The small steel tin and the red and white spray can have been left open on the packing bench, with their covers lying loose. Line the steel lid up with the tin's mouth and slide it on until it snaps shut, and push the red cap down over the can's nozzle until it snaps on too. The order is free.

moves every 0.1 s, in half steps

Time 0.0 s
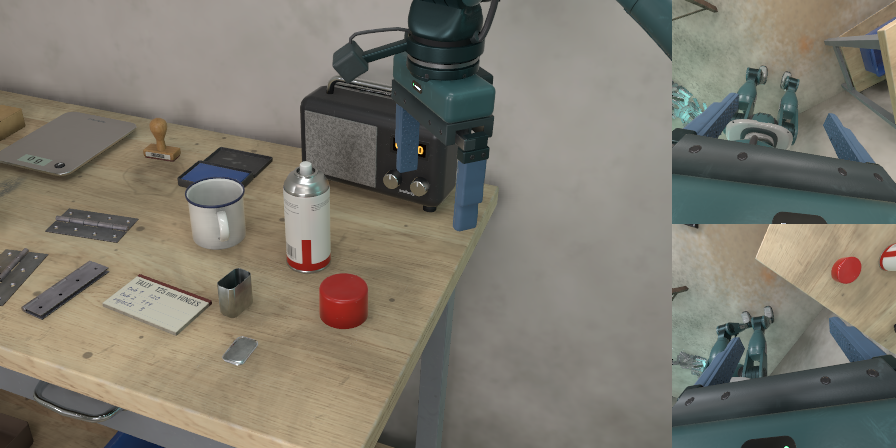C532 R520599415501600500463500593110e569553471 L565588342499600500462500593110e585548271

R500500500500500500460
R488512505499504501500
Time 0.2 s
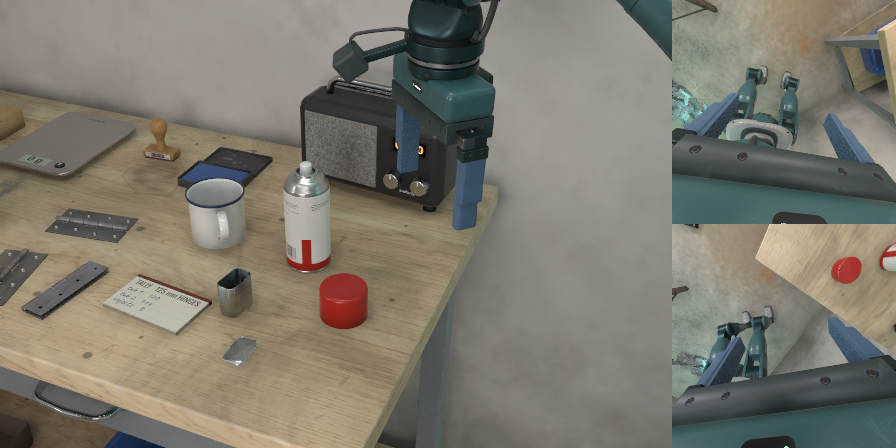C532 R520599415500600500463500593103e569553471 L565588342499600500462500593110e585548271

R471532510498512504500
R452552519498520507500
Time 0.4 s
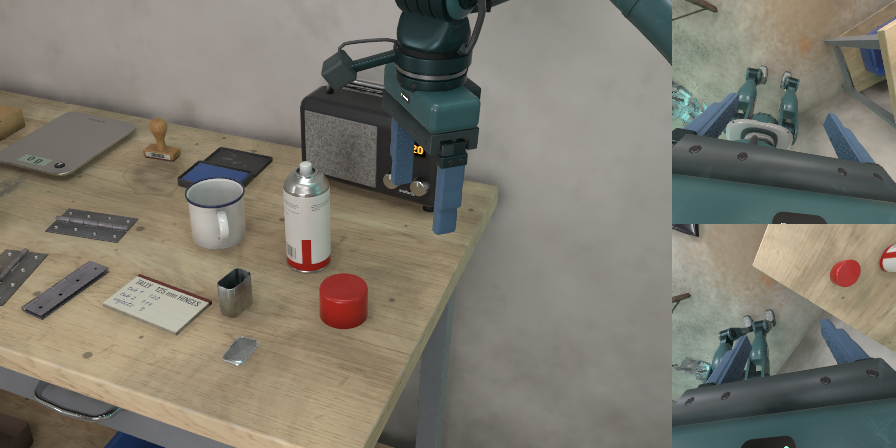C532 R517602416499600499467500594089e569554471 L566588342499600500462500593110e585548271

R438566524498524510500
R431574525498528510500
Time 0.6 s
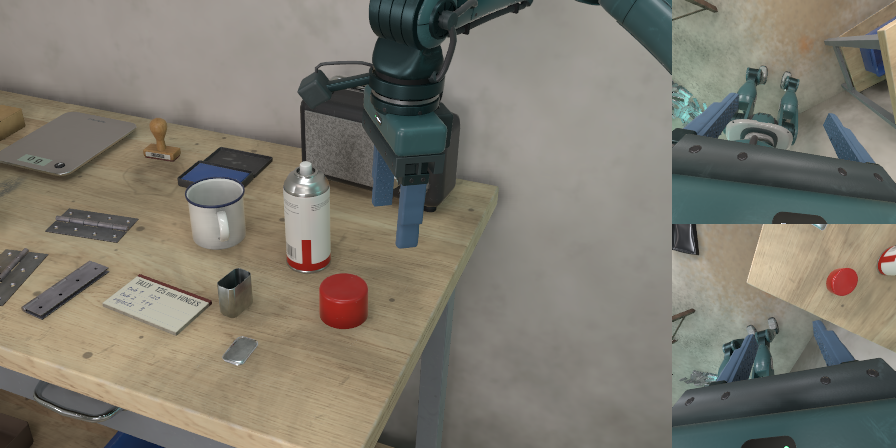C532 R508612419495600499478500598070e567557471 L565588342499600500462500593110e585548271

R428578528498528510500
R428578528499528511500
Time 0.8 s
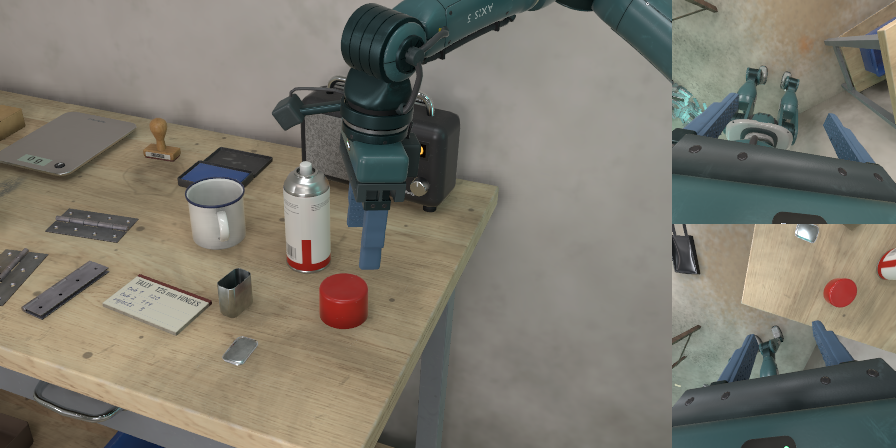C532 R501620422492600499489500599070e564558470 L565588342499600500462500593110e585548271

R428576528499530514500
R428576528499530514500
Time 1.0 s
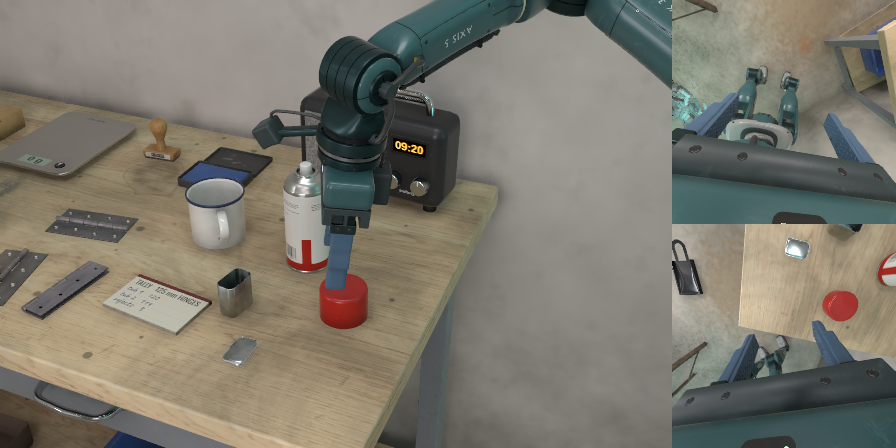C532 R495626425488599500497500600070e561559468 L565588342499600500462500593110e585548271

R426576529499528511500
R426578529501528513500
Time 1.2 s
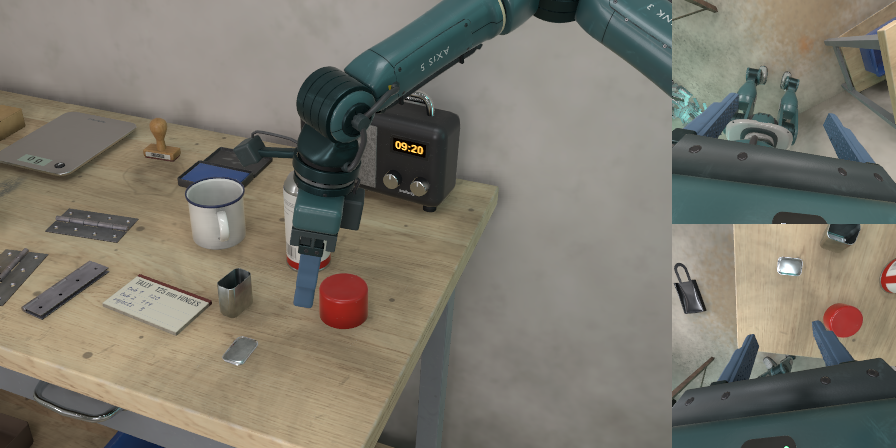C532 R485637429484599502511500599070e557559465 L565588342499600500462500593110e585548271

R426578529501530513500
R429574529502528511500
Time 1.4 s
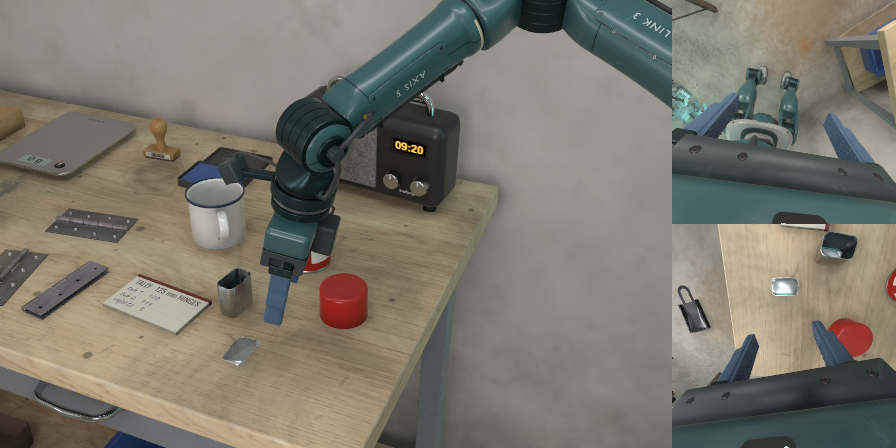C532 R477645432480598504522500598070e551561461 L565588342499600500462500593110e585548271

R431572528502528511500
R440562523502524511500
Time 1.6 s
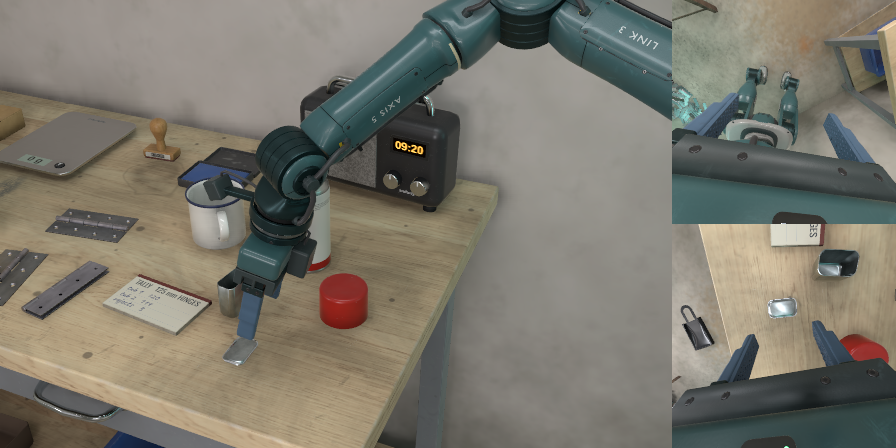C532 R470653435477597508532500595070e546563456 L565588342499600500462500593110e585548271

R454548518502518509500
R471528510501512507500
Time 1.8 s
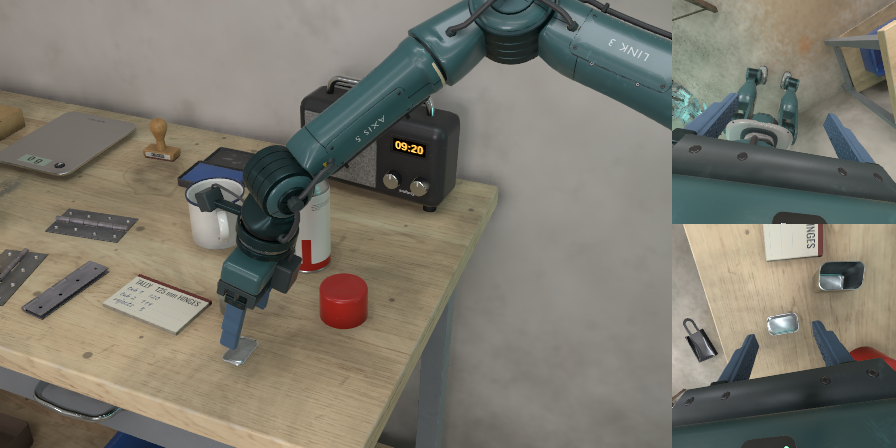C532 R466658437475596510537500593070e542566452 L565588342499600500462500593110e585548271

R489510502
hold
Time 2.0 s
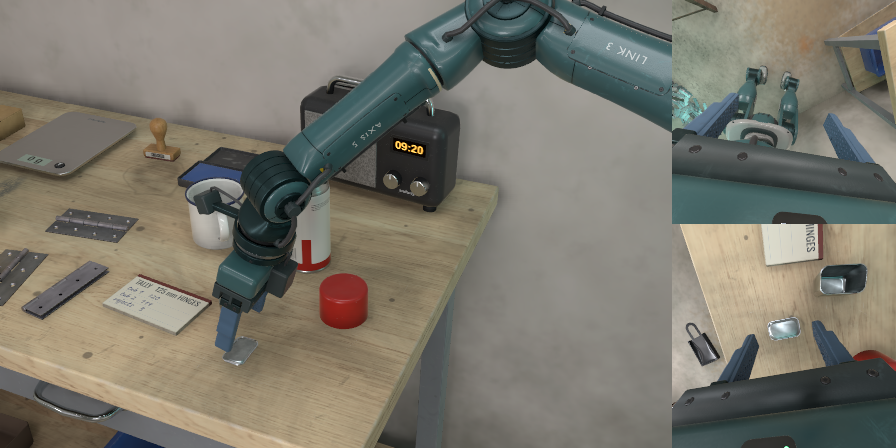C532 R465658437474596510538500592070e541567451 L565588342499600500462500593110e585548271

hold
R497502500500500500497
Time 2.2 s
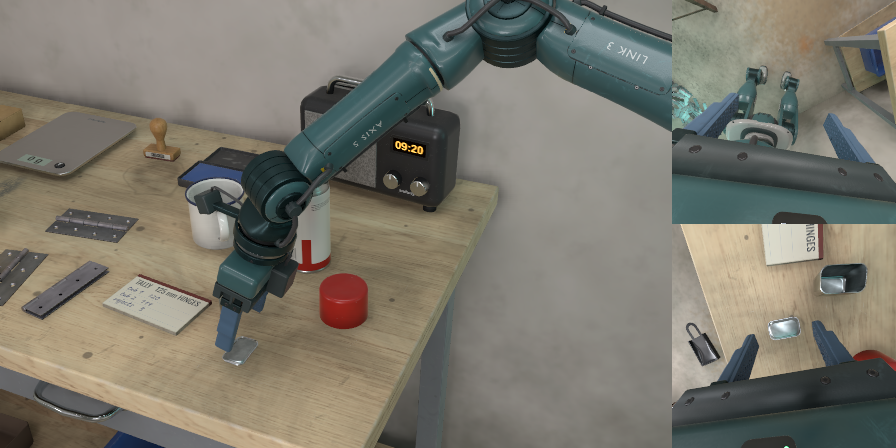C532 R465658437474596510538500592070e541567451 L565588342499600500462500593110e585548271

R494518500500502500497
R492534500501504499500
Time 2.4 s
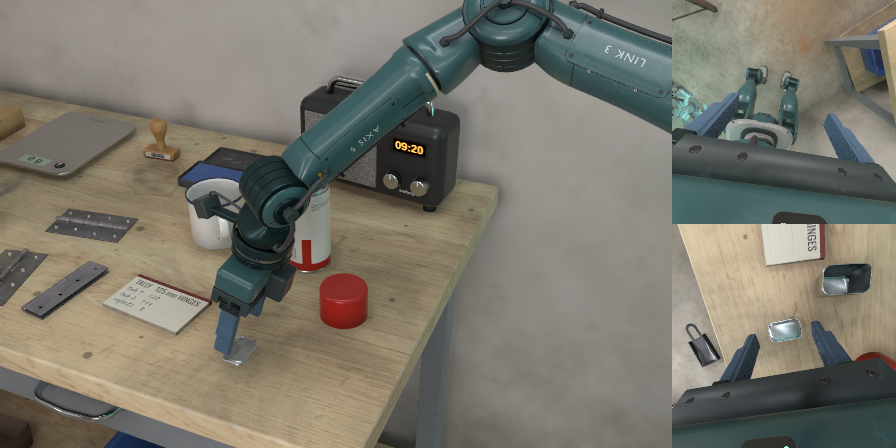C532 R465661437474596511539500592067e540568450 L566588342499600500462500593110e585548271

R493538501501504499500
R497532500e485508478
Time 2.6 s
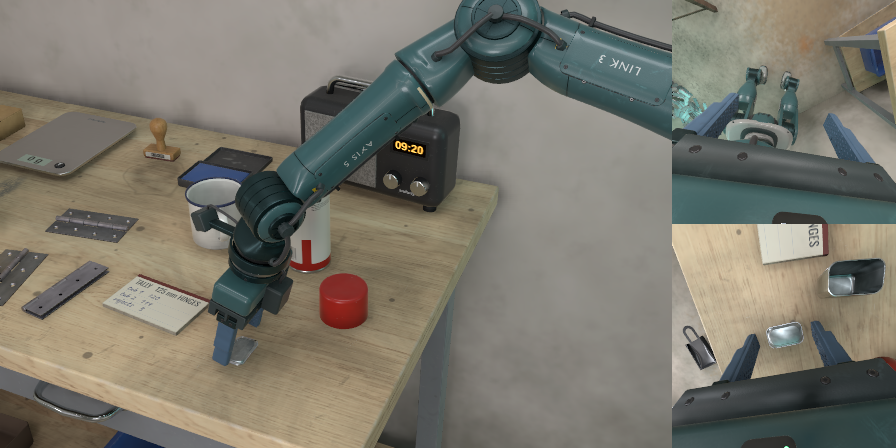C532 R464665437475596512541499591067e538570448 L565588342499600500462500593110e585548271

R500524497e484498474
R500518500e486494472
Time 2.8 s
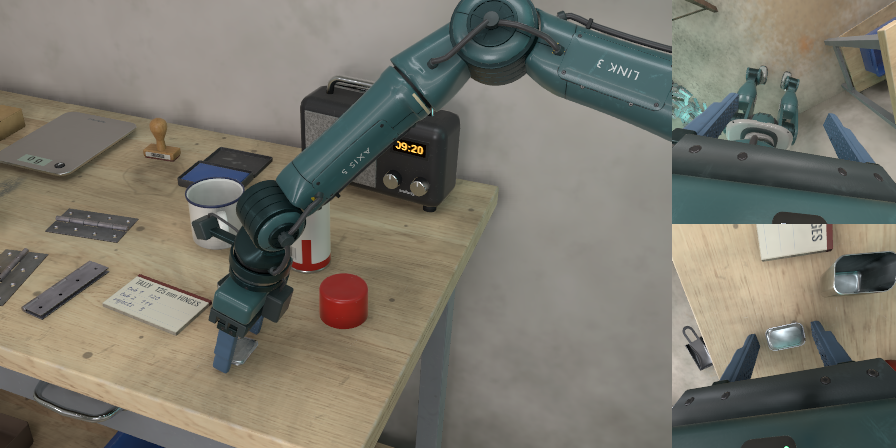C532 R464667436475596512541500591067e536570445 L565588342499600500462500593110e585548271

Re491494481
R500508503
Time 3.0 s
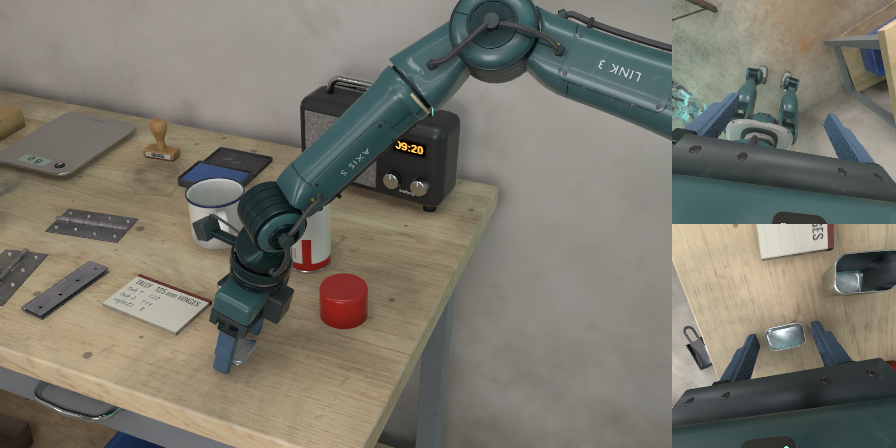C532 R464667436475596511540500592067e536569443 L566588342499600500462500593110e585548271

hold
R500508503500502500460
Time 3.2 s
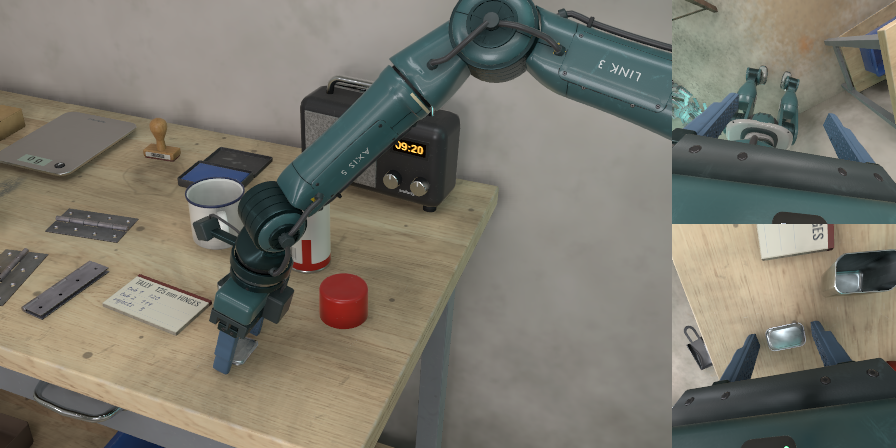C532 R464667436474596511540500592066e536569443 L566588342499600500462500593110e585548271

R500508503501502499460
R499508501501500499460
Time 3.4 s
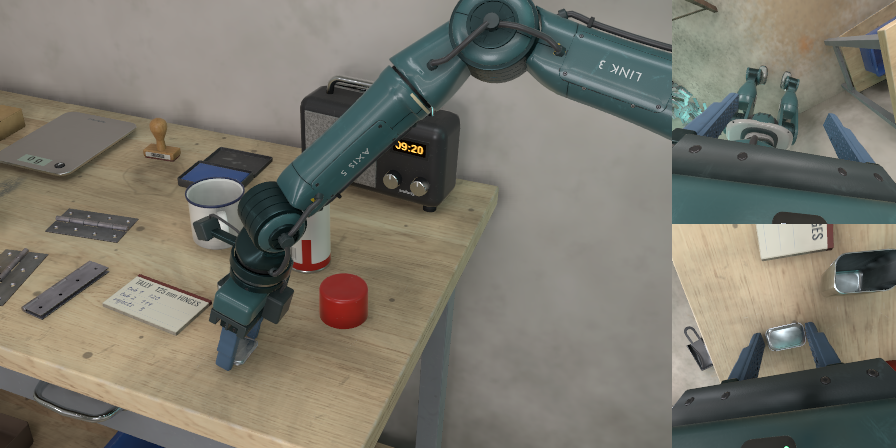C532 R464667436475596511541500591049e535569443 L566588342499600500462500593110e585548271

R500508503501500499460
R501508504500500500460
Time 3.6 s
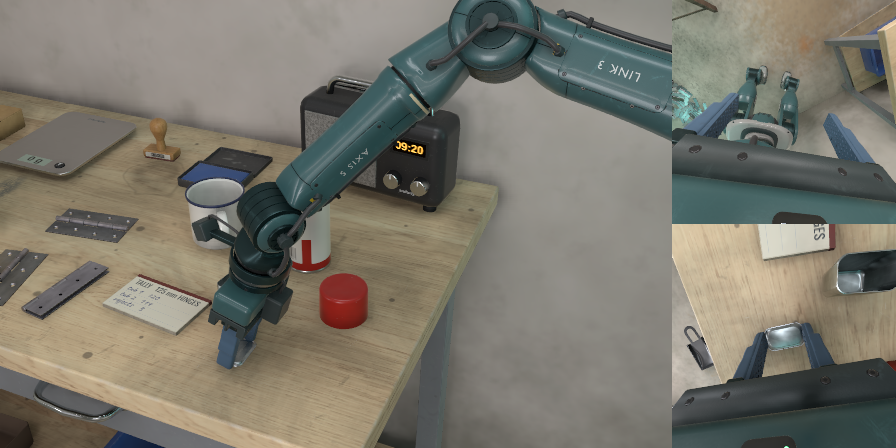C532 R463667436474596511541500591045e535569443 L566588342499600500462500593110e585548271

R501508504501500499490
R501508504501500499490
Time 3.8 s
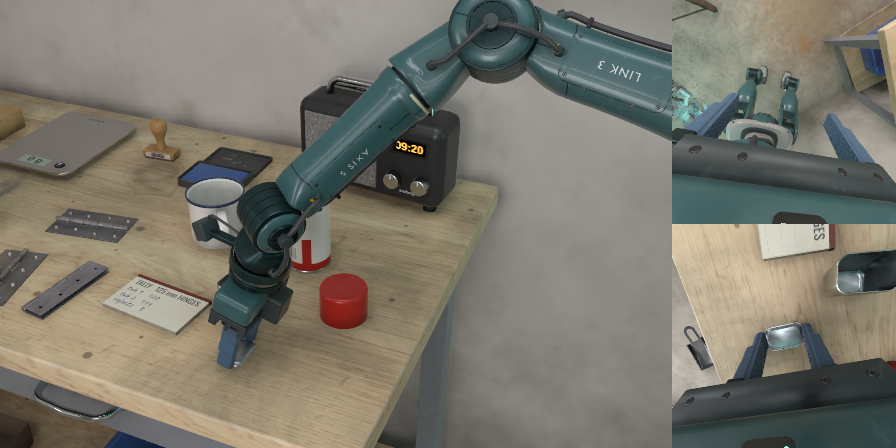C532 R463667436475596511541500591045e535569443 L566588342499600500462500593110e585548271

R501508504500500500490
hold
hold
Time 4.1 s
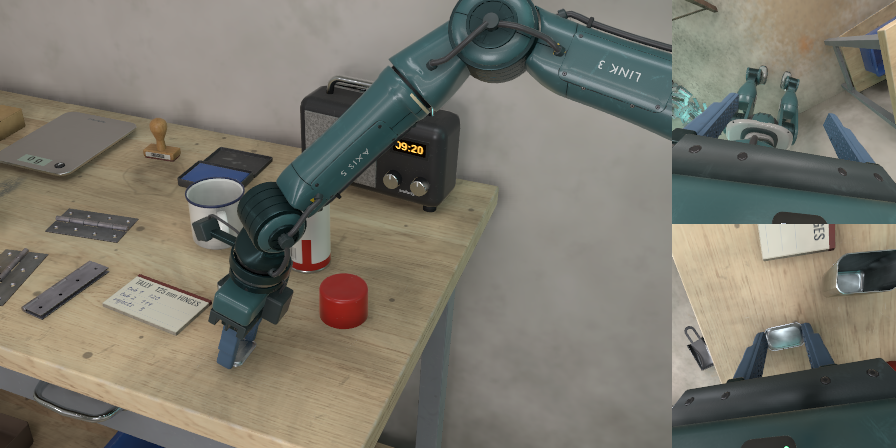C532 R463667436474596511541500591045e536569443 L566588342499600500462500593110e585548271

hold
hold
R501482504500502497500
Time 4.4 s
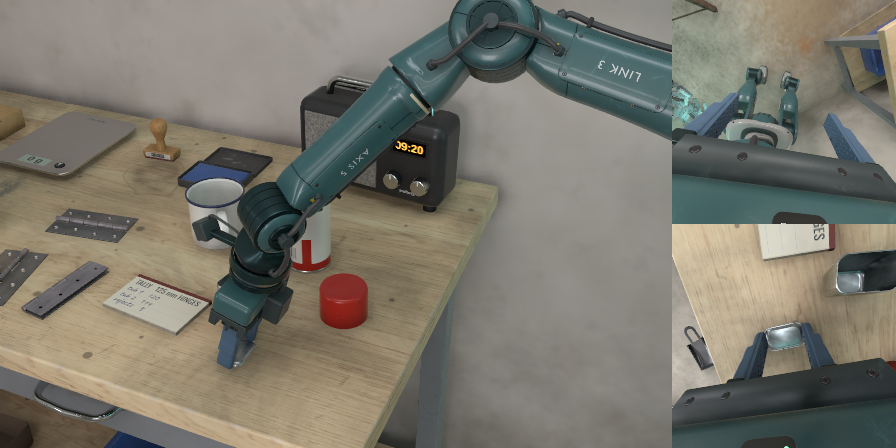C532 R464667436475596511541500591045e535569443 L566588342499600500462500593110e585548271

R501454504500504497500
R497422503500508500500
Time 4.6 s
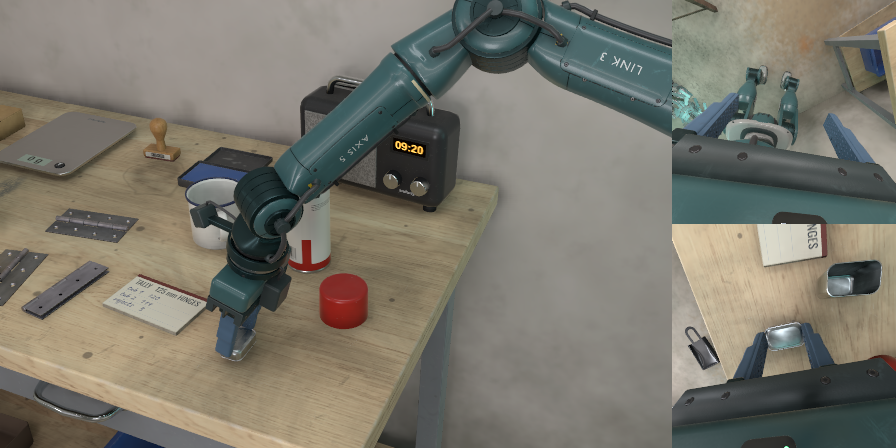C532 R464661437476596512542500591045e537566444 L565588342499600500462500593110e585548271

R498406507500512500500
R486406521500514500500
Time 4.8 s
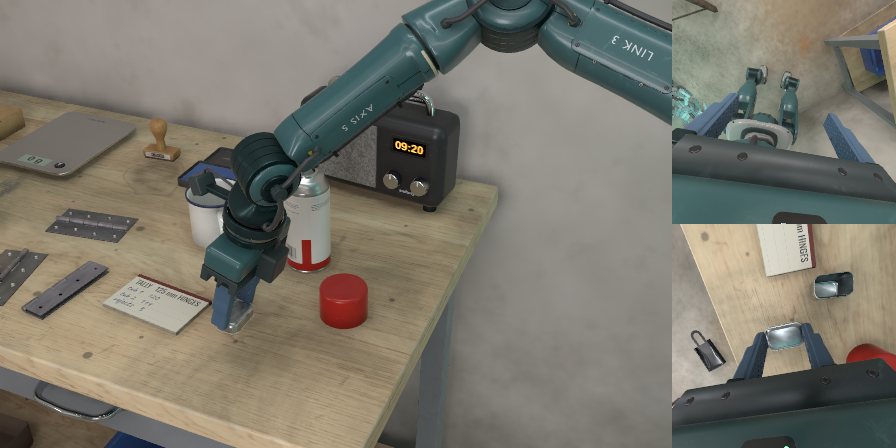C532 R463650438476596513547500588045e539561445 L566588342499600500462500593110e585548271

R476424539500516500500
R463460558500514500500
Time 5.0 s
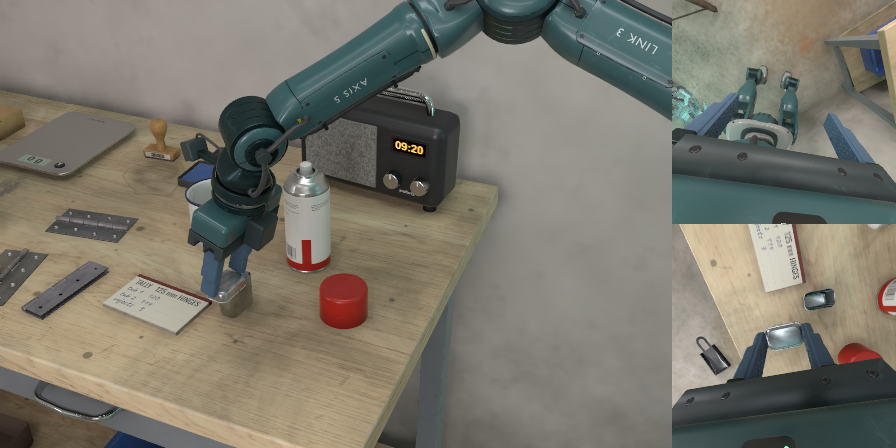C532 R460643443476596514552501586045e541559446 L565588342499600500462500593110e585548271

R457494569501512499500
R462514562503510500500
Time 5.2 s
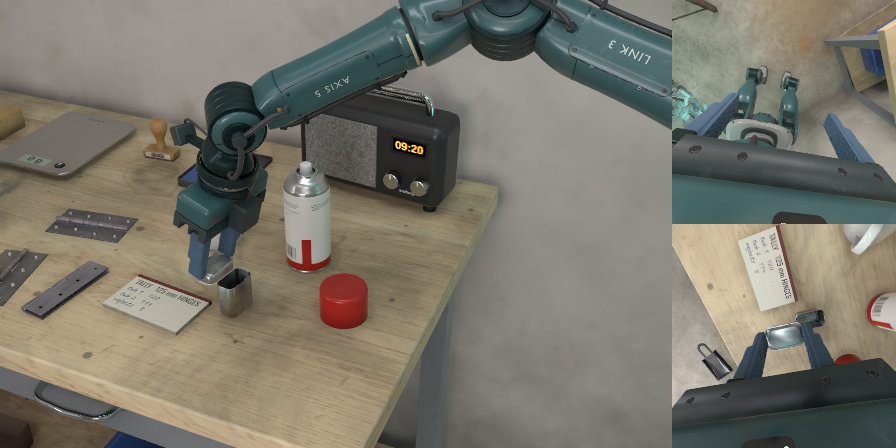C532 R455643450478596515555500583045e538563445 L565588342499600500462500593110e585548271

R474518543501508501500
R485512522
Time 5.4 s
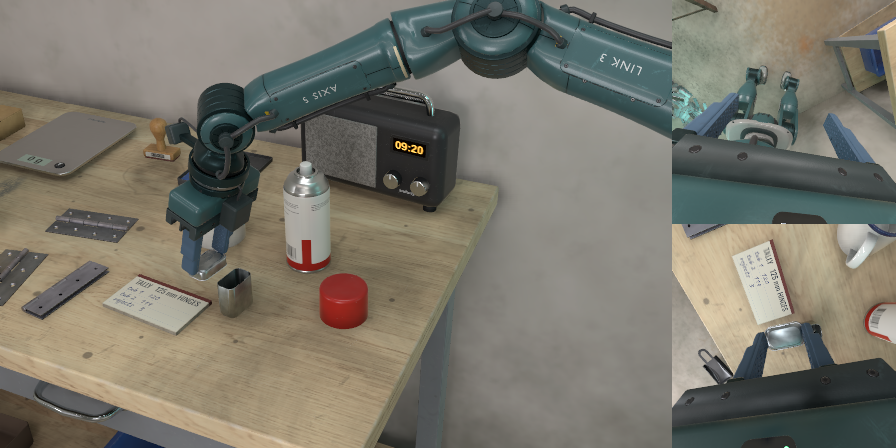C532 R453645454478596516558500582045e536567444 L565588342499600500462500593110e585548271

R495504507
hold
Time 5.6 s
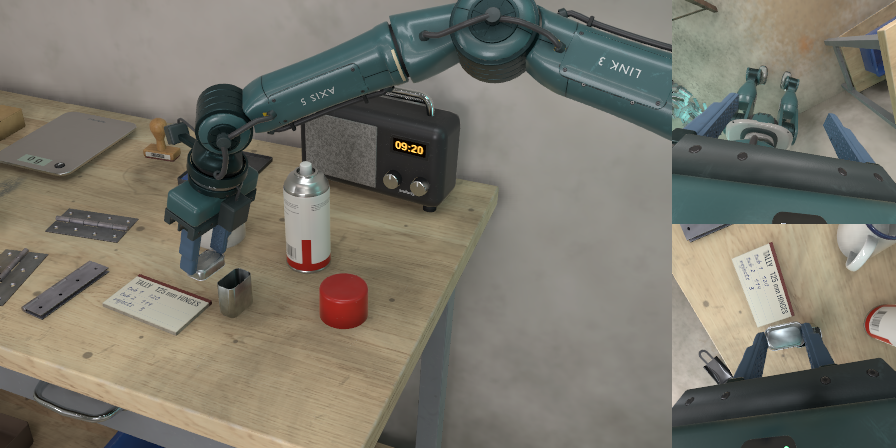C532 R453645454478596516557500582045e536569444 L565588342499600500462500593110e585548271

hold
R521506511500498500500
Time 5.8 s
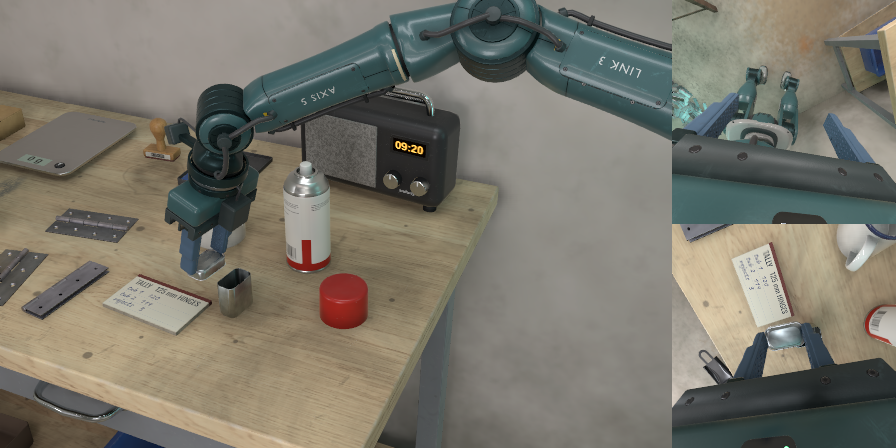C532 R453646455478596516557500582045e536568444 L565588342499600500462500593110e585548271

R540516520500496500500
R540526517499494501500
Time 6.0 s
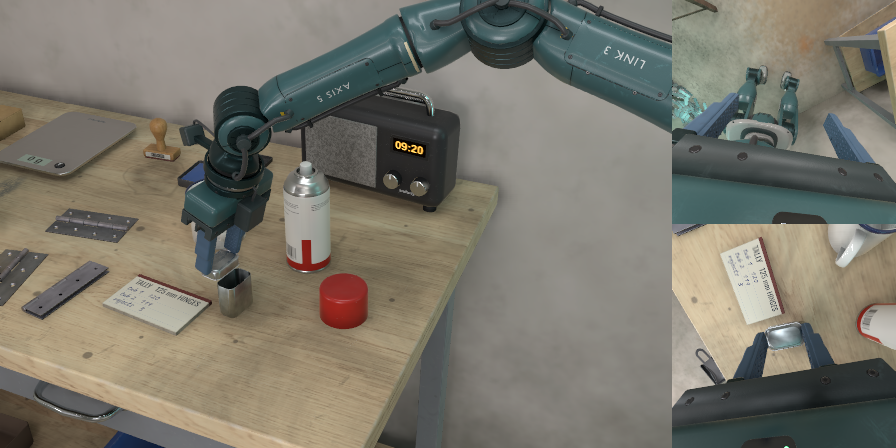C532 R458648457477596515556500583045e539566448 L565588342499600500462500593110e585548271

R526532511
R511532503
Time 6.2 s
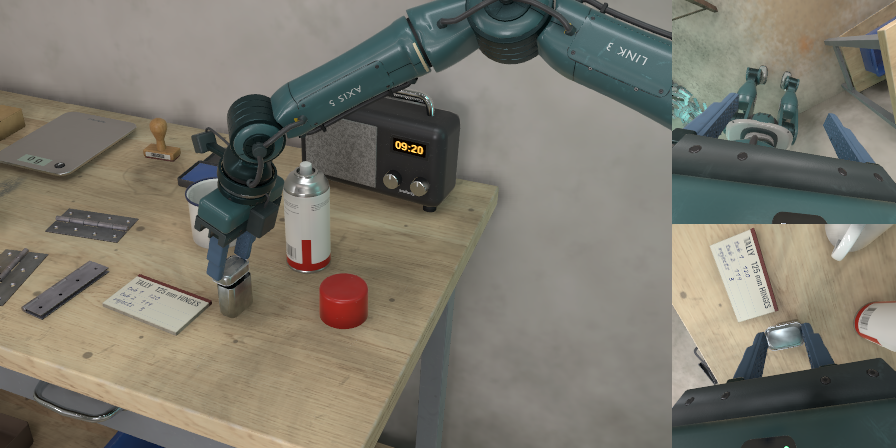C532 R460651458477596515555500584045e541566451 L566588342499600500462500593110e585548271

R504528502
R500522500
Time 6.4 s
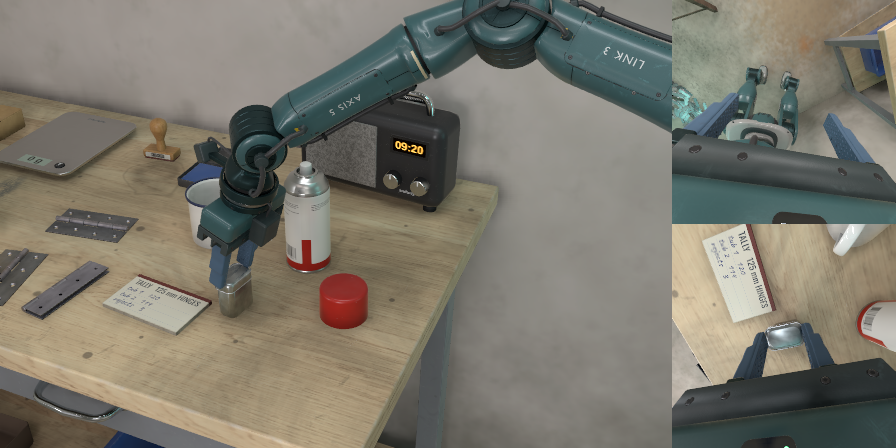C532 R460654458477596515555500583045e540567451 L565588342499600500462500593110e585548271

R500520500
R500522500
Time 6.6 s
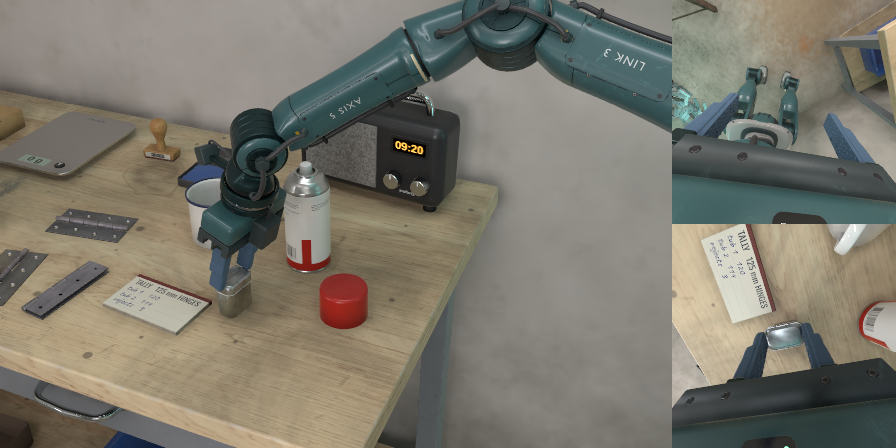C532 R460655458476596515555500583045e540568450 L566588342499600500462500593110e585548271

R500530500
R500530500
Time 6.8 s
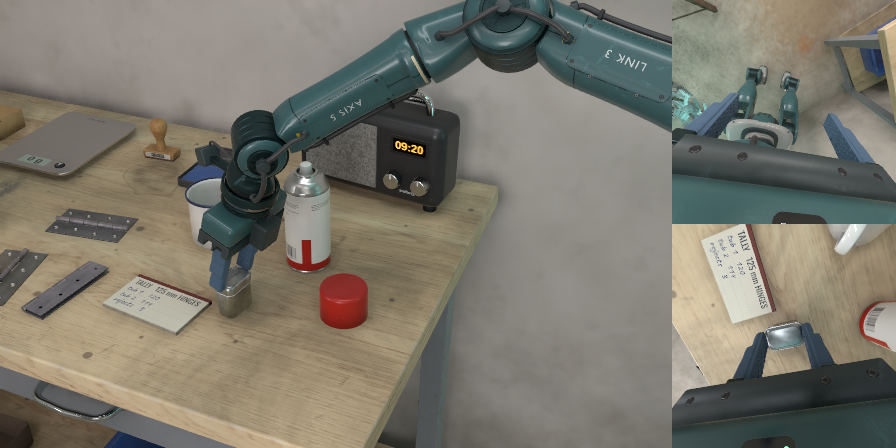C532 R460655458476596516555500583045e540569450 L566587342499600500462500593110e585548271

hold
hold
R501516501
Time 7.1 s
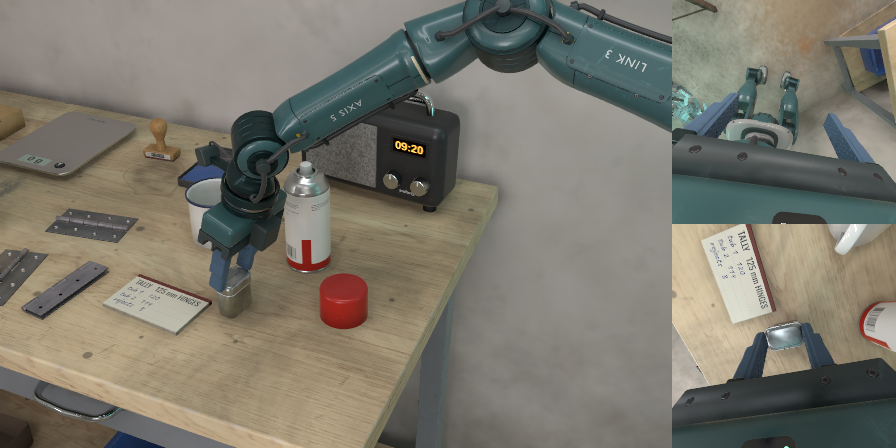C532 R460655458476596516555500583045e540569450 L566588342499600500462500593110e585548271

R501504501
R500492500
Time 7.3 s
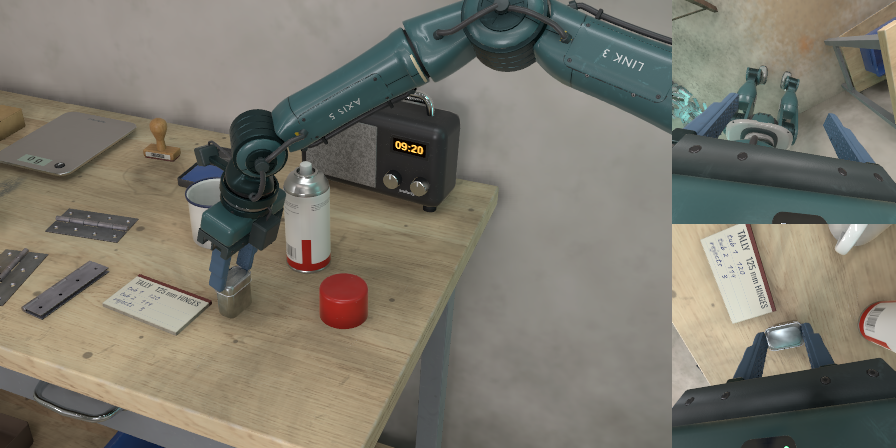C532 R460655458477596515555500584045e540568450 L565588342499600500462500593110e585548271

R500482500
R501482499
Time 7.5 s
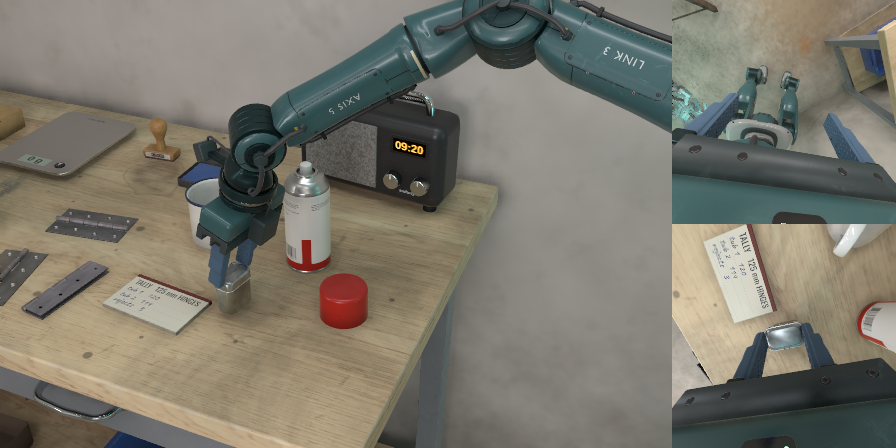C532 R460652458477596515555500584045e540567451 L565588342499600500462500593110e585548271

hold
hold
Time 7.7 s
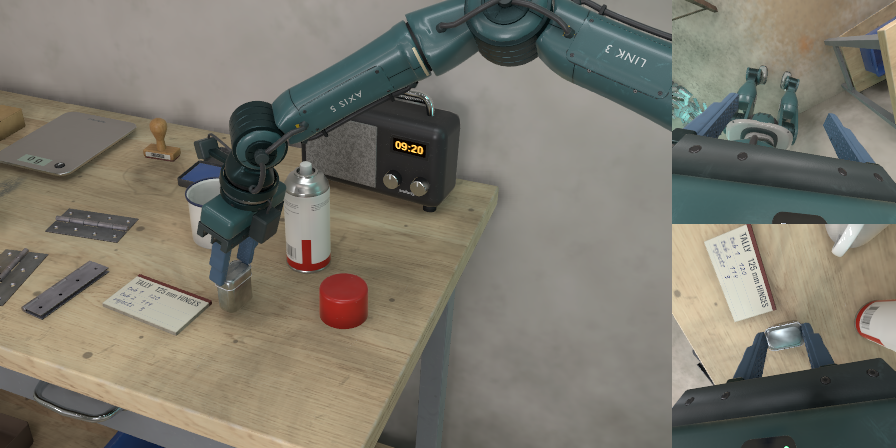C532 R460652458477596515555500584045e541567451 L565588342499600500462500593110e585548271

R499500501
hold
hold
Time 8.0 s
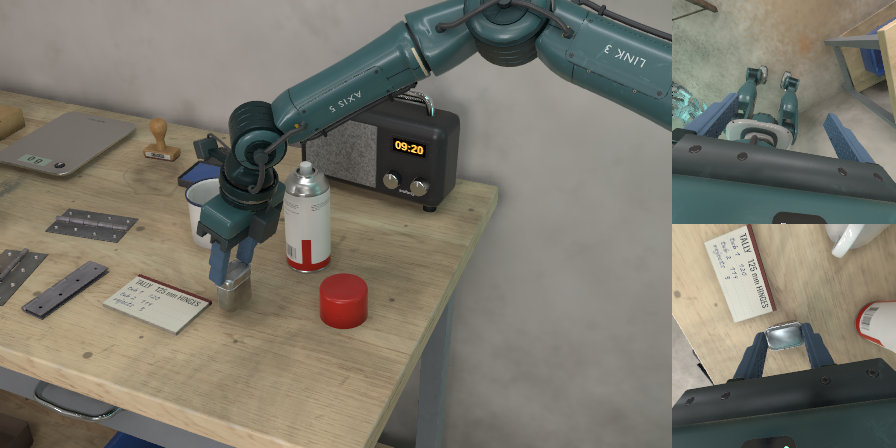C532 R460652458477596515555500583045e541567451 L565588342499600500462500593110e585548271

hold
R500508500
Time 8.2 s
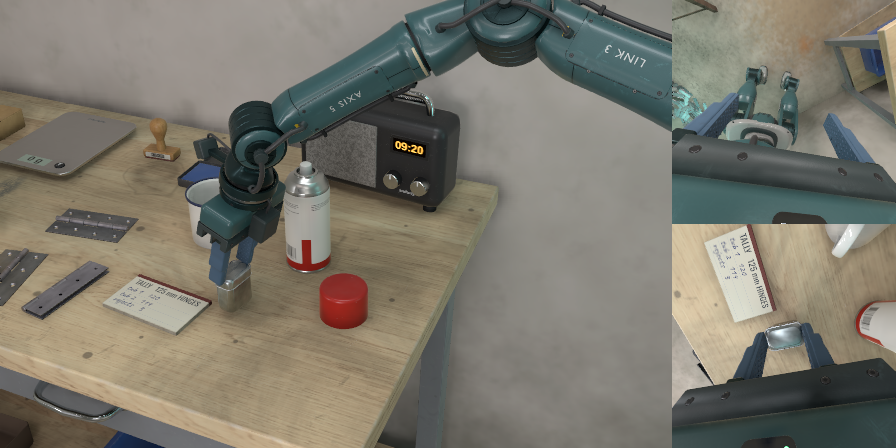C532 R460652458477596515555500583045e541567451 L565588342499600500462500593110e585548271

R500516500
R500516500
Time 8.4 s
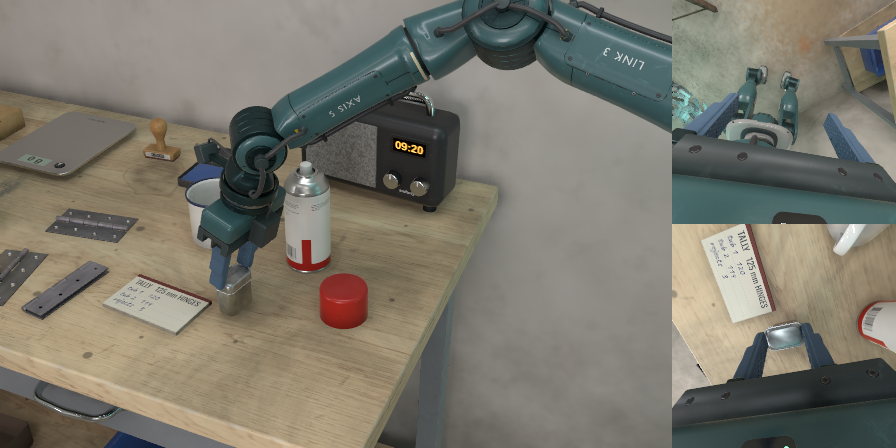C532 R460655458477596515555500583045e540568451 L565588342499600500462500593110e585548271

R500510500
R500506500
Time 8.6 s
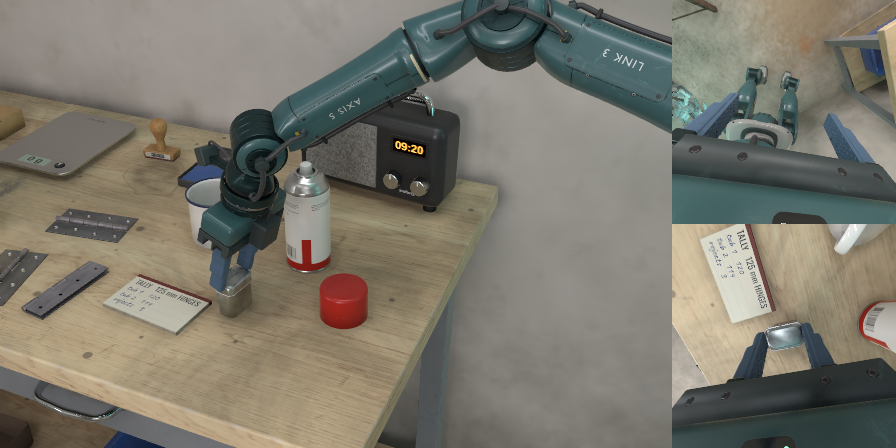C532 R460655458477596515555500583045e540568450 L566588342499600500462500593110e585548271

hold
hold
R500506500501498499517
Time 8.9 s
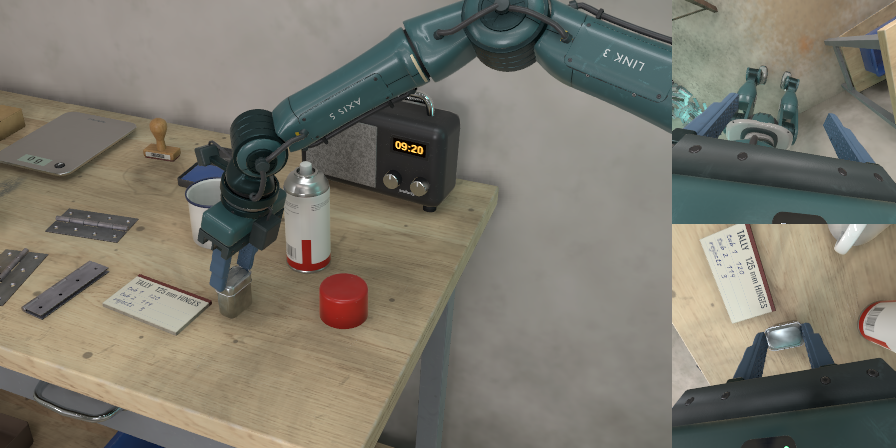C532 R460655458476596515555500583045e540568450 L566588342499600500462500593110e585548271

hold
R500504500500500500500
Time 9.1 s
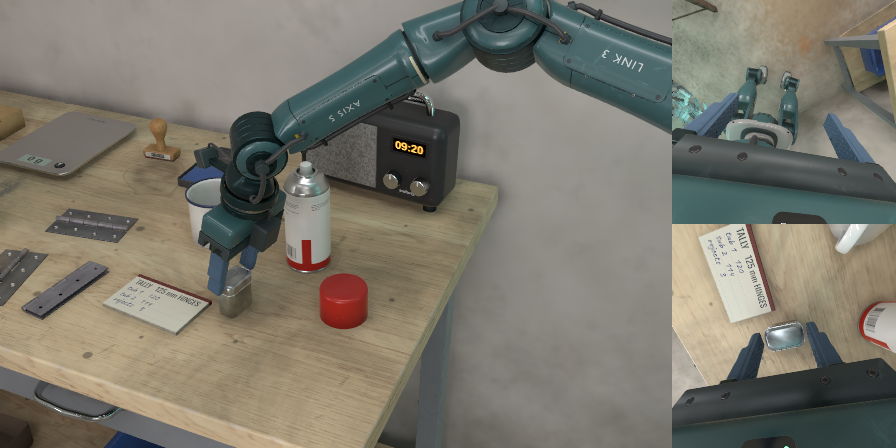C532 R460656458477596516554499584060e540568450 L565588342499600500462500593110e585548271

hold
R500494500
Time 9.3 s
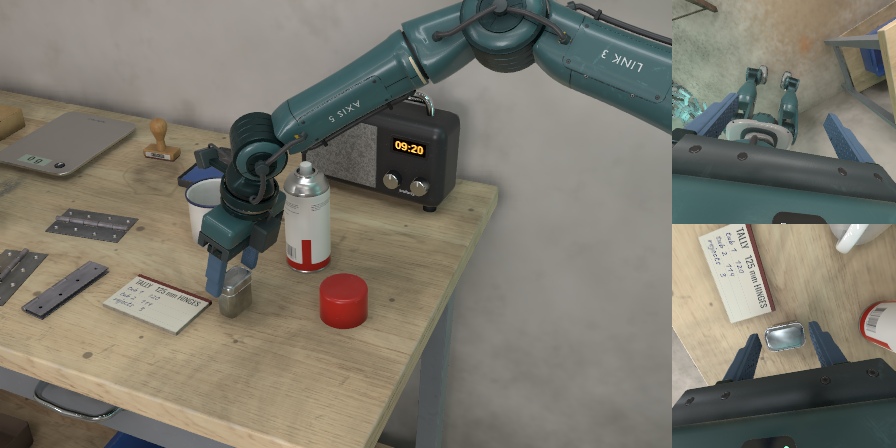C532 R460656458477596515555500584062e540568450 L565588342499600500462500593110e585548271

R500476500499500499500
R504452499497500497524
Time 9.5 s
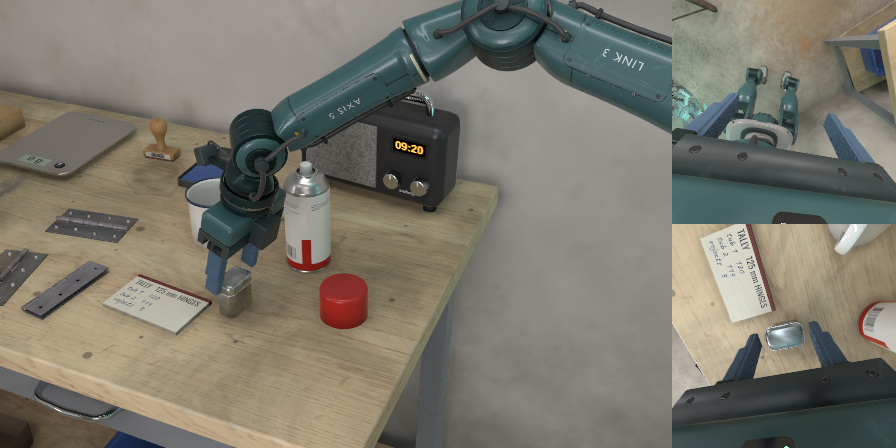C532 R460653458477596515555500584062e540567451 L565588342499600500462500593110e585548271

R520432498495500491500
R541428495494500487500
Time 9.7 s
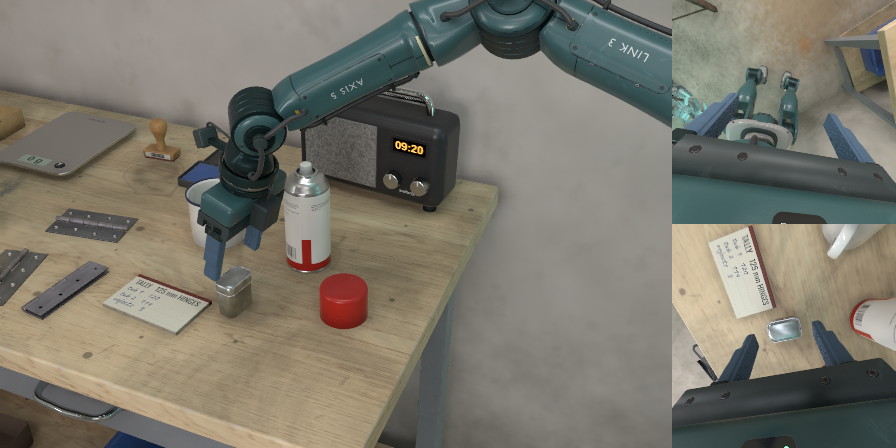C532 R462646458480597513555500584074e543564452 L565588342499600500462500593110e585548271

R567446493491500487500
R588474493491500487500
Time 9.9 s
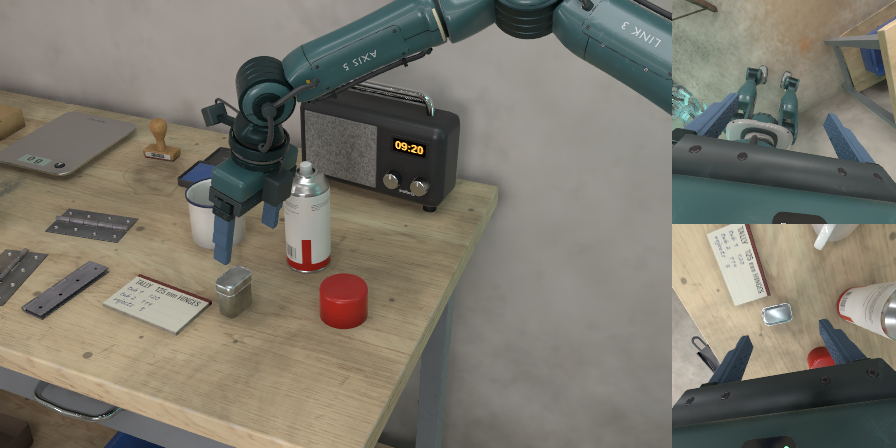C532 R469640457484598510555500584086e548560457 L565588342499600500462500593110e585548271

R600500490492500485500
R601516489492500485500
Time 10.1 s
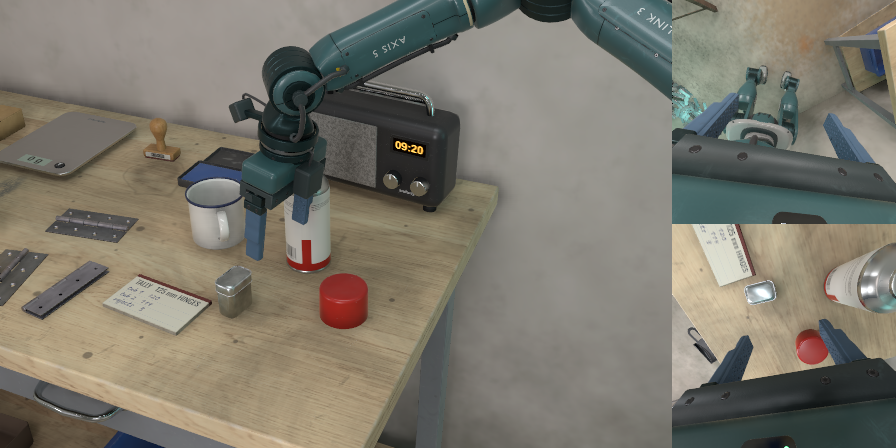C532 R479639456489599507554500584086e555558463 L566588342499600500462500593110e585548271

R595530489491500484500
R584540488491500487500
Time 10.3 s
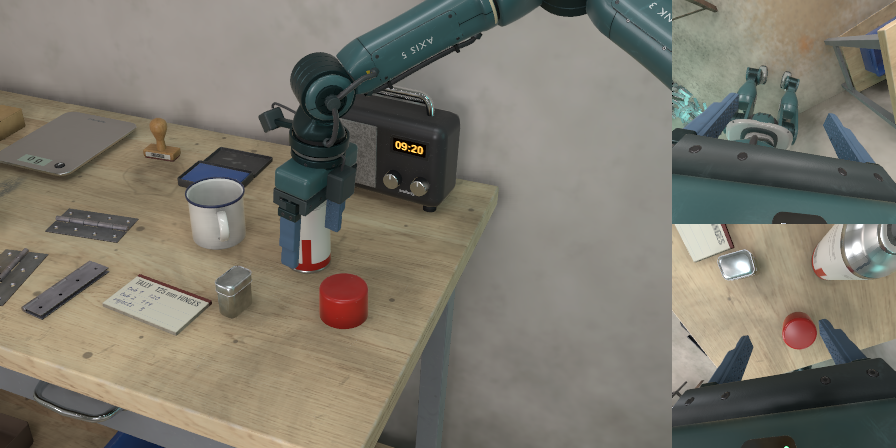C532 R490642455494600504554500584086e561559468 L565588342499600500462500593110e585548271

R557544494492500488500
R527540497495500491500
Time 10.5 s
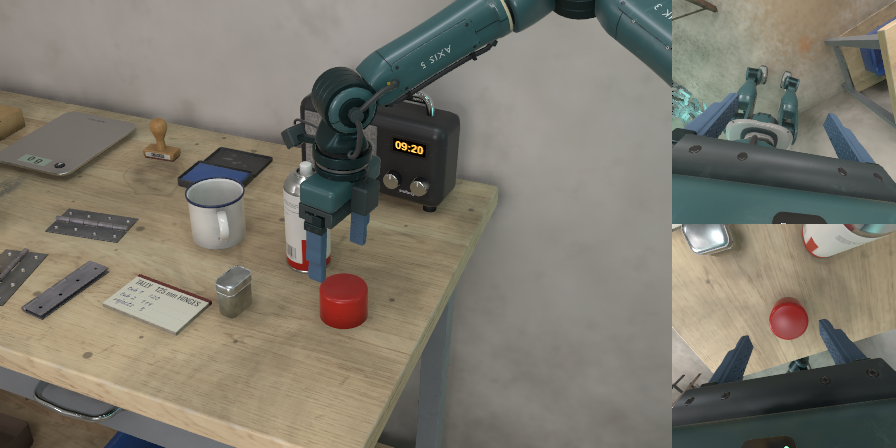C532 R496647454497600501554501584086e564561471 L566588342499600500462500593110e585548271

R510526499
hold
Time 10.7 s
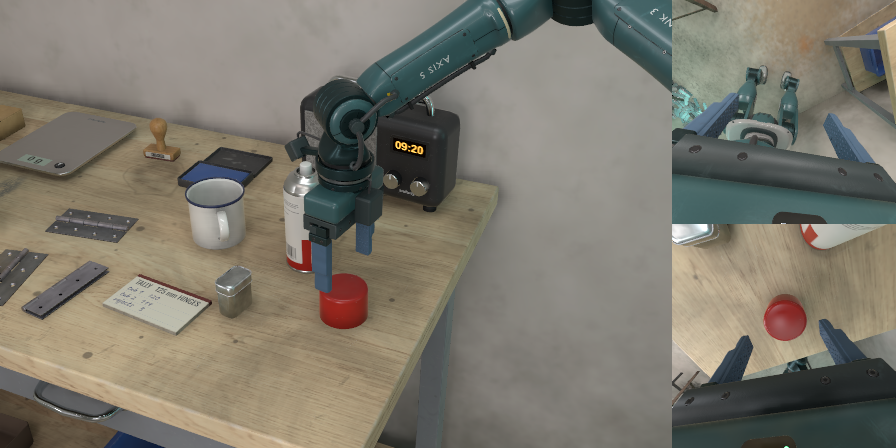C532 R498650454500600500554500584086e563562471 L565588342499600500462500593110e585548271

hold
hold
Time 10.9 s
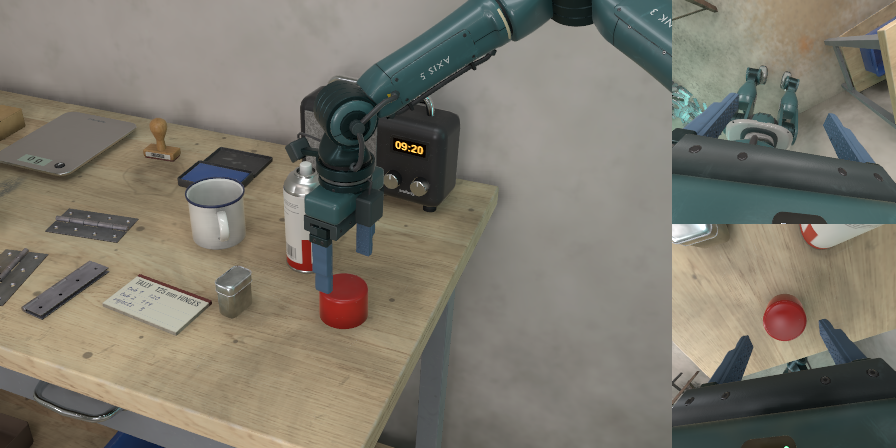C532 R498650454500600500554500584086e563562471 L566588342499600500462500593110e585548271

R500500500
hold
R500514500
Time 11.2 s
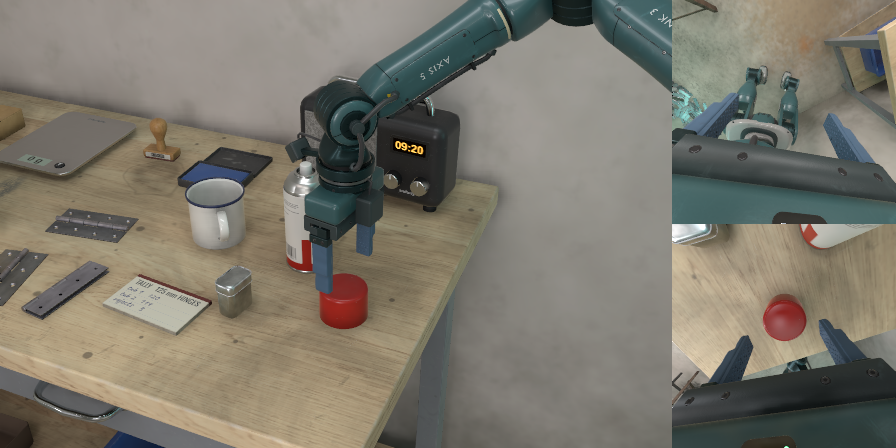C532 R498650454500600500554500584086e564562471 L565588342499600500462500593110e585548271

R498536504
R498552504e480518493
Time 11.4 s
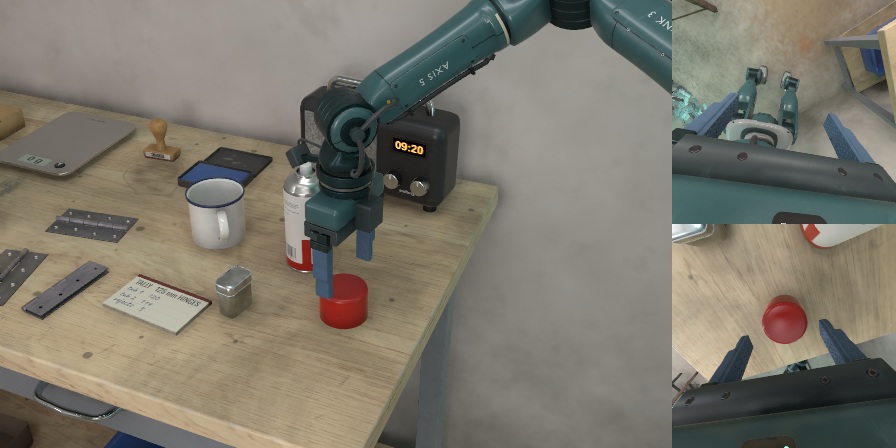C532 R498653454500600500554500584086e562564471 L566588342499600500462500593110e585548271

R500554503
R500542500500500500500
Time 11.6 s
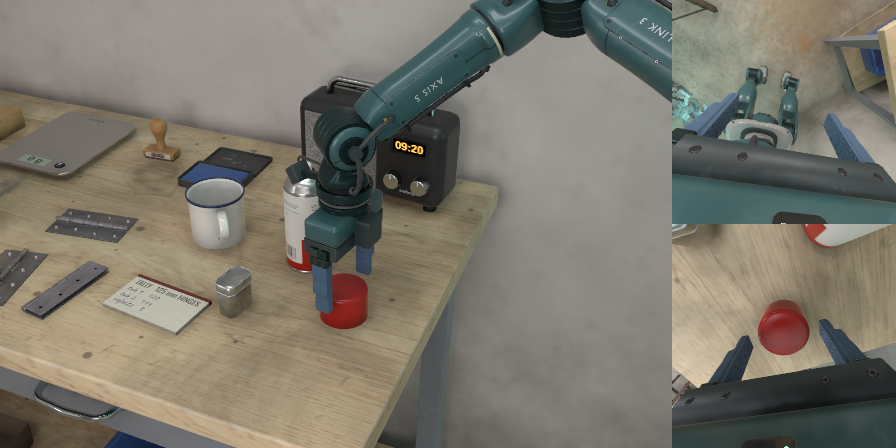C532 R498659455500600500554500584086e560566470 L565588342499600500462500593110e585548271

R500530500
R500518500
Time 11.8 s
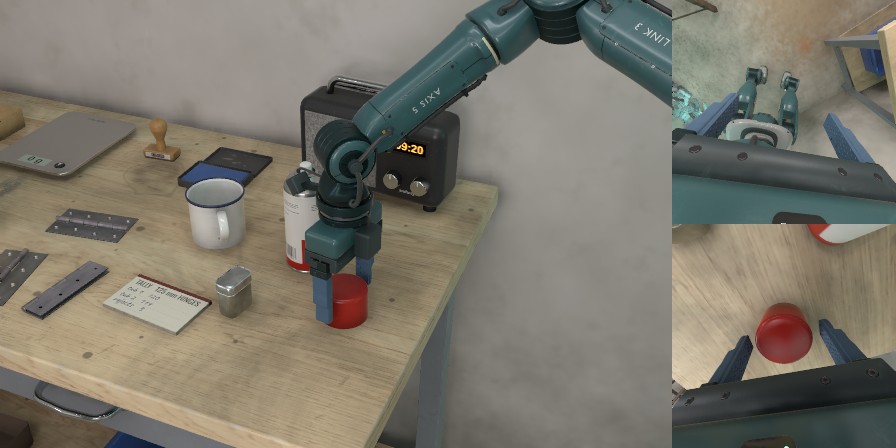C532 R498663455500600500554500584086e559567470 L565588342499600500462500593110e585548271

hold
R500502500
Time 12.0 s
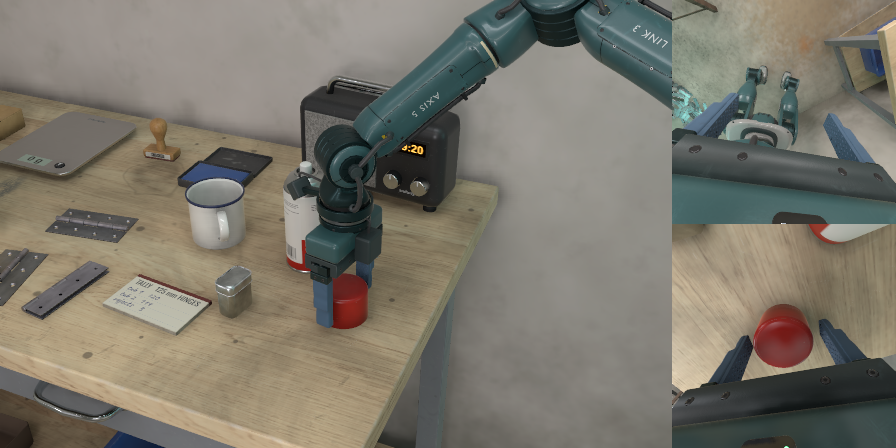C532 R498664455500600500554500584086e559568470 L565588342499600500462500593110e585548271

R500500500500500500460
R500500500500500500460
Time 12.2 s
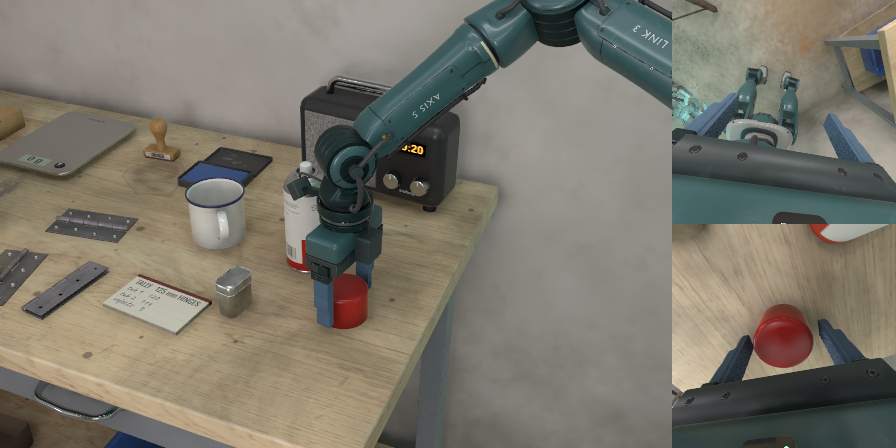C532 R498664455500600500554500584080e559568470 L565588342499600500462500593110e585548271

R500500500500500500460
R500500500500500500460
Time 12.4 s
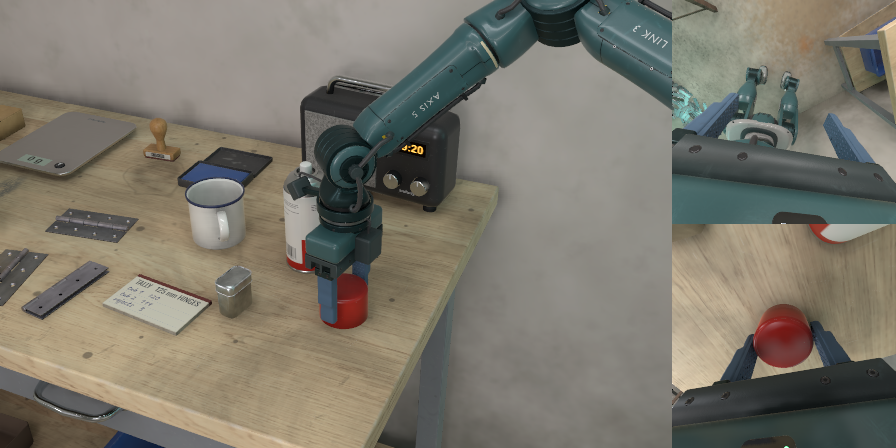C532 R498664455500600500554500584064e559568470 L565588342499600500462500593110e585548271

R500500500500500500490
R500500500500500500490
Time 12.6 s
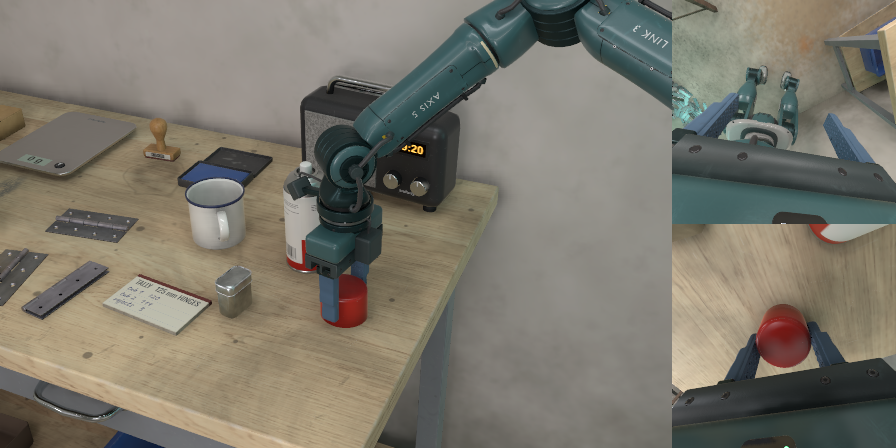C532 R498664455500600500554500584058e559568470 L565588342499600500462500593110e585548271

R500500500500500500490
R500500500500500500490
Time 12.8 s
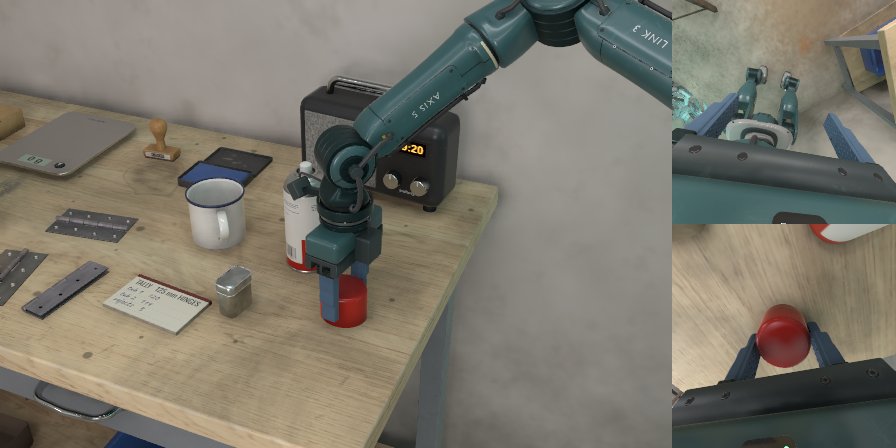C532 R498664455500600500554500584058e559568470 L565588342499600500462500593110e585548271

R500500500500500500490
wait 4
R493474501
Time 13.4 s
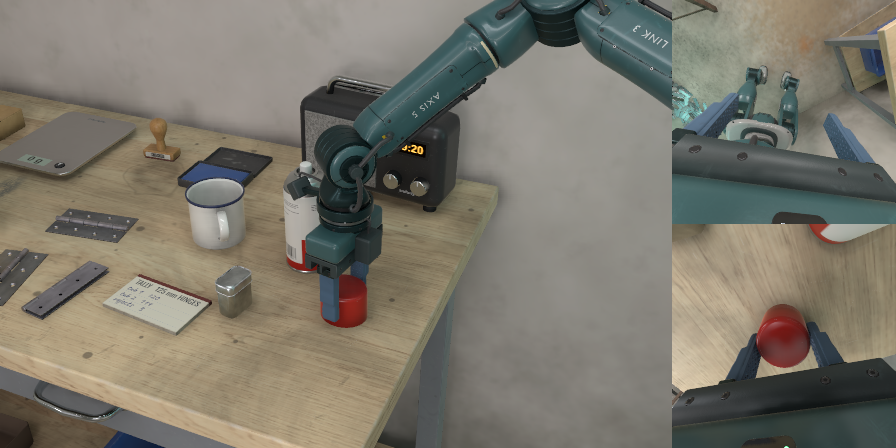C532 R498664455500600500554500584057e559568470 L565588342499600500462500593110e585548271

R482446501
R462428500
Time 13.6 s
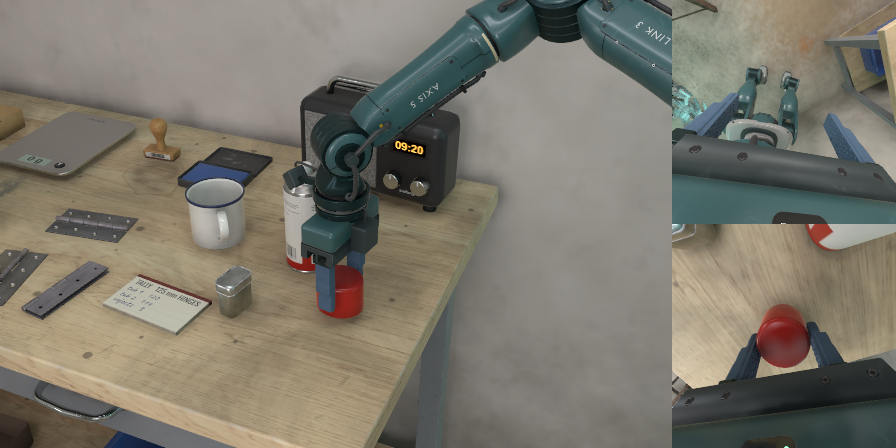C532 R496658455500600500554500584057e559566470 L565588342499600500462500593110e585548271

R443422503
R433422513501500499500
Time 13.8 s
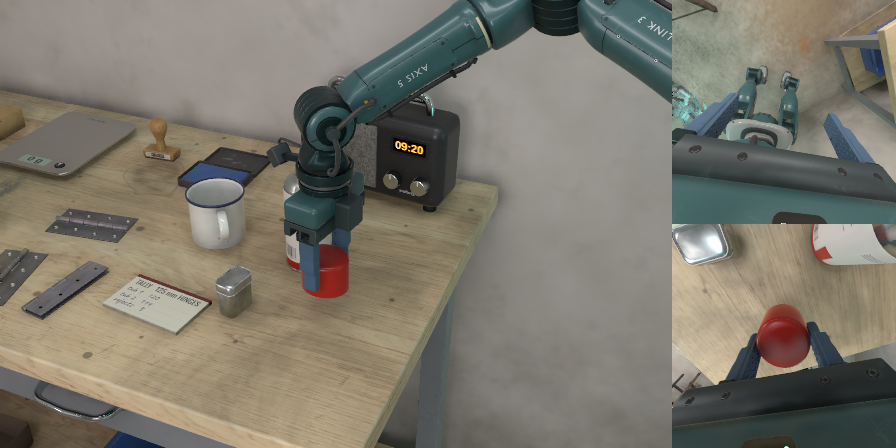C532 R490650455500600500554500584057e557563467 L566588342499600500462500593110e585548271

R432424524
R442422537
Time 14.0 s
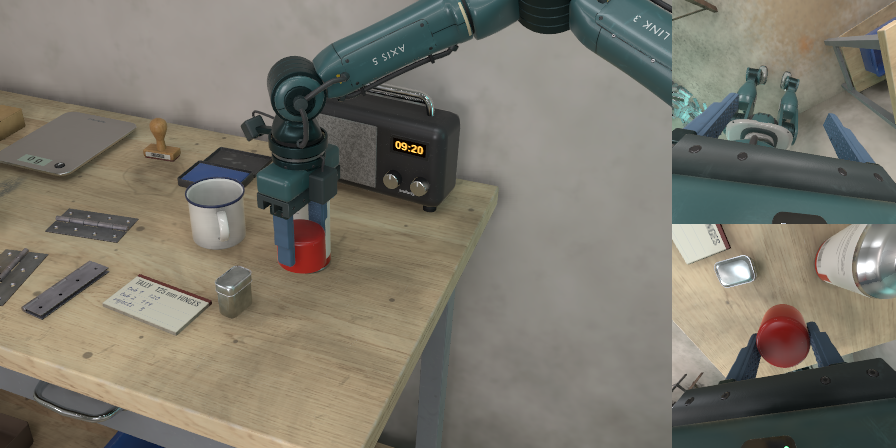C532 R483641458500600500554500584057e553562463 L565588342499600500462500593110e585548271

R452420552
R466424564
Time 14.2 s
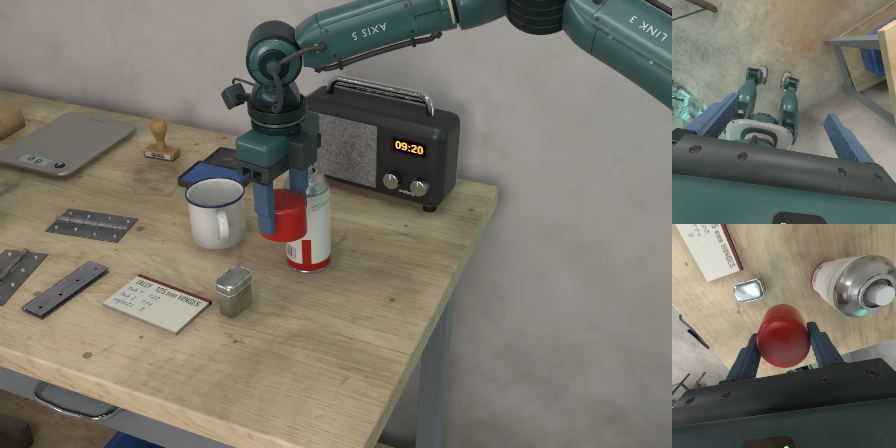C532 R477632463500600500554500584057e550561460 L565588342499600500462500593110e585548271

R477432567
R485444557
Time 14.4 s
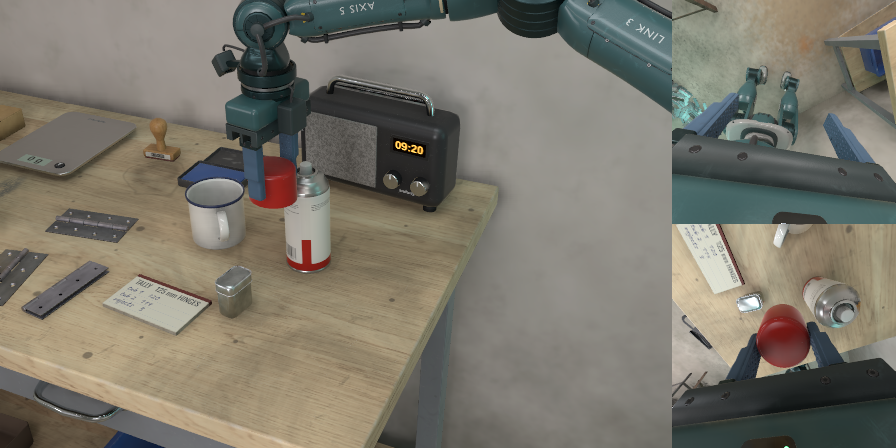C532 R475625470500600499554501584057e548561458 L565588342499600500462500593110e585548271

R491460543501502499500
R496480522
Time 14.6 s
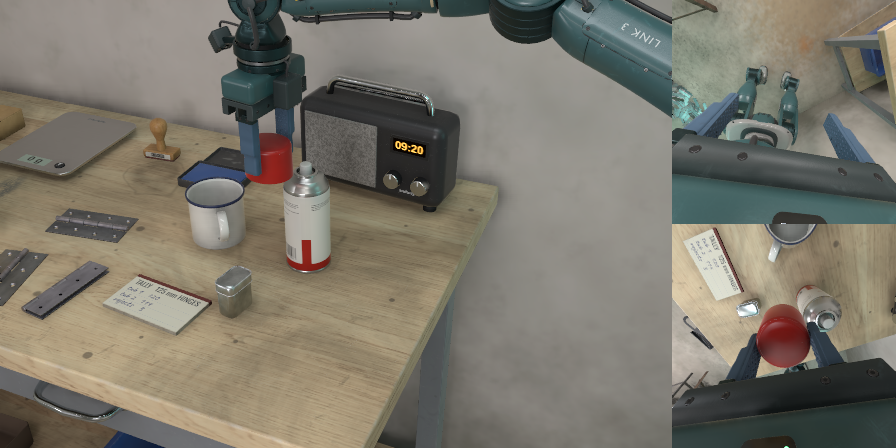C532 R473620475500600500554500584057e546562455 L565588342499600500462500593110e585548271

hold
R499500501
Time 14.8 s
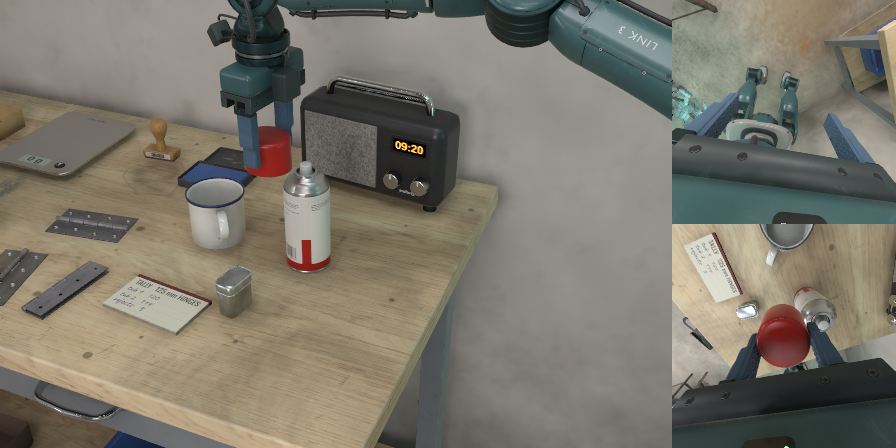C532 R473620476501600500555500584057e545563455 L565588342499600500462500593110e585548271

hold
hold
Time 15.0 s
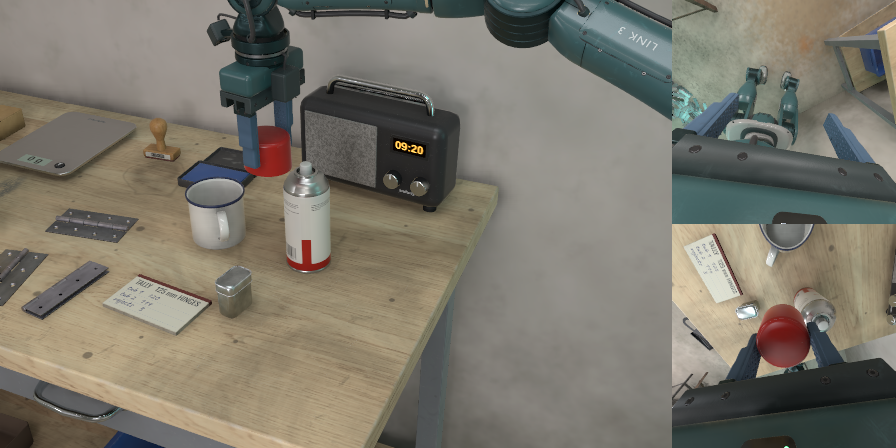C532 R473619476500600500555500584057e545563455 L565588342499600500462500593110e585548271

R519500515
R538500533
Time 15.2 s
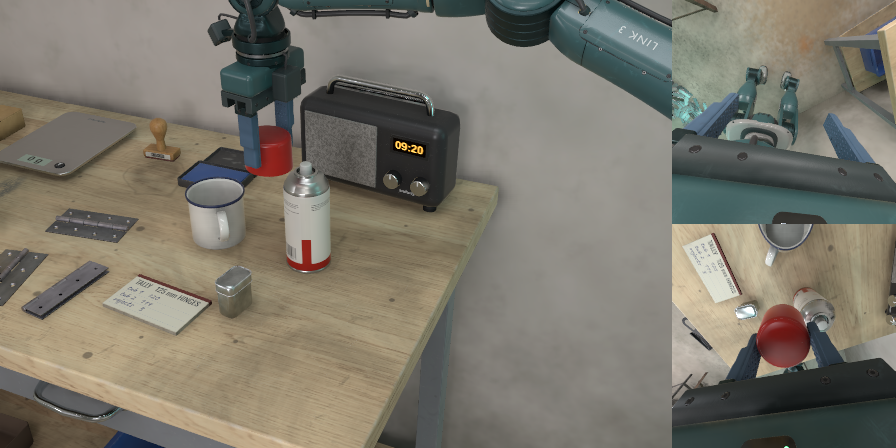C532 R475619477501600500555499584057e547562456 L565588342499600500462500593110e585548271

R550502543
R549508542
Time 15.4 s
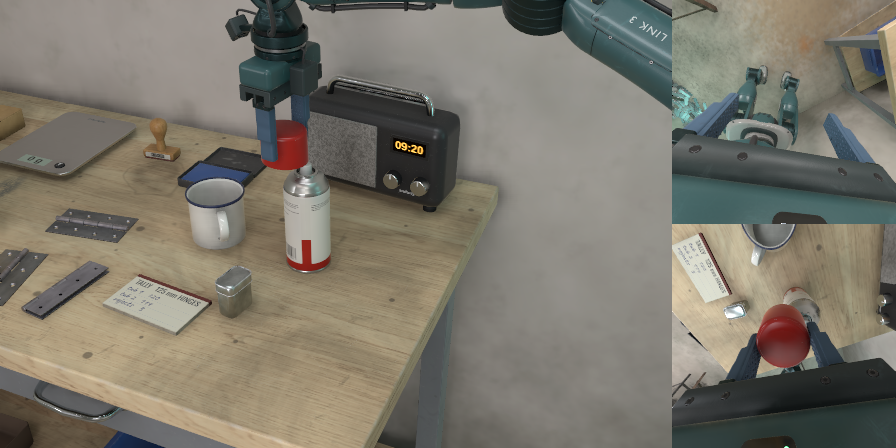C532 R480620482500600500555500584057e552561462 L566588342499600500462500593110e585548271

R536524527500500500500
R516538512
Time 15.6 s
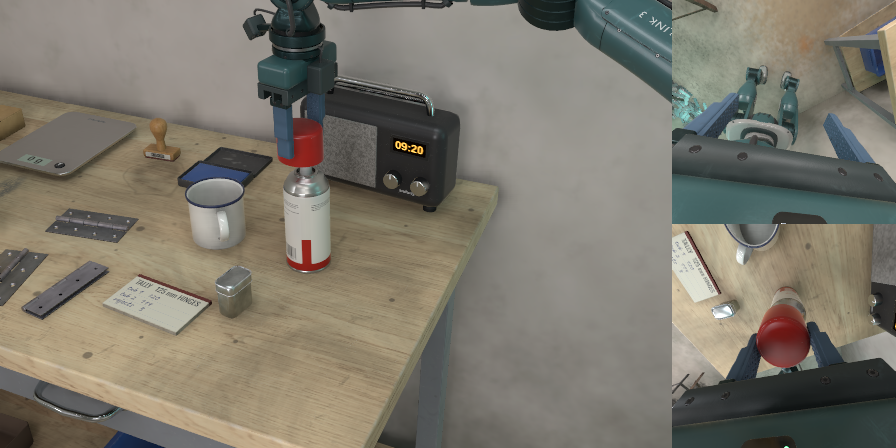C532 R484622485500600500555500584057e557562466 L566588342499600500462500593110e585548271

R504538504
R501534501
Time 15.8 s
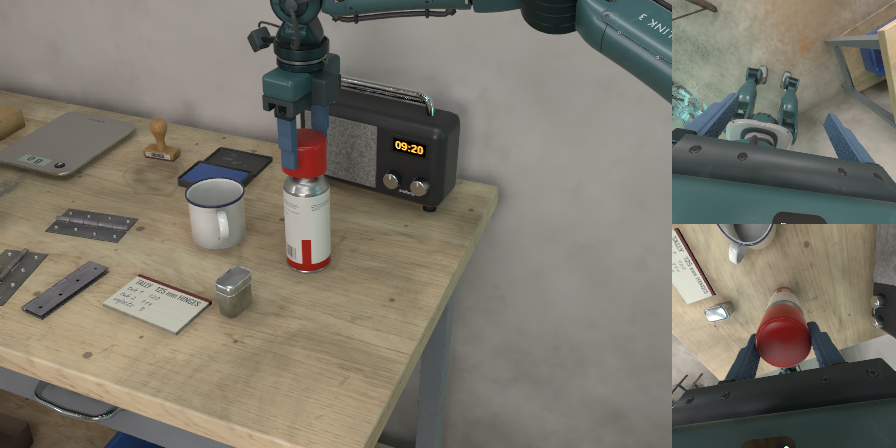C532 R485626486500600500555500584059e557563467 L565588342499600500462500593110e585548271

R500528500500500500490
R500522500500500500490
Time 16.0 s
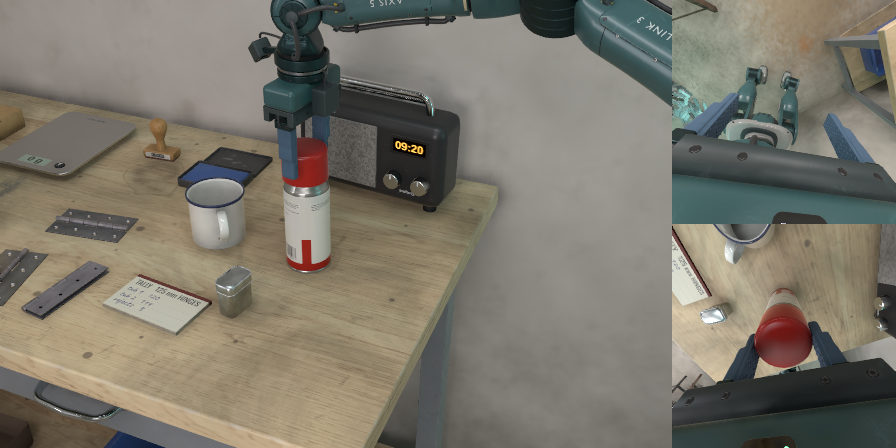C532 R485629486500600500555500584061e557565467 L565588342499600500462500593110e585548271

R500520500500500500490
R500520500500500500490
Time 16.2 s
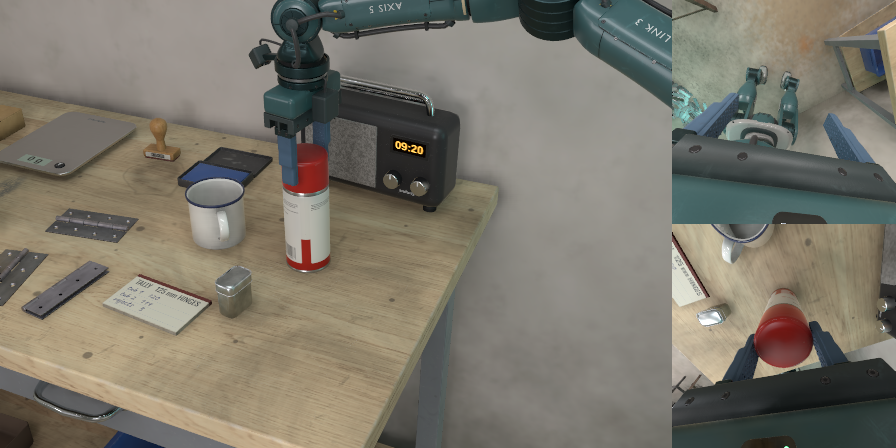C532 R485631485500600500555500584063e557565467 L565588342499600500462500593110e585548271

R500524500500500500490
R500530500
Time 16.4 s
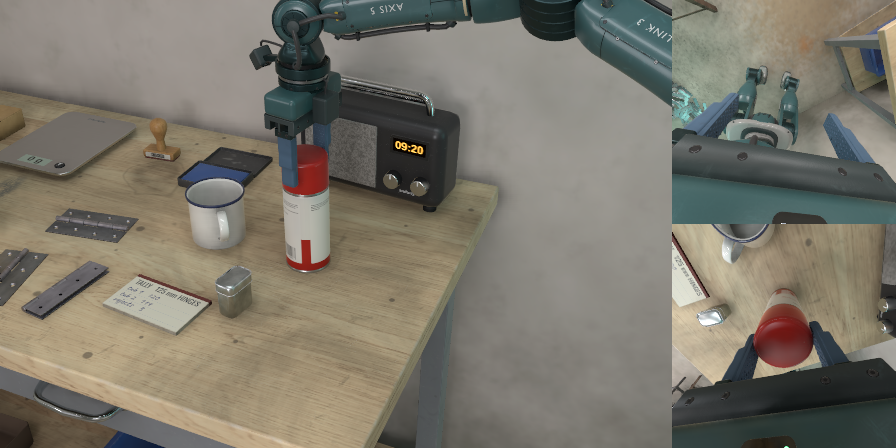C532 R485631485500600500555500584063e556565467 L566588342499600500462500593110e585548271

R500530503
R500532503
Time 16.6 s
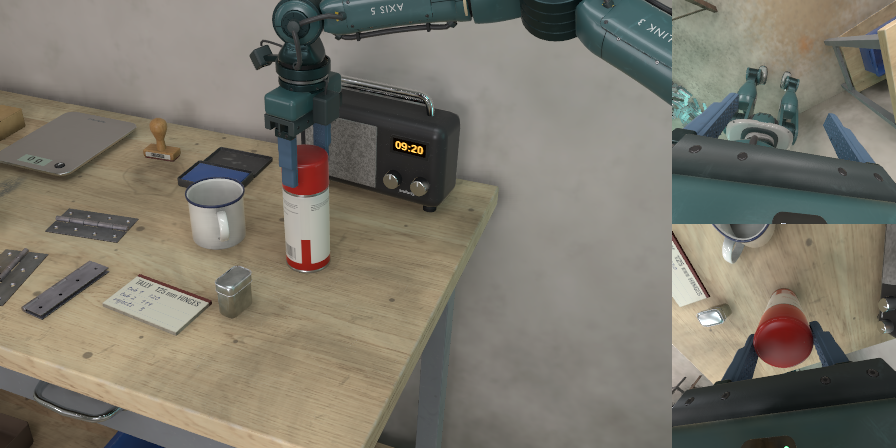C532 R485631485500600500555500584064e556565467 L566588342499600500462500593110e585548271

hold
hold
R500518503
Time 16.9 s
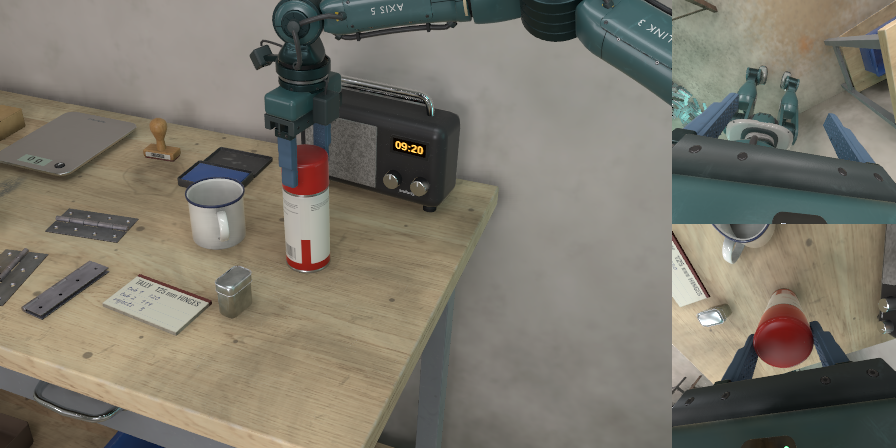C532 R485631485499600500555500584064e556566467 L566588342499600500462500593110e585548271

R500504503
R500492503
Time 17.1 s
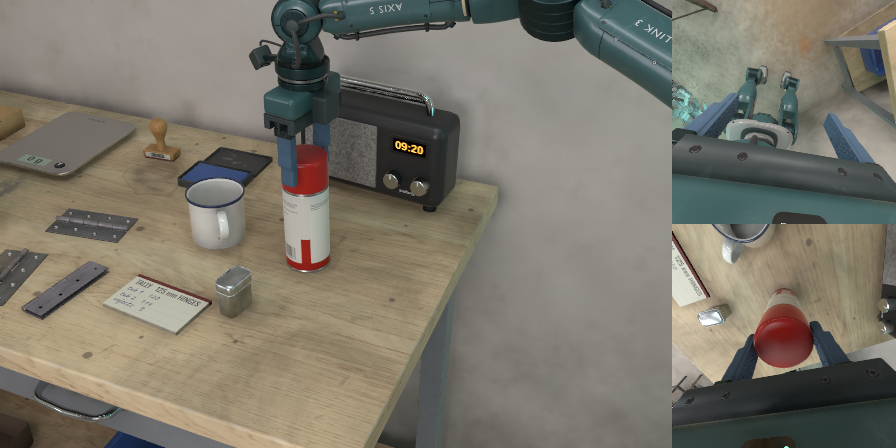C532 R485631486500600500555500584064e557565467 L565588342499600500462500593110e585548271

R501482501
R501482499
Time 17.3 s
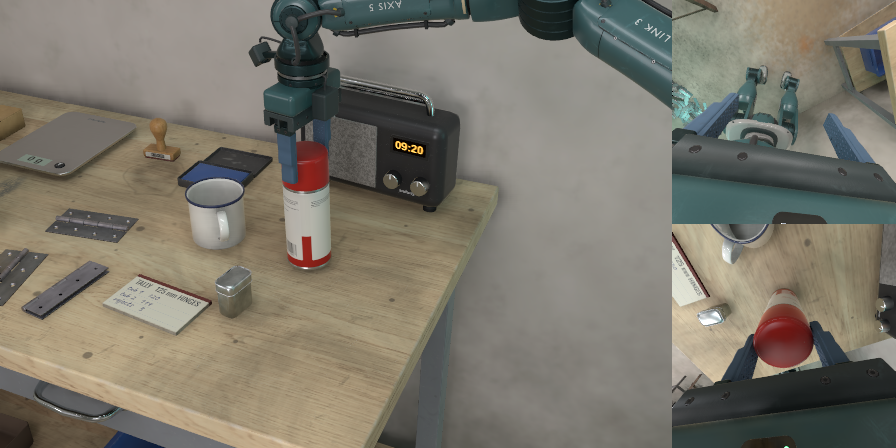C532 R485630486500600500555500584064e557565467 L565588342499600500462500593110e585548271

hold
R500496500
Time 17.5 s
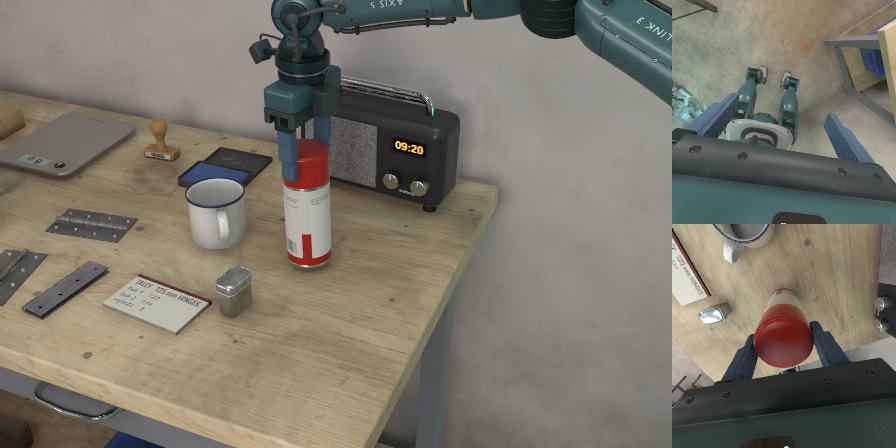C532 R485629486500600500555500584064e557565467 L565588342499600500462500593110e585548271

hold
hold
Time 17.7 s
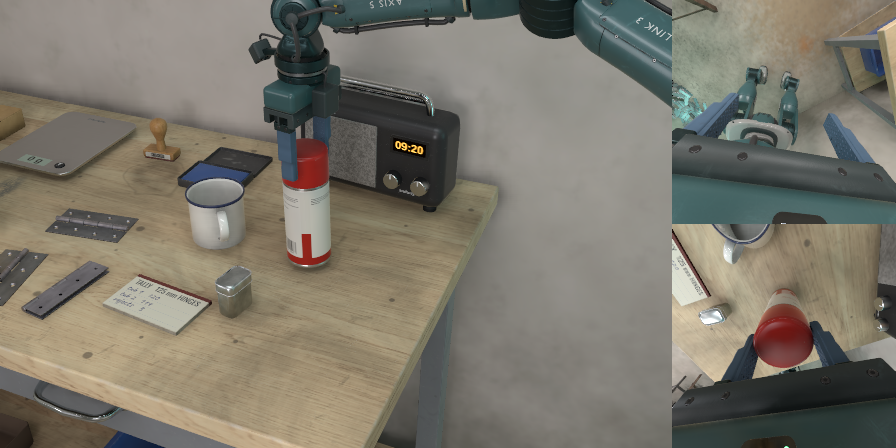C532 R485629486500600500555500584064e557564467 L565588342499600500462500593110e585548271

hold
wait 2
R500506500
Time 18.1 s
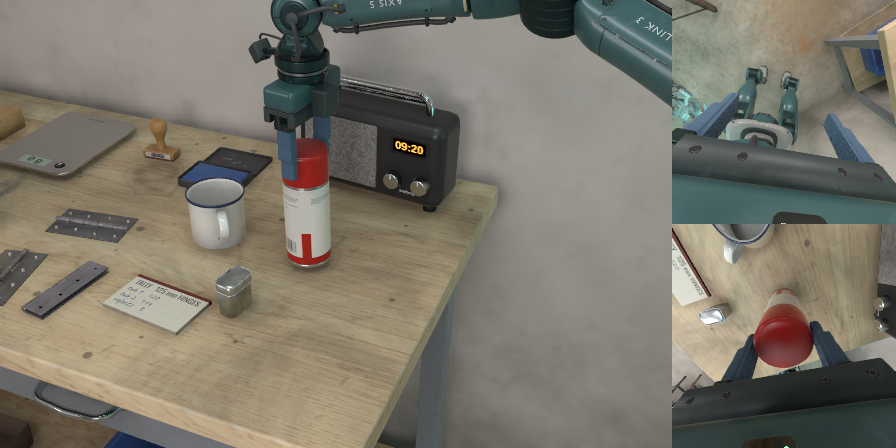C532 R485629486500600500555500584064e557564467 L565588342499600500462500593110e585548271

R500514500
R500514500
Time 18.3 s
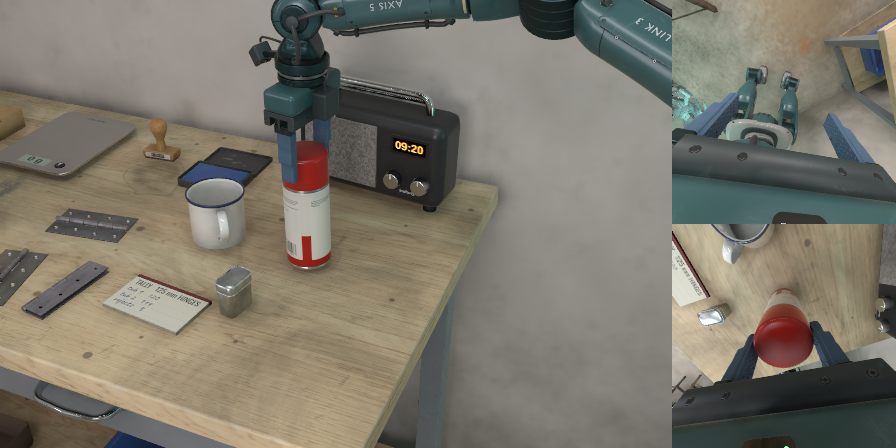C532 R485631486500600500555500584064e557565467 L565588342499600500462500593110e585548271

R499510499
R500504497
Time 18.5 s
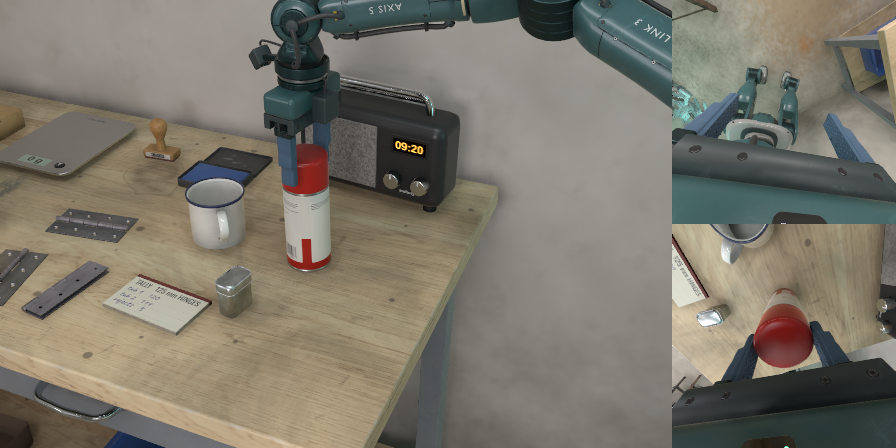C532 R485631486500600500555500584064e556565467 L566588342499600500462500593110e585548271

hold
R500504500
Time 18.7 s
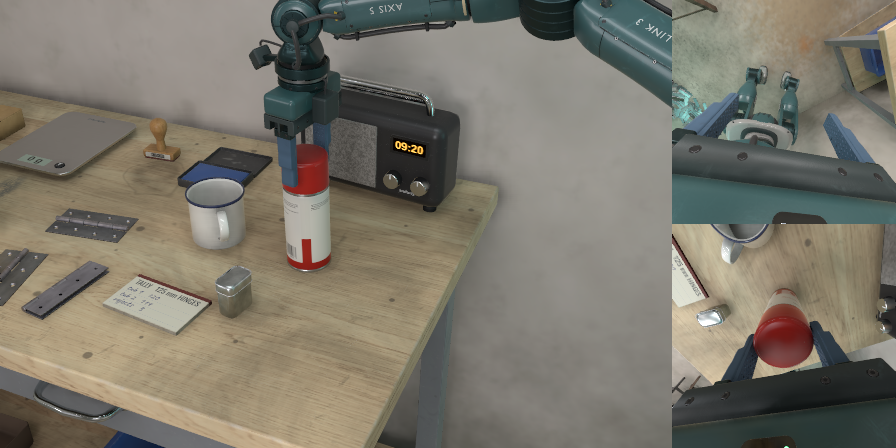C532 R485631486500600501555499584064e557565467 L566588342499600500462500593110e585548271

hold
R500506500499500501520
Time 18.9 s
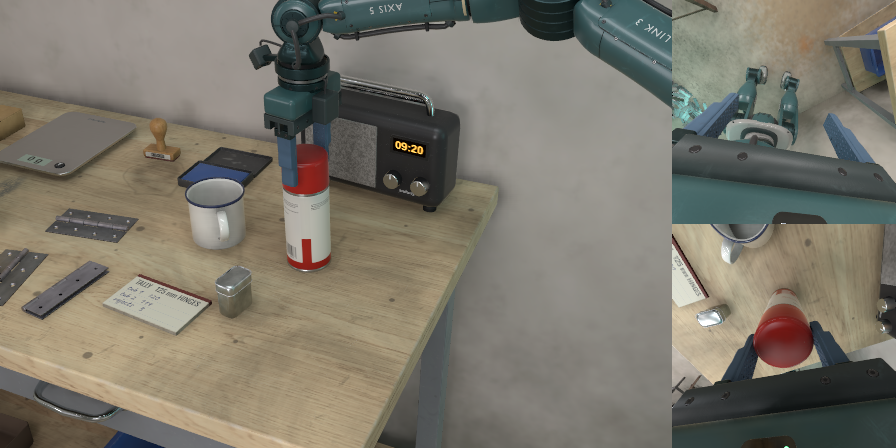C532 R485631486500600501555499584064e557565467 L566588342499600500462500593110e585548271

hold
hold
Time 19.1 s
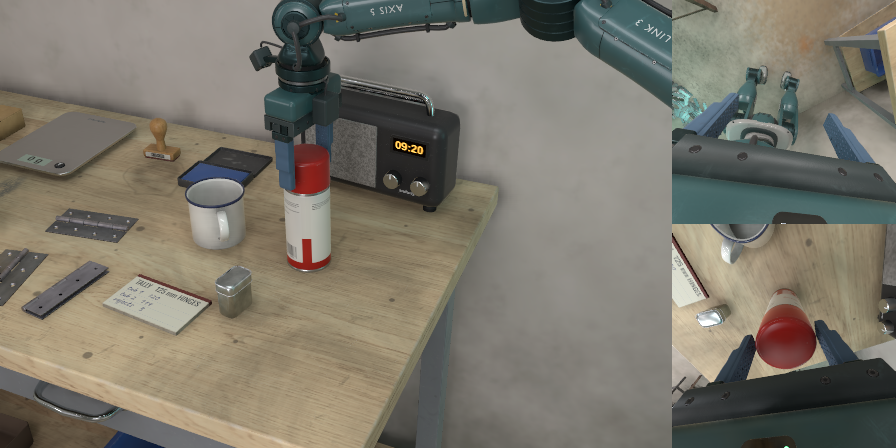C532 R485632486500600500555500584080e557565468 L565588342499600500462500593110e585548271

hold
R500496500
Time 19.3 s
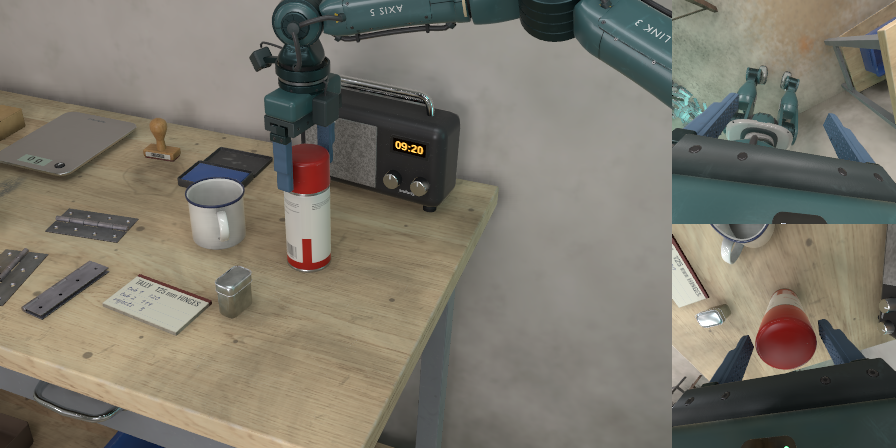C532 R485632486500600500555500584084e557565468 L565588342499600500462500593110e585548271

R500474500
R503448497500500500506
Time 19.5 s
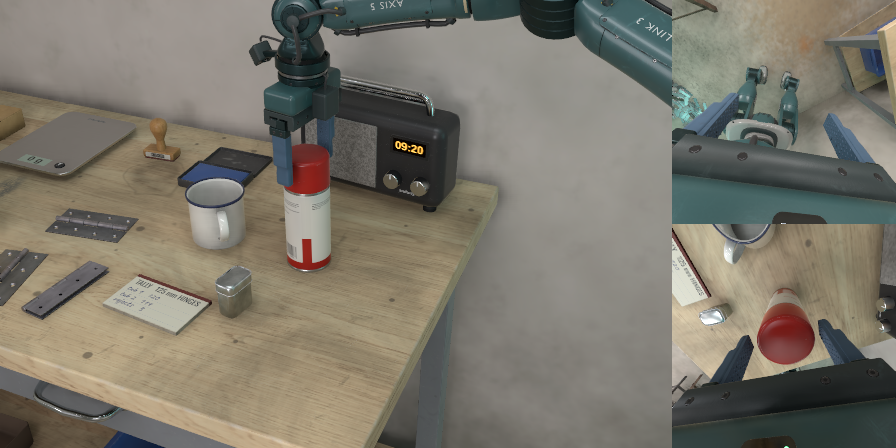C532 R485628486500600500555500584084e557565468 L565588342499600500462500593110e585548271

R515426489
R528416480
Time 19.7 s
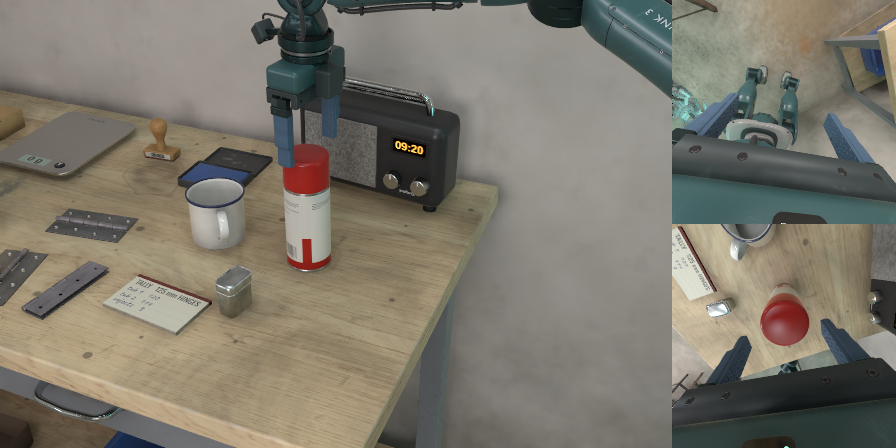C532 R487620484499600500555500584090e559562468 L565588342499600500462500593110e585548271

R542424472e551484529
R553440466e559498535
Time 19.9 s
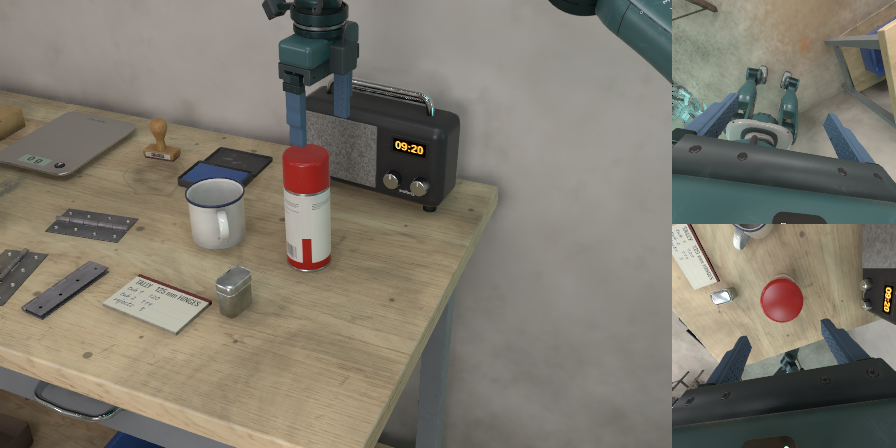C532 R492612481499600500555500584090e565559471 L565588342499600500462500593110e585548271

R551462467e552504531
R542476472e540502520
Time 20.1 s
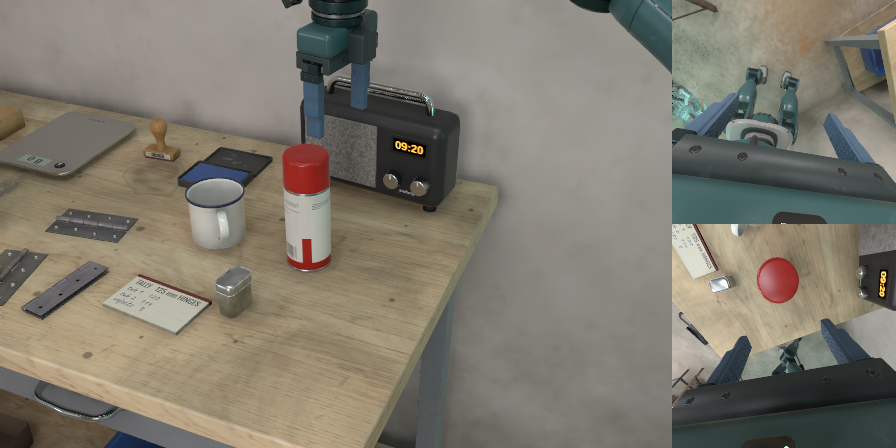C532 R497608477499600500555500584090e571560475 L566588342499600500462500593110e585548271

R526490481e522504512
R510498493
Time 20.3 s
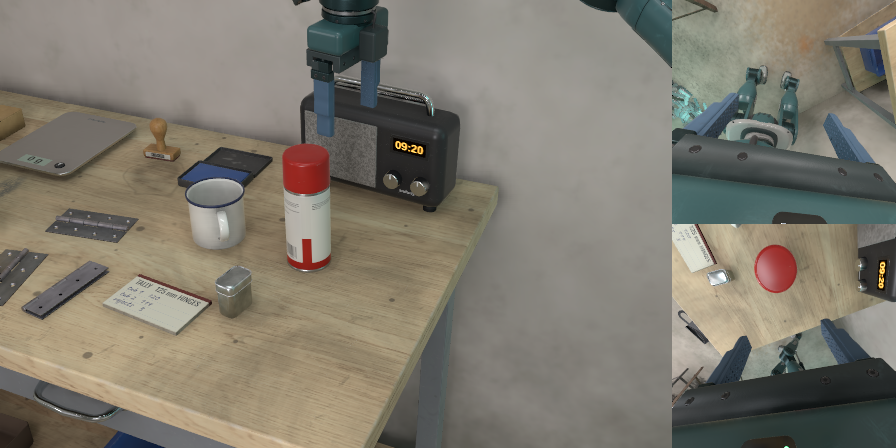C532 R499607476499600500555500584090e574560476 L566588342499600500462500593110e585548271

hold
hold
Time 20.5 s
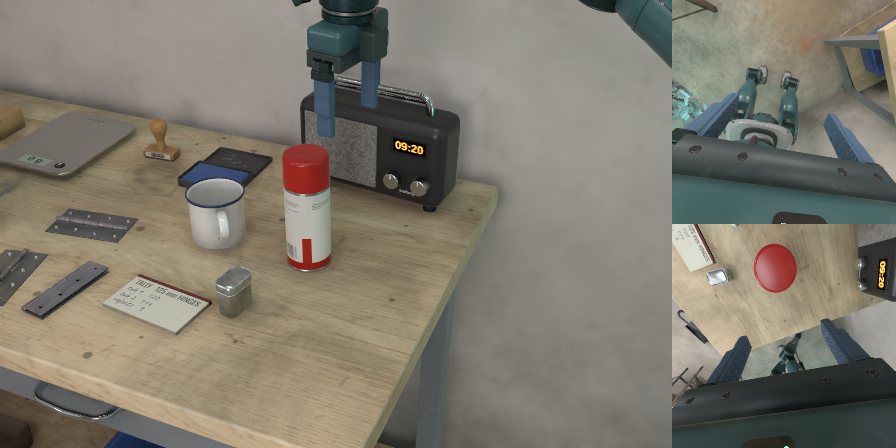C532 R499607476500600500555500584090e574560476 L565588342499600500462500593110e585548271

hold
hold
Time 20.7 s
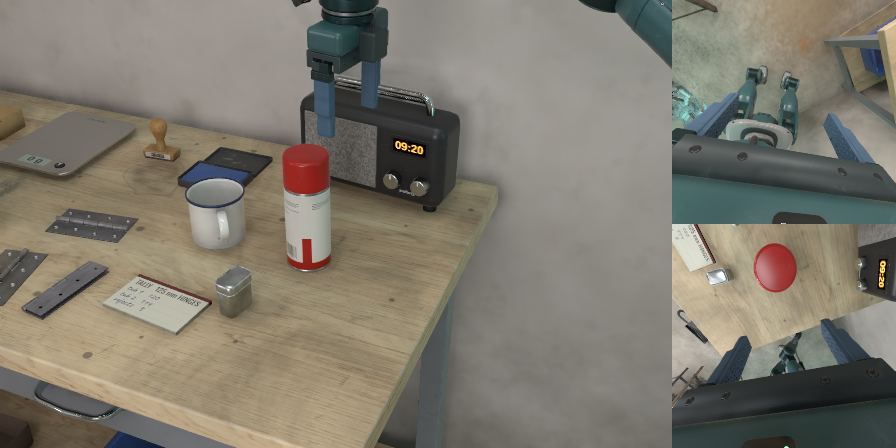C532 R499607476500600500555500584090e574560476 L565588342499600500462500593110e585548271

hold
hold
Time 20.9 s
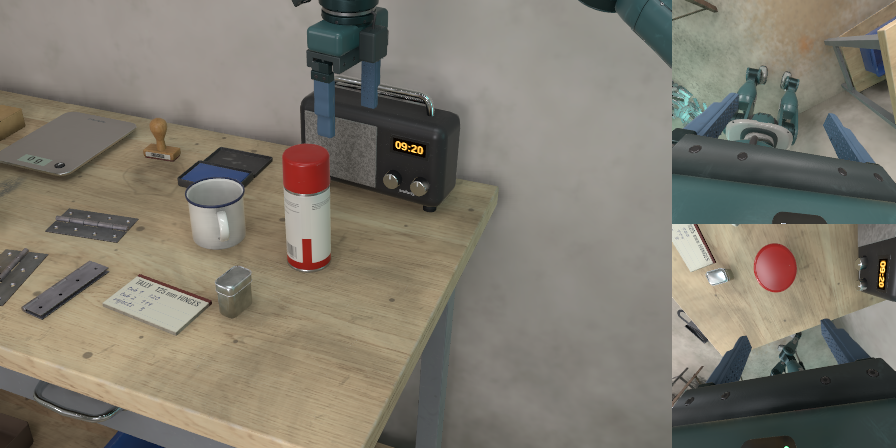C532 R499607476500600500555500584090e574560476 L565588342499600500462500593110e585548271

hold
hold
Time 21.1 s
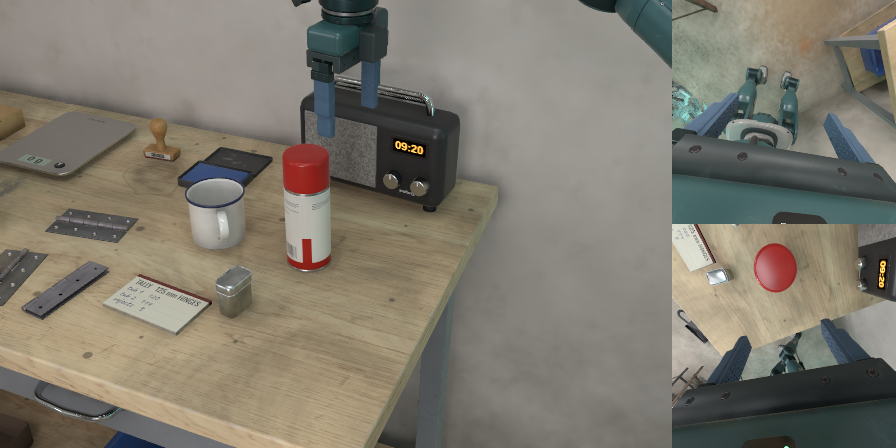C532 R499607476500600500555500584090e574560476 L565588342499600500462500593110e585548271

done
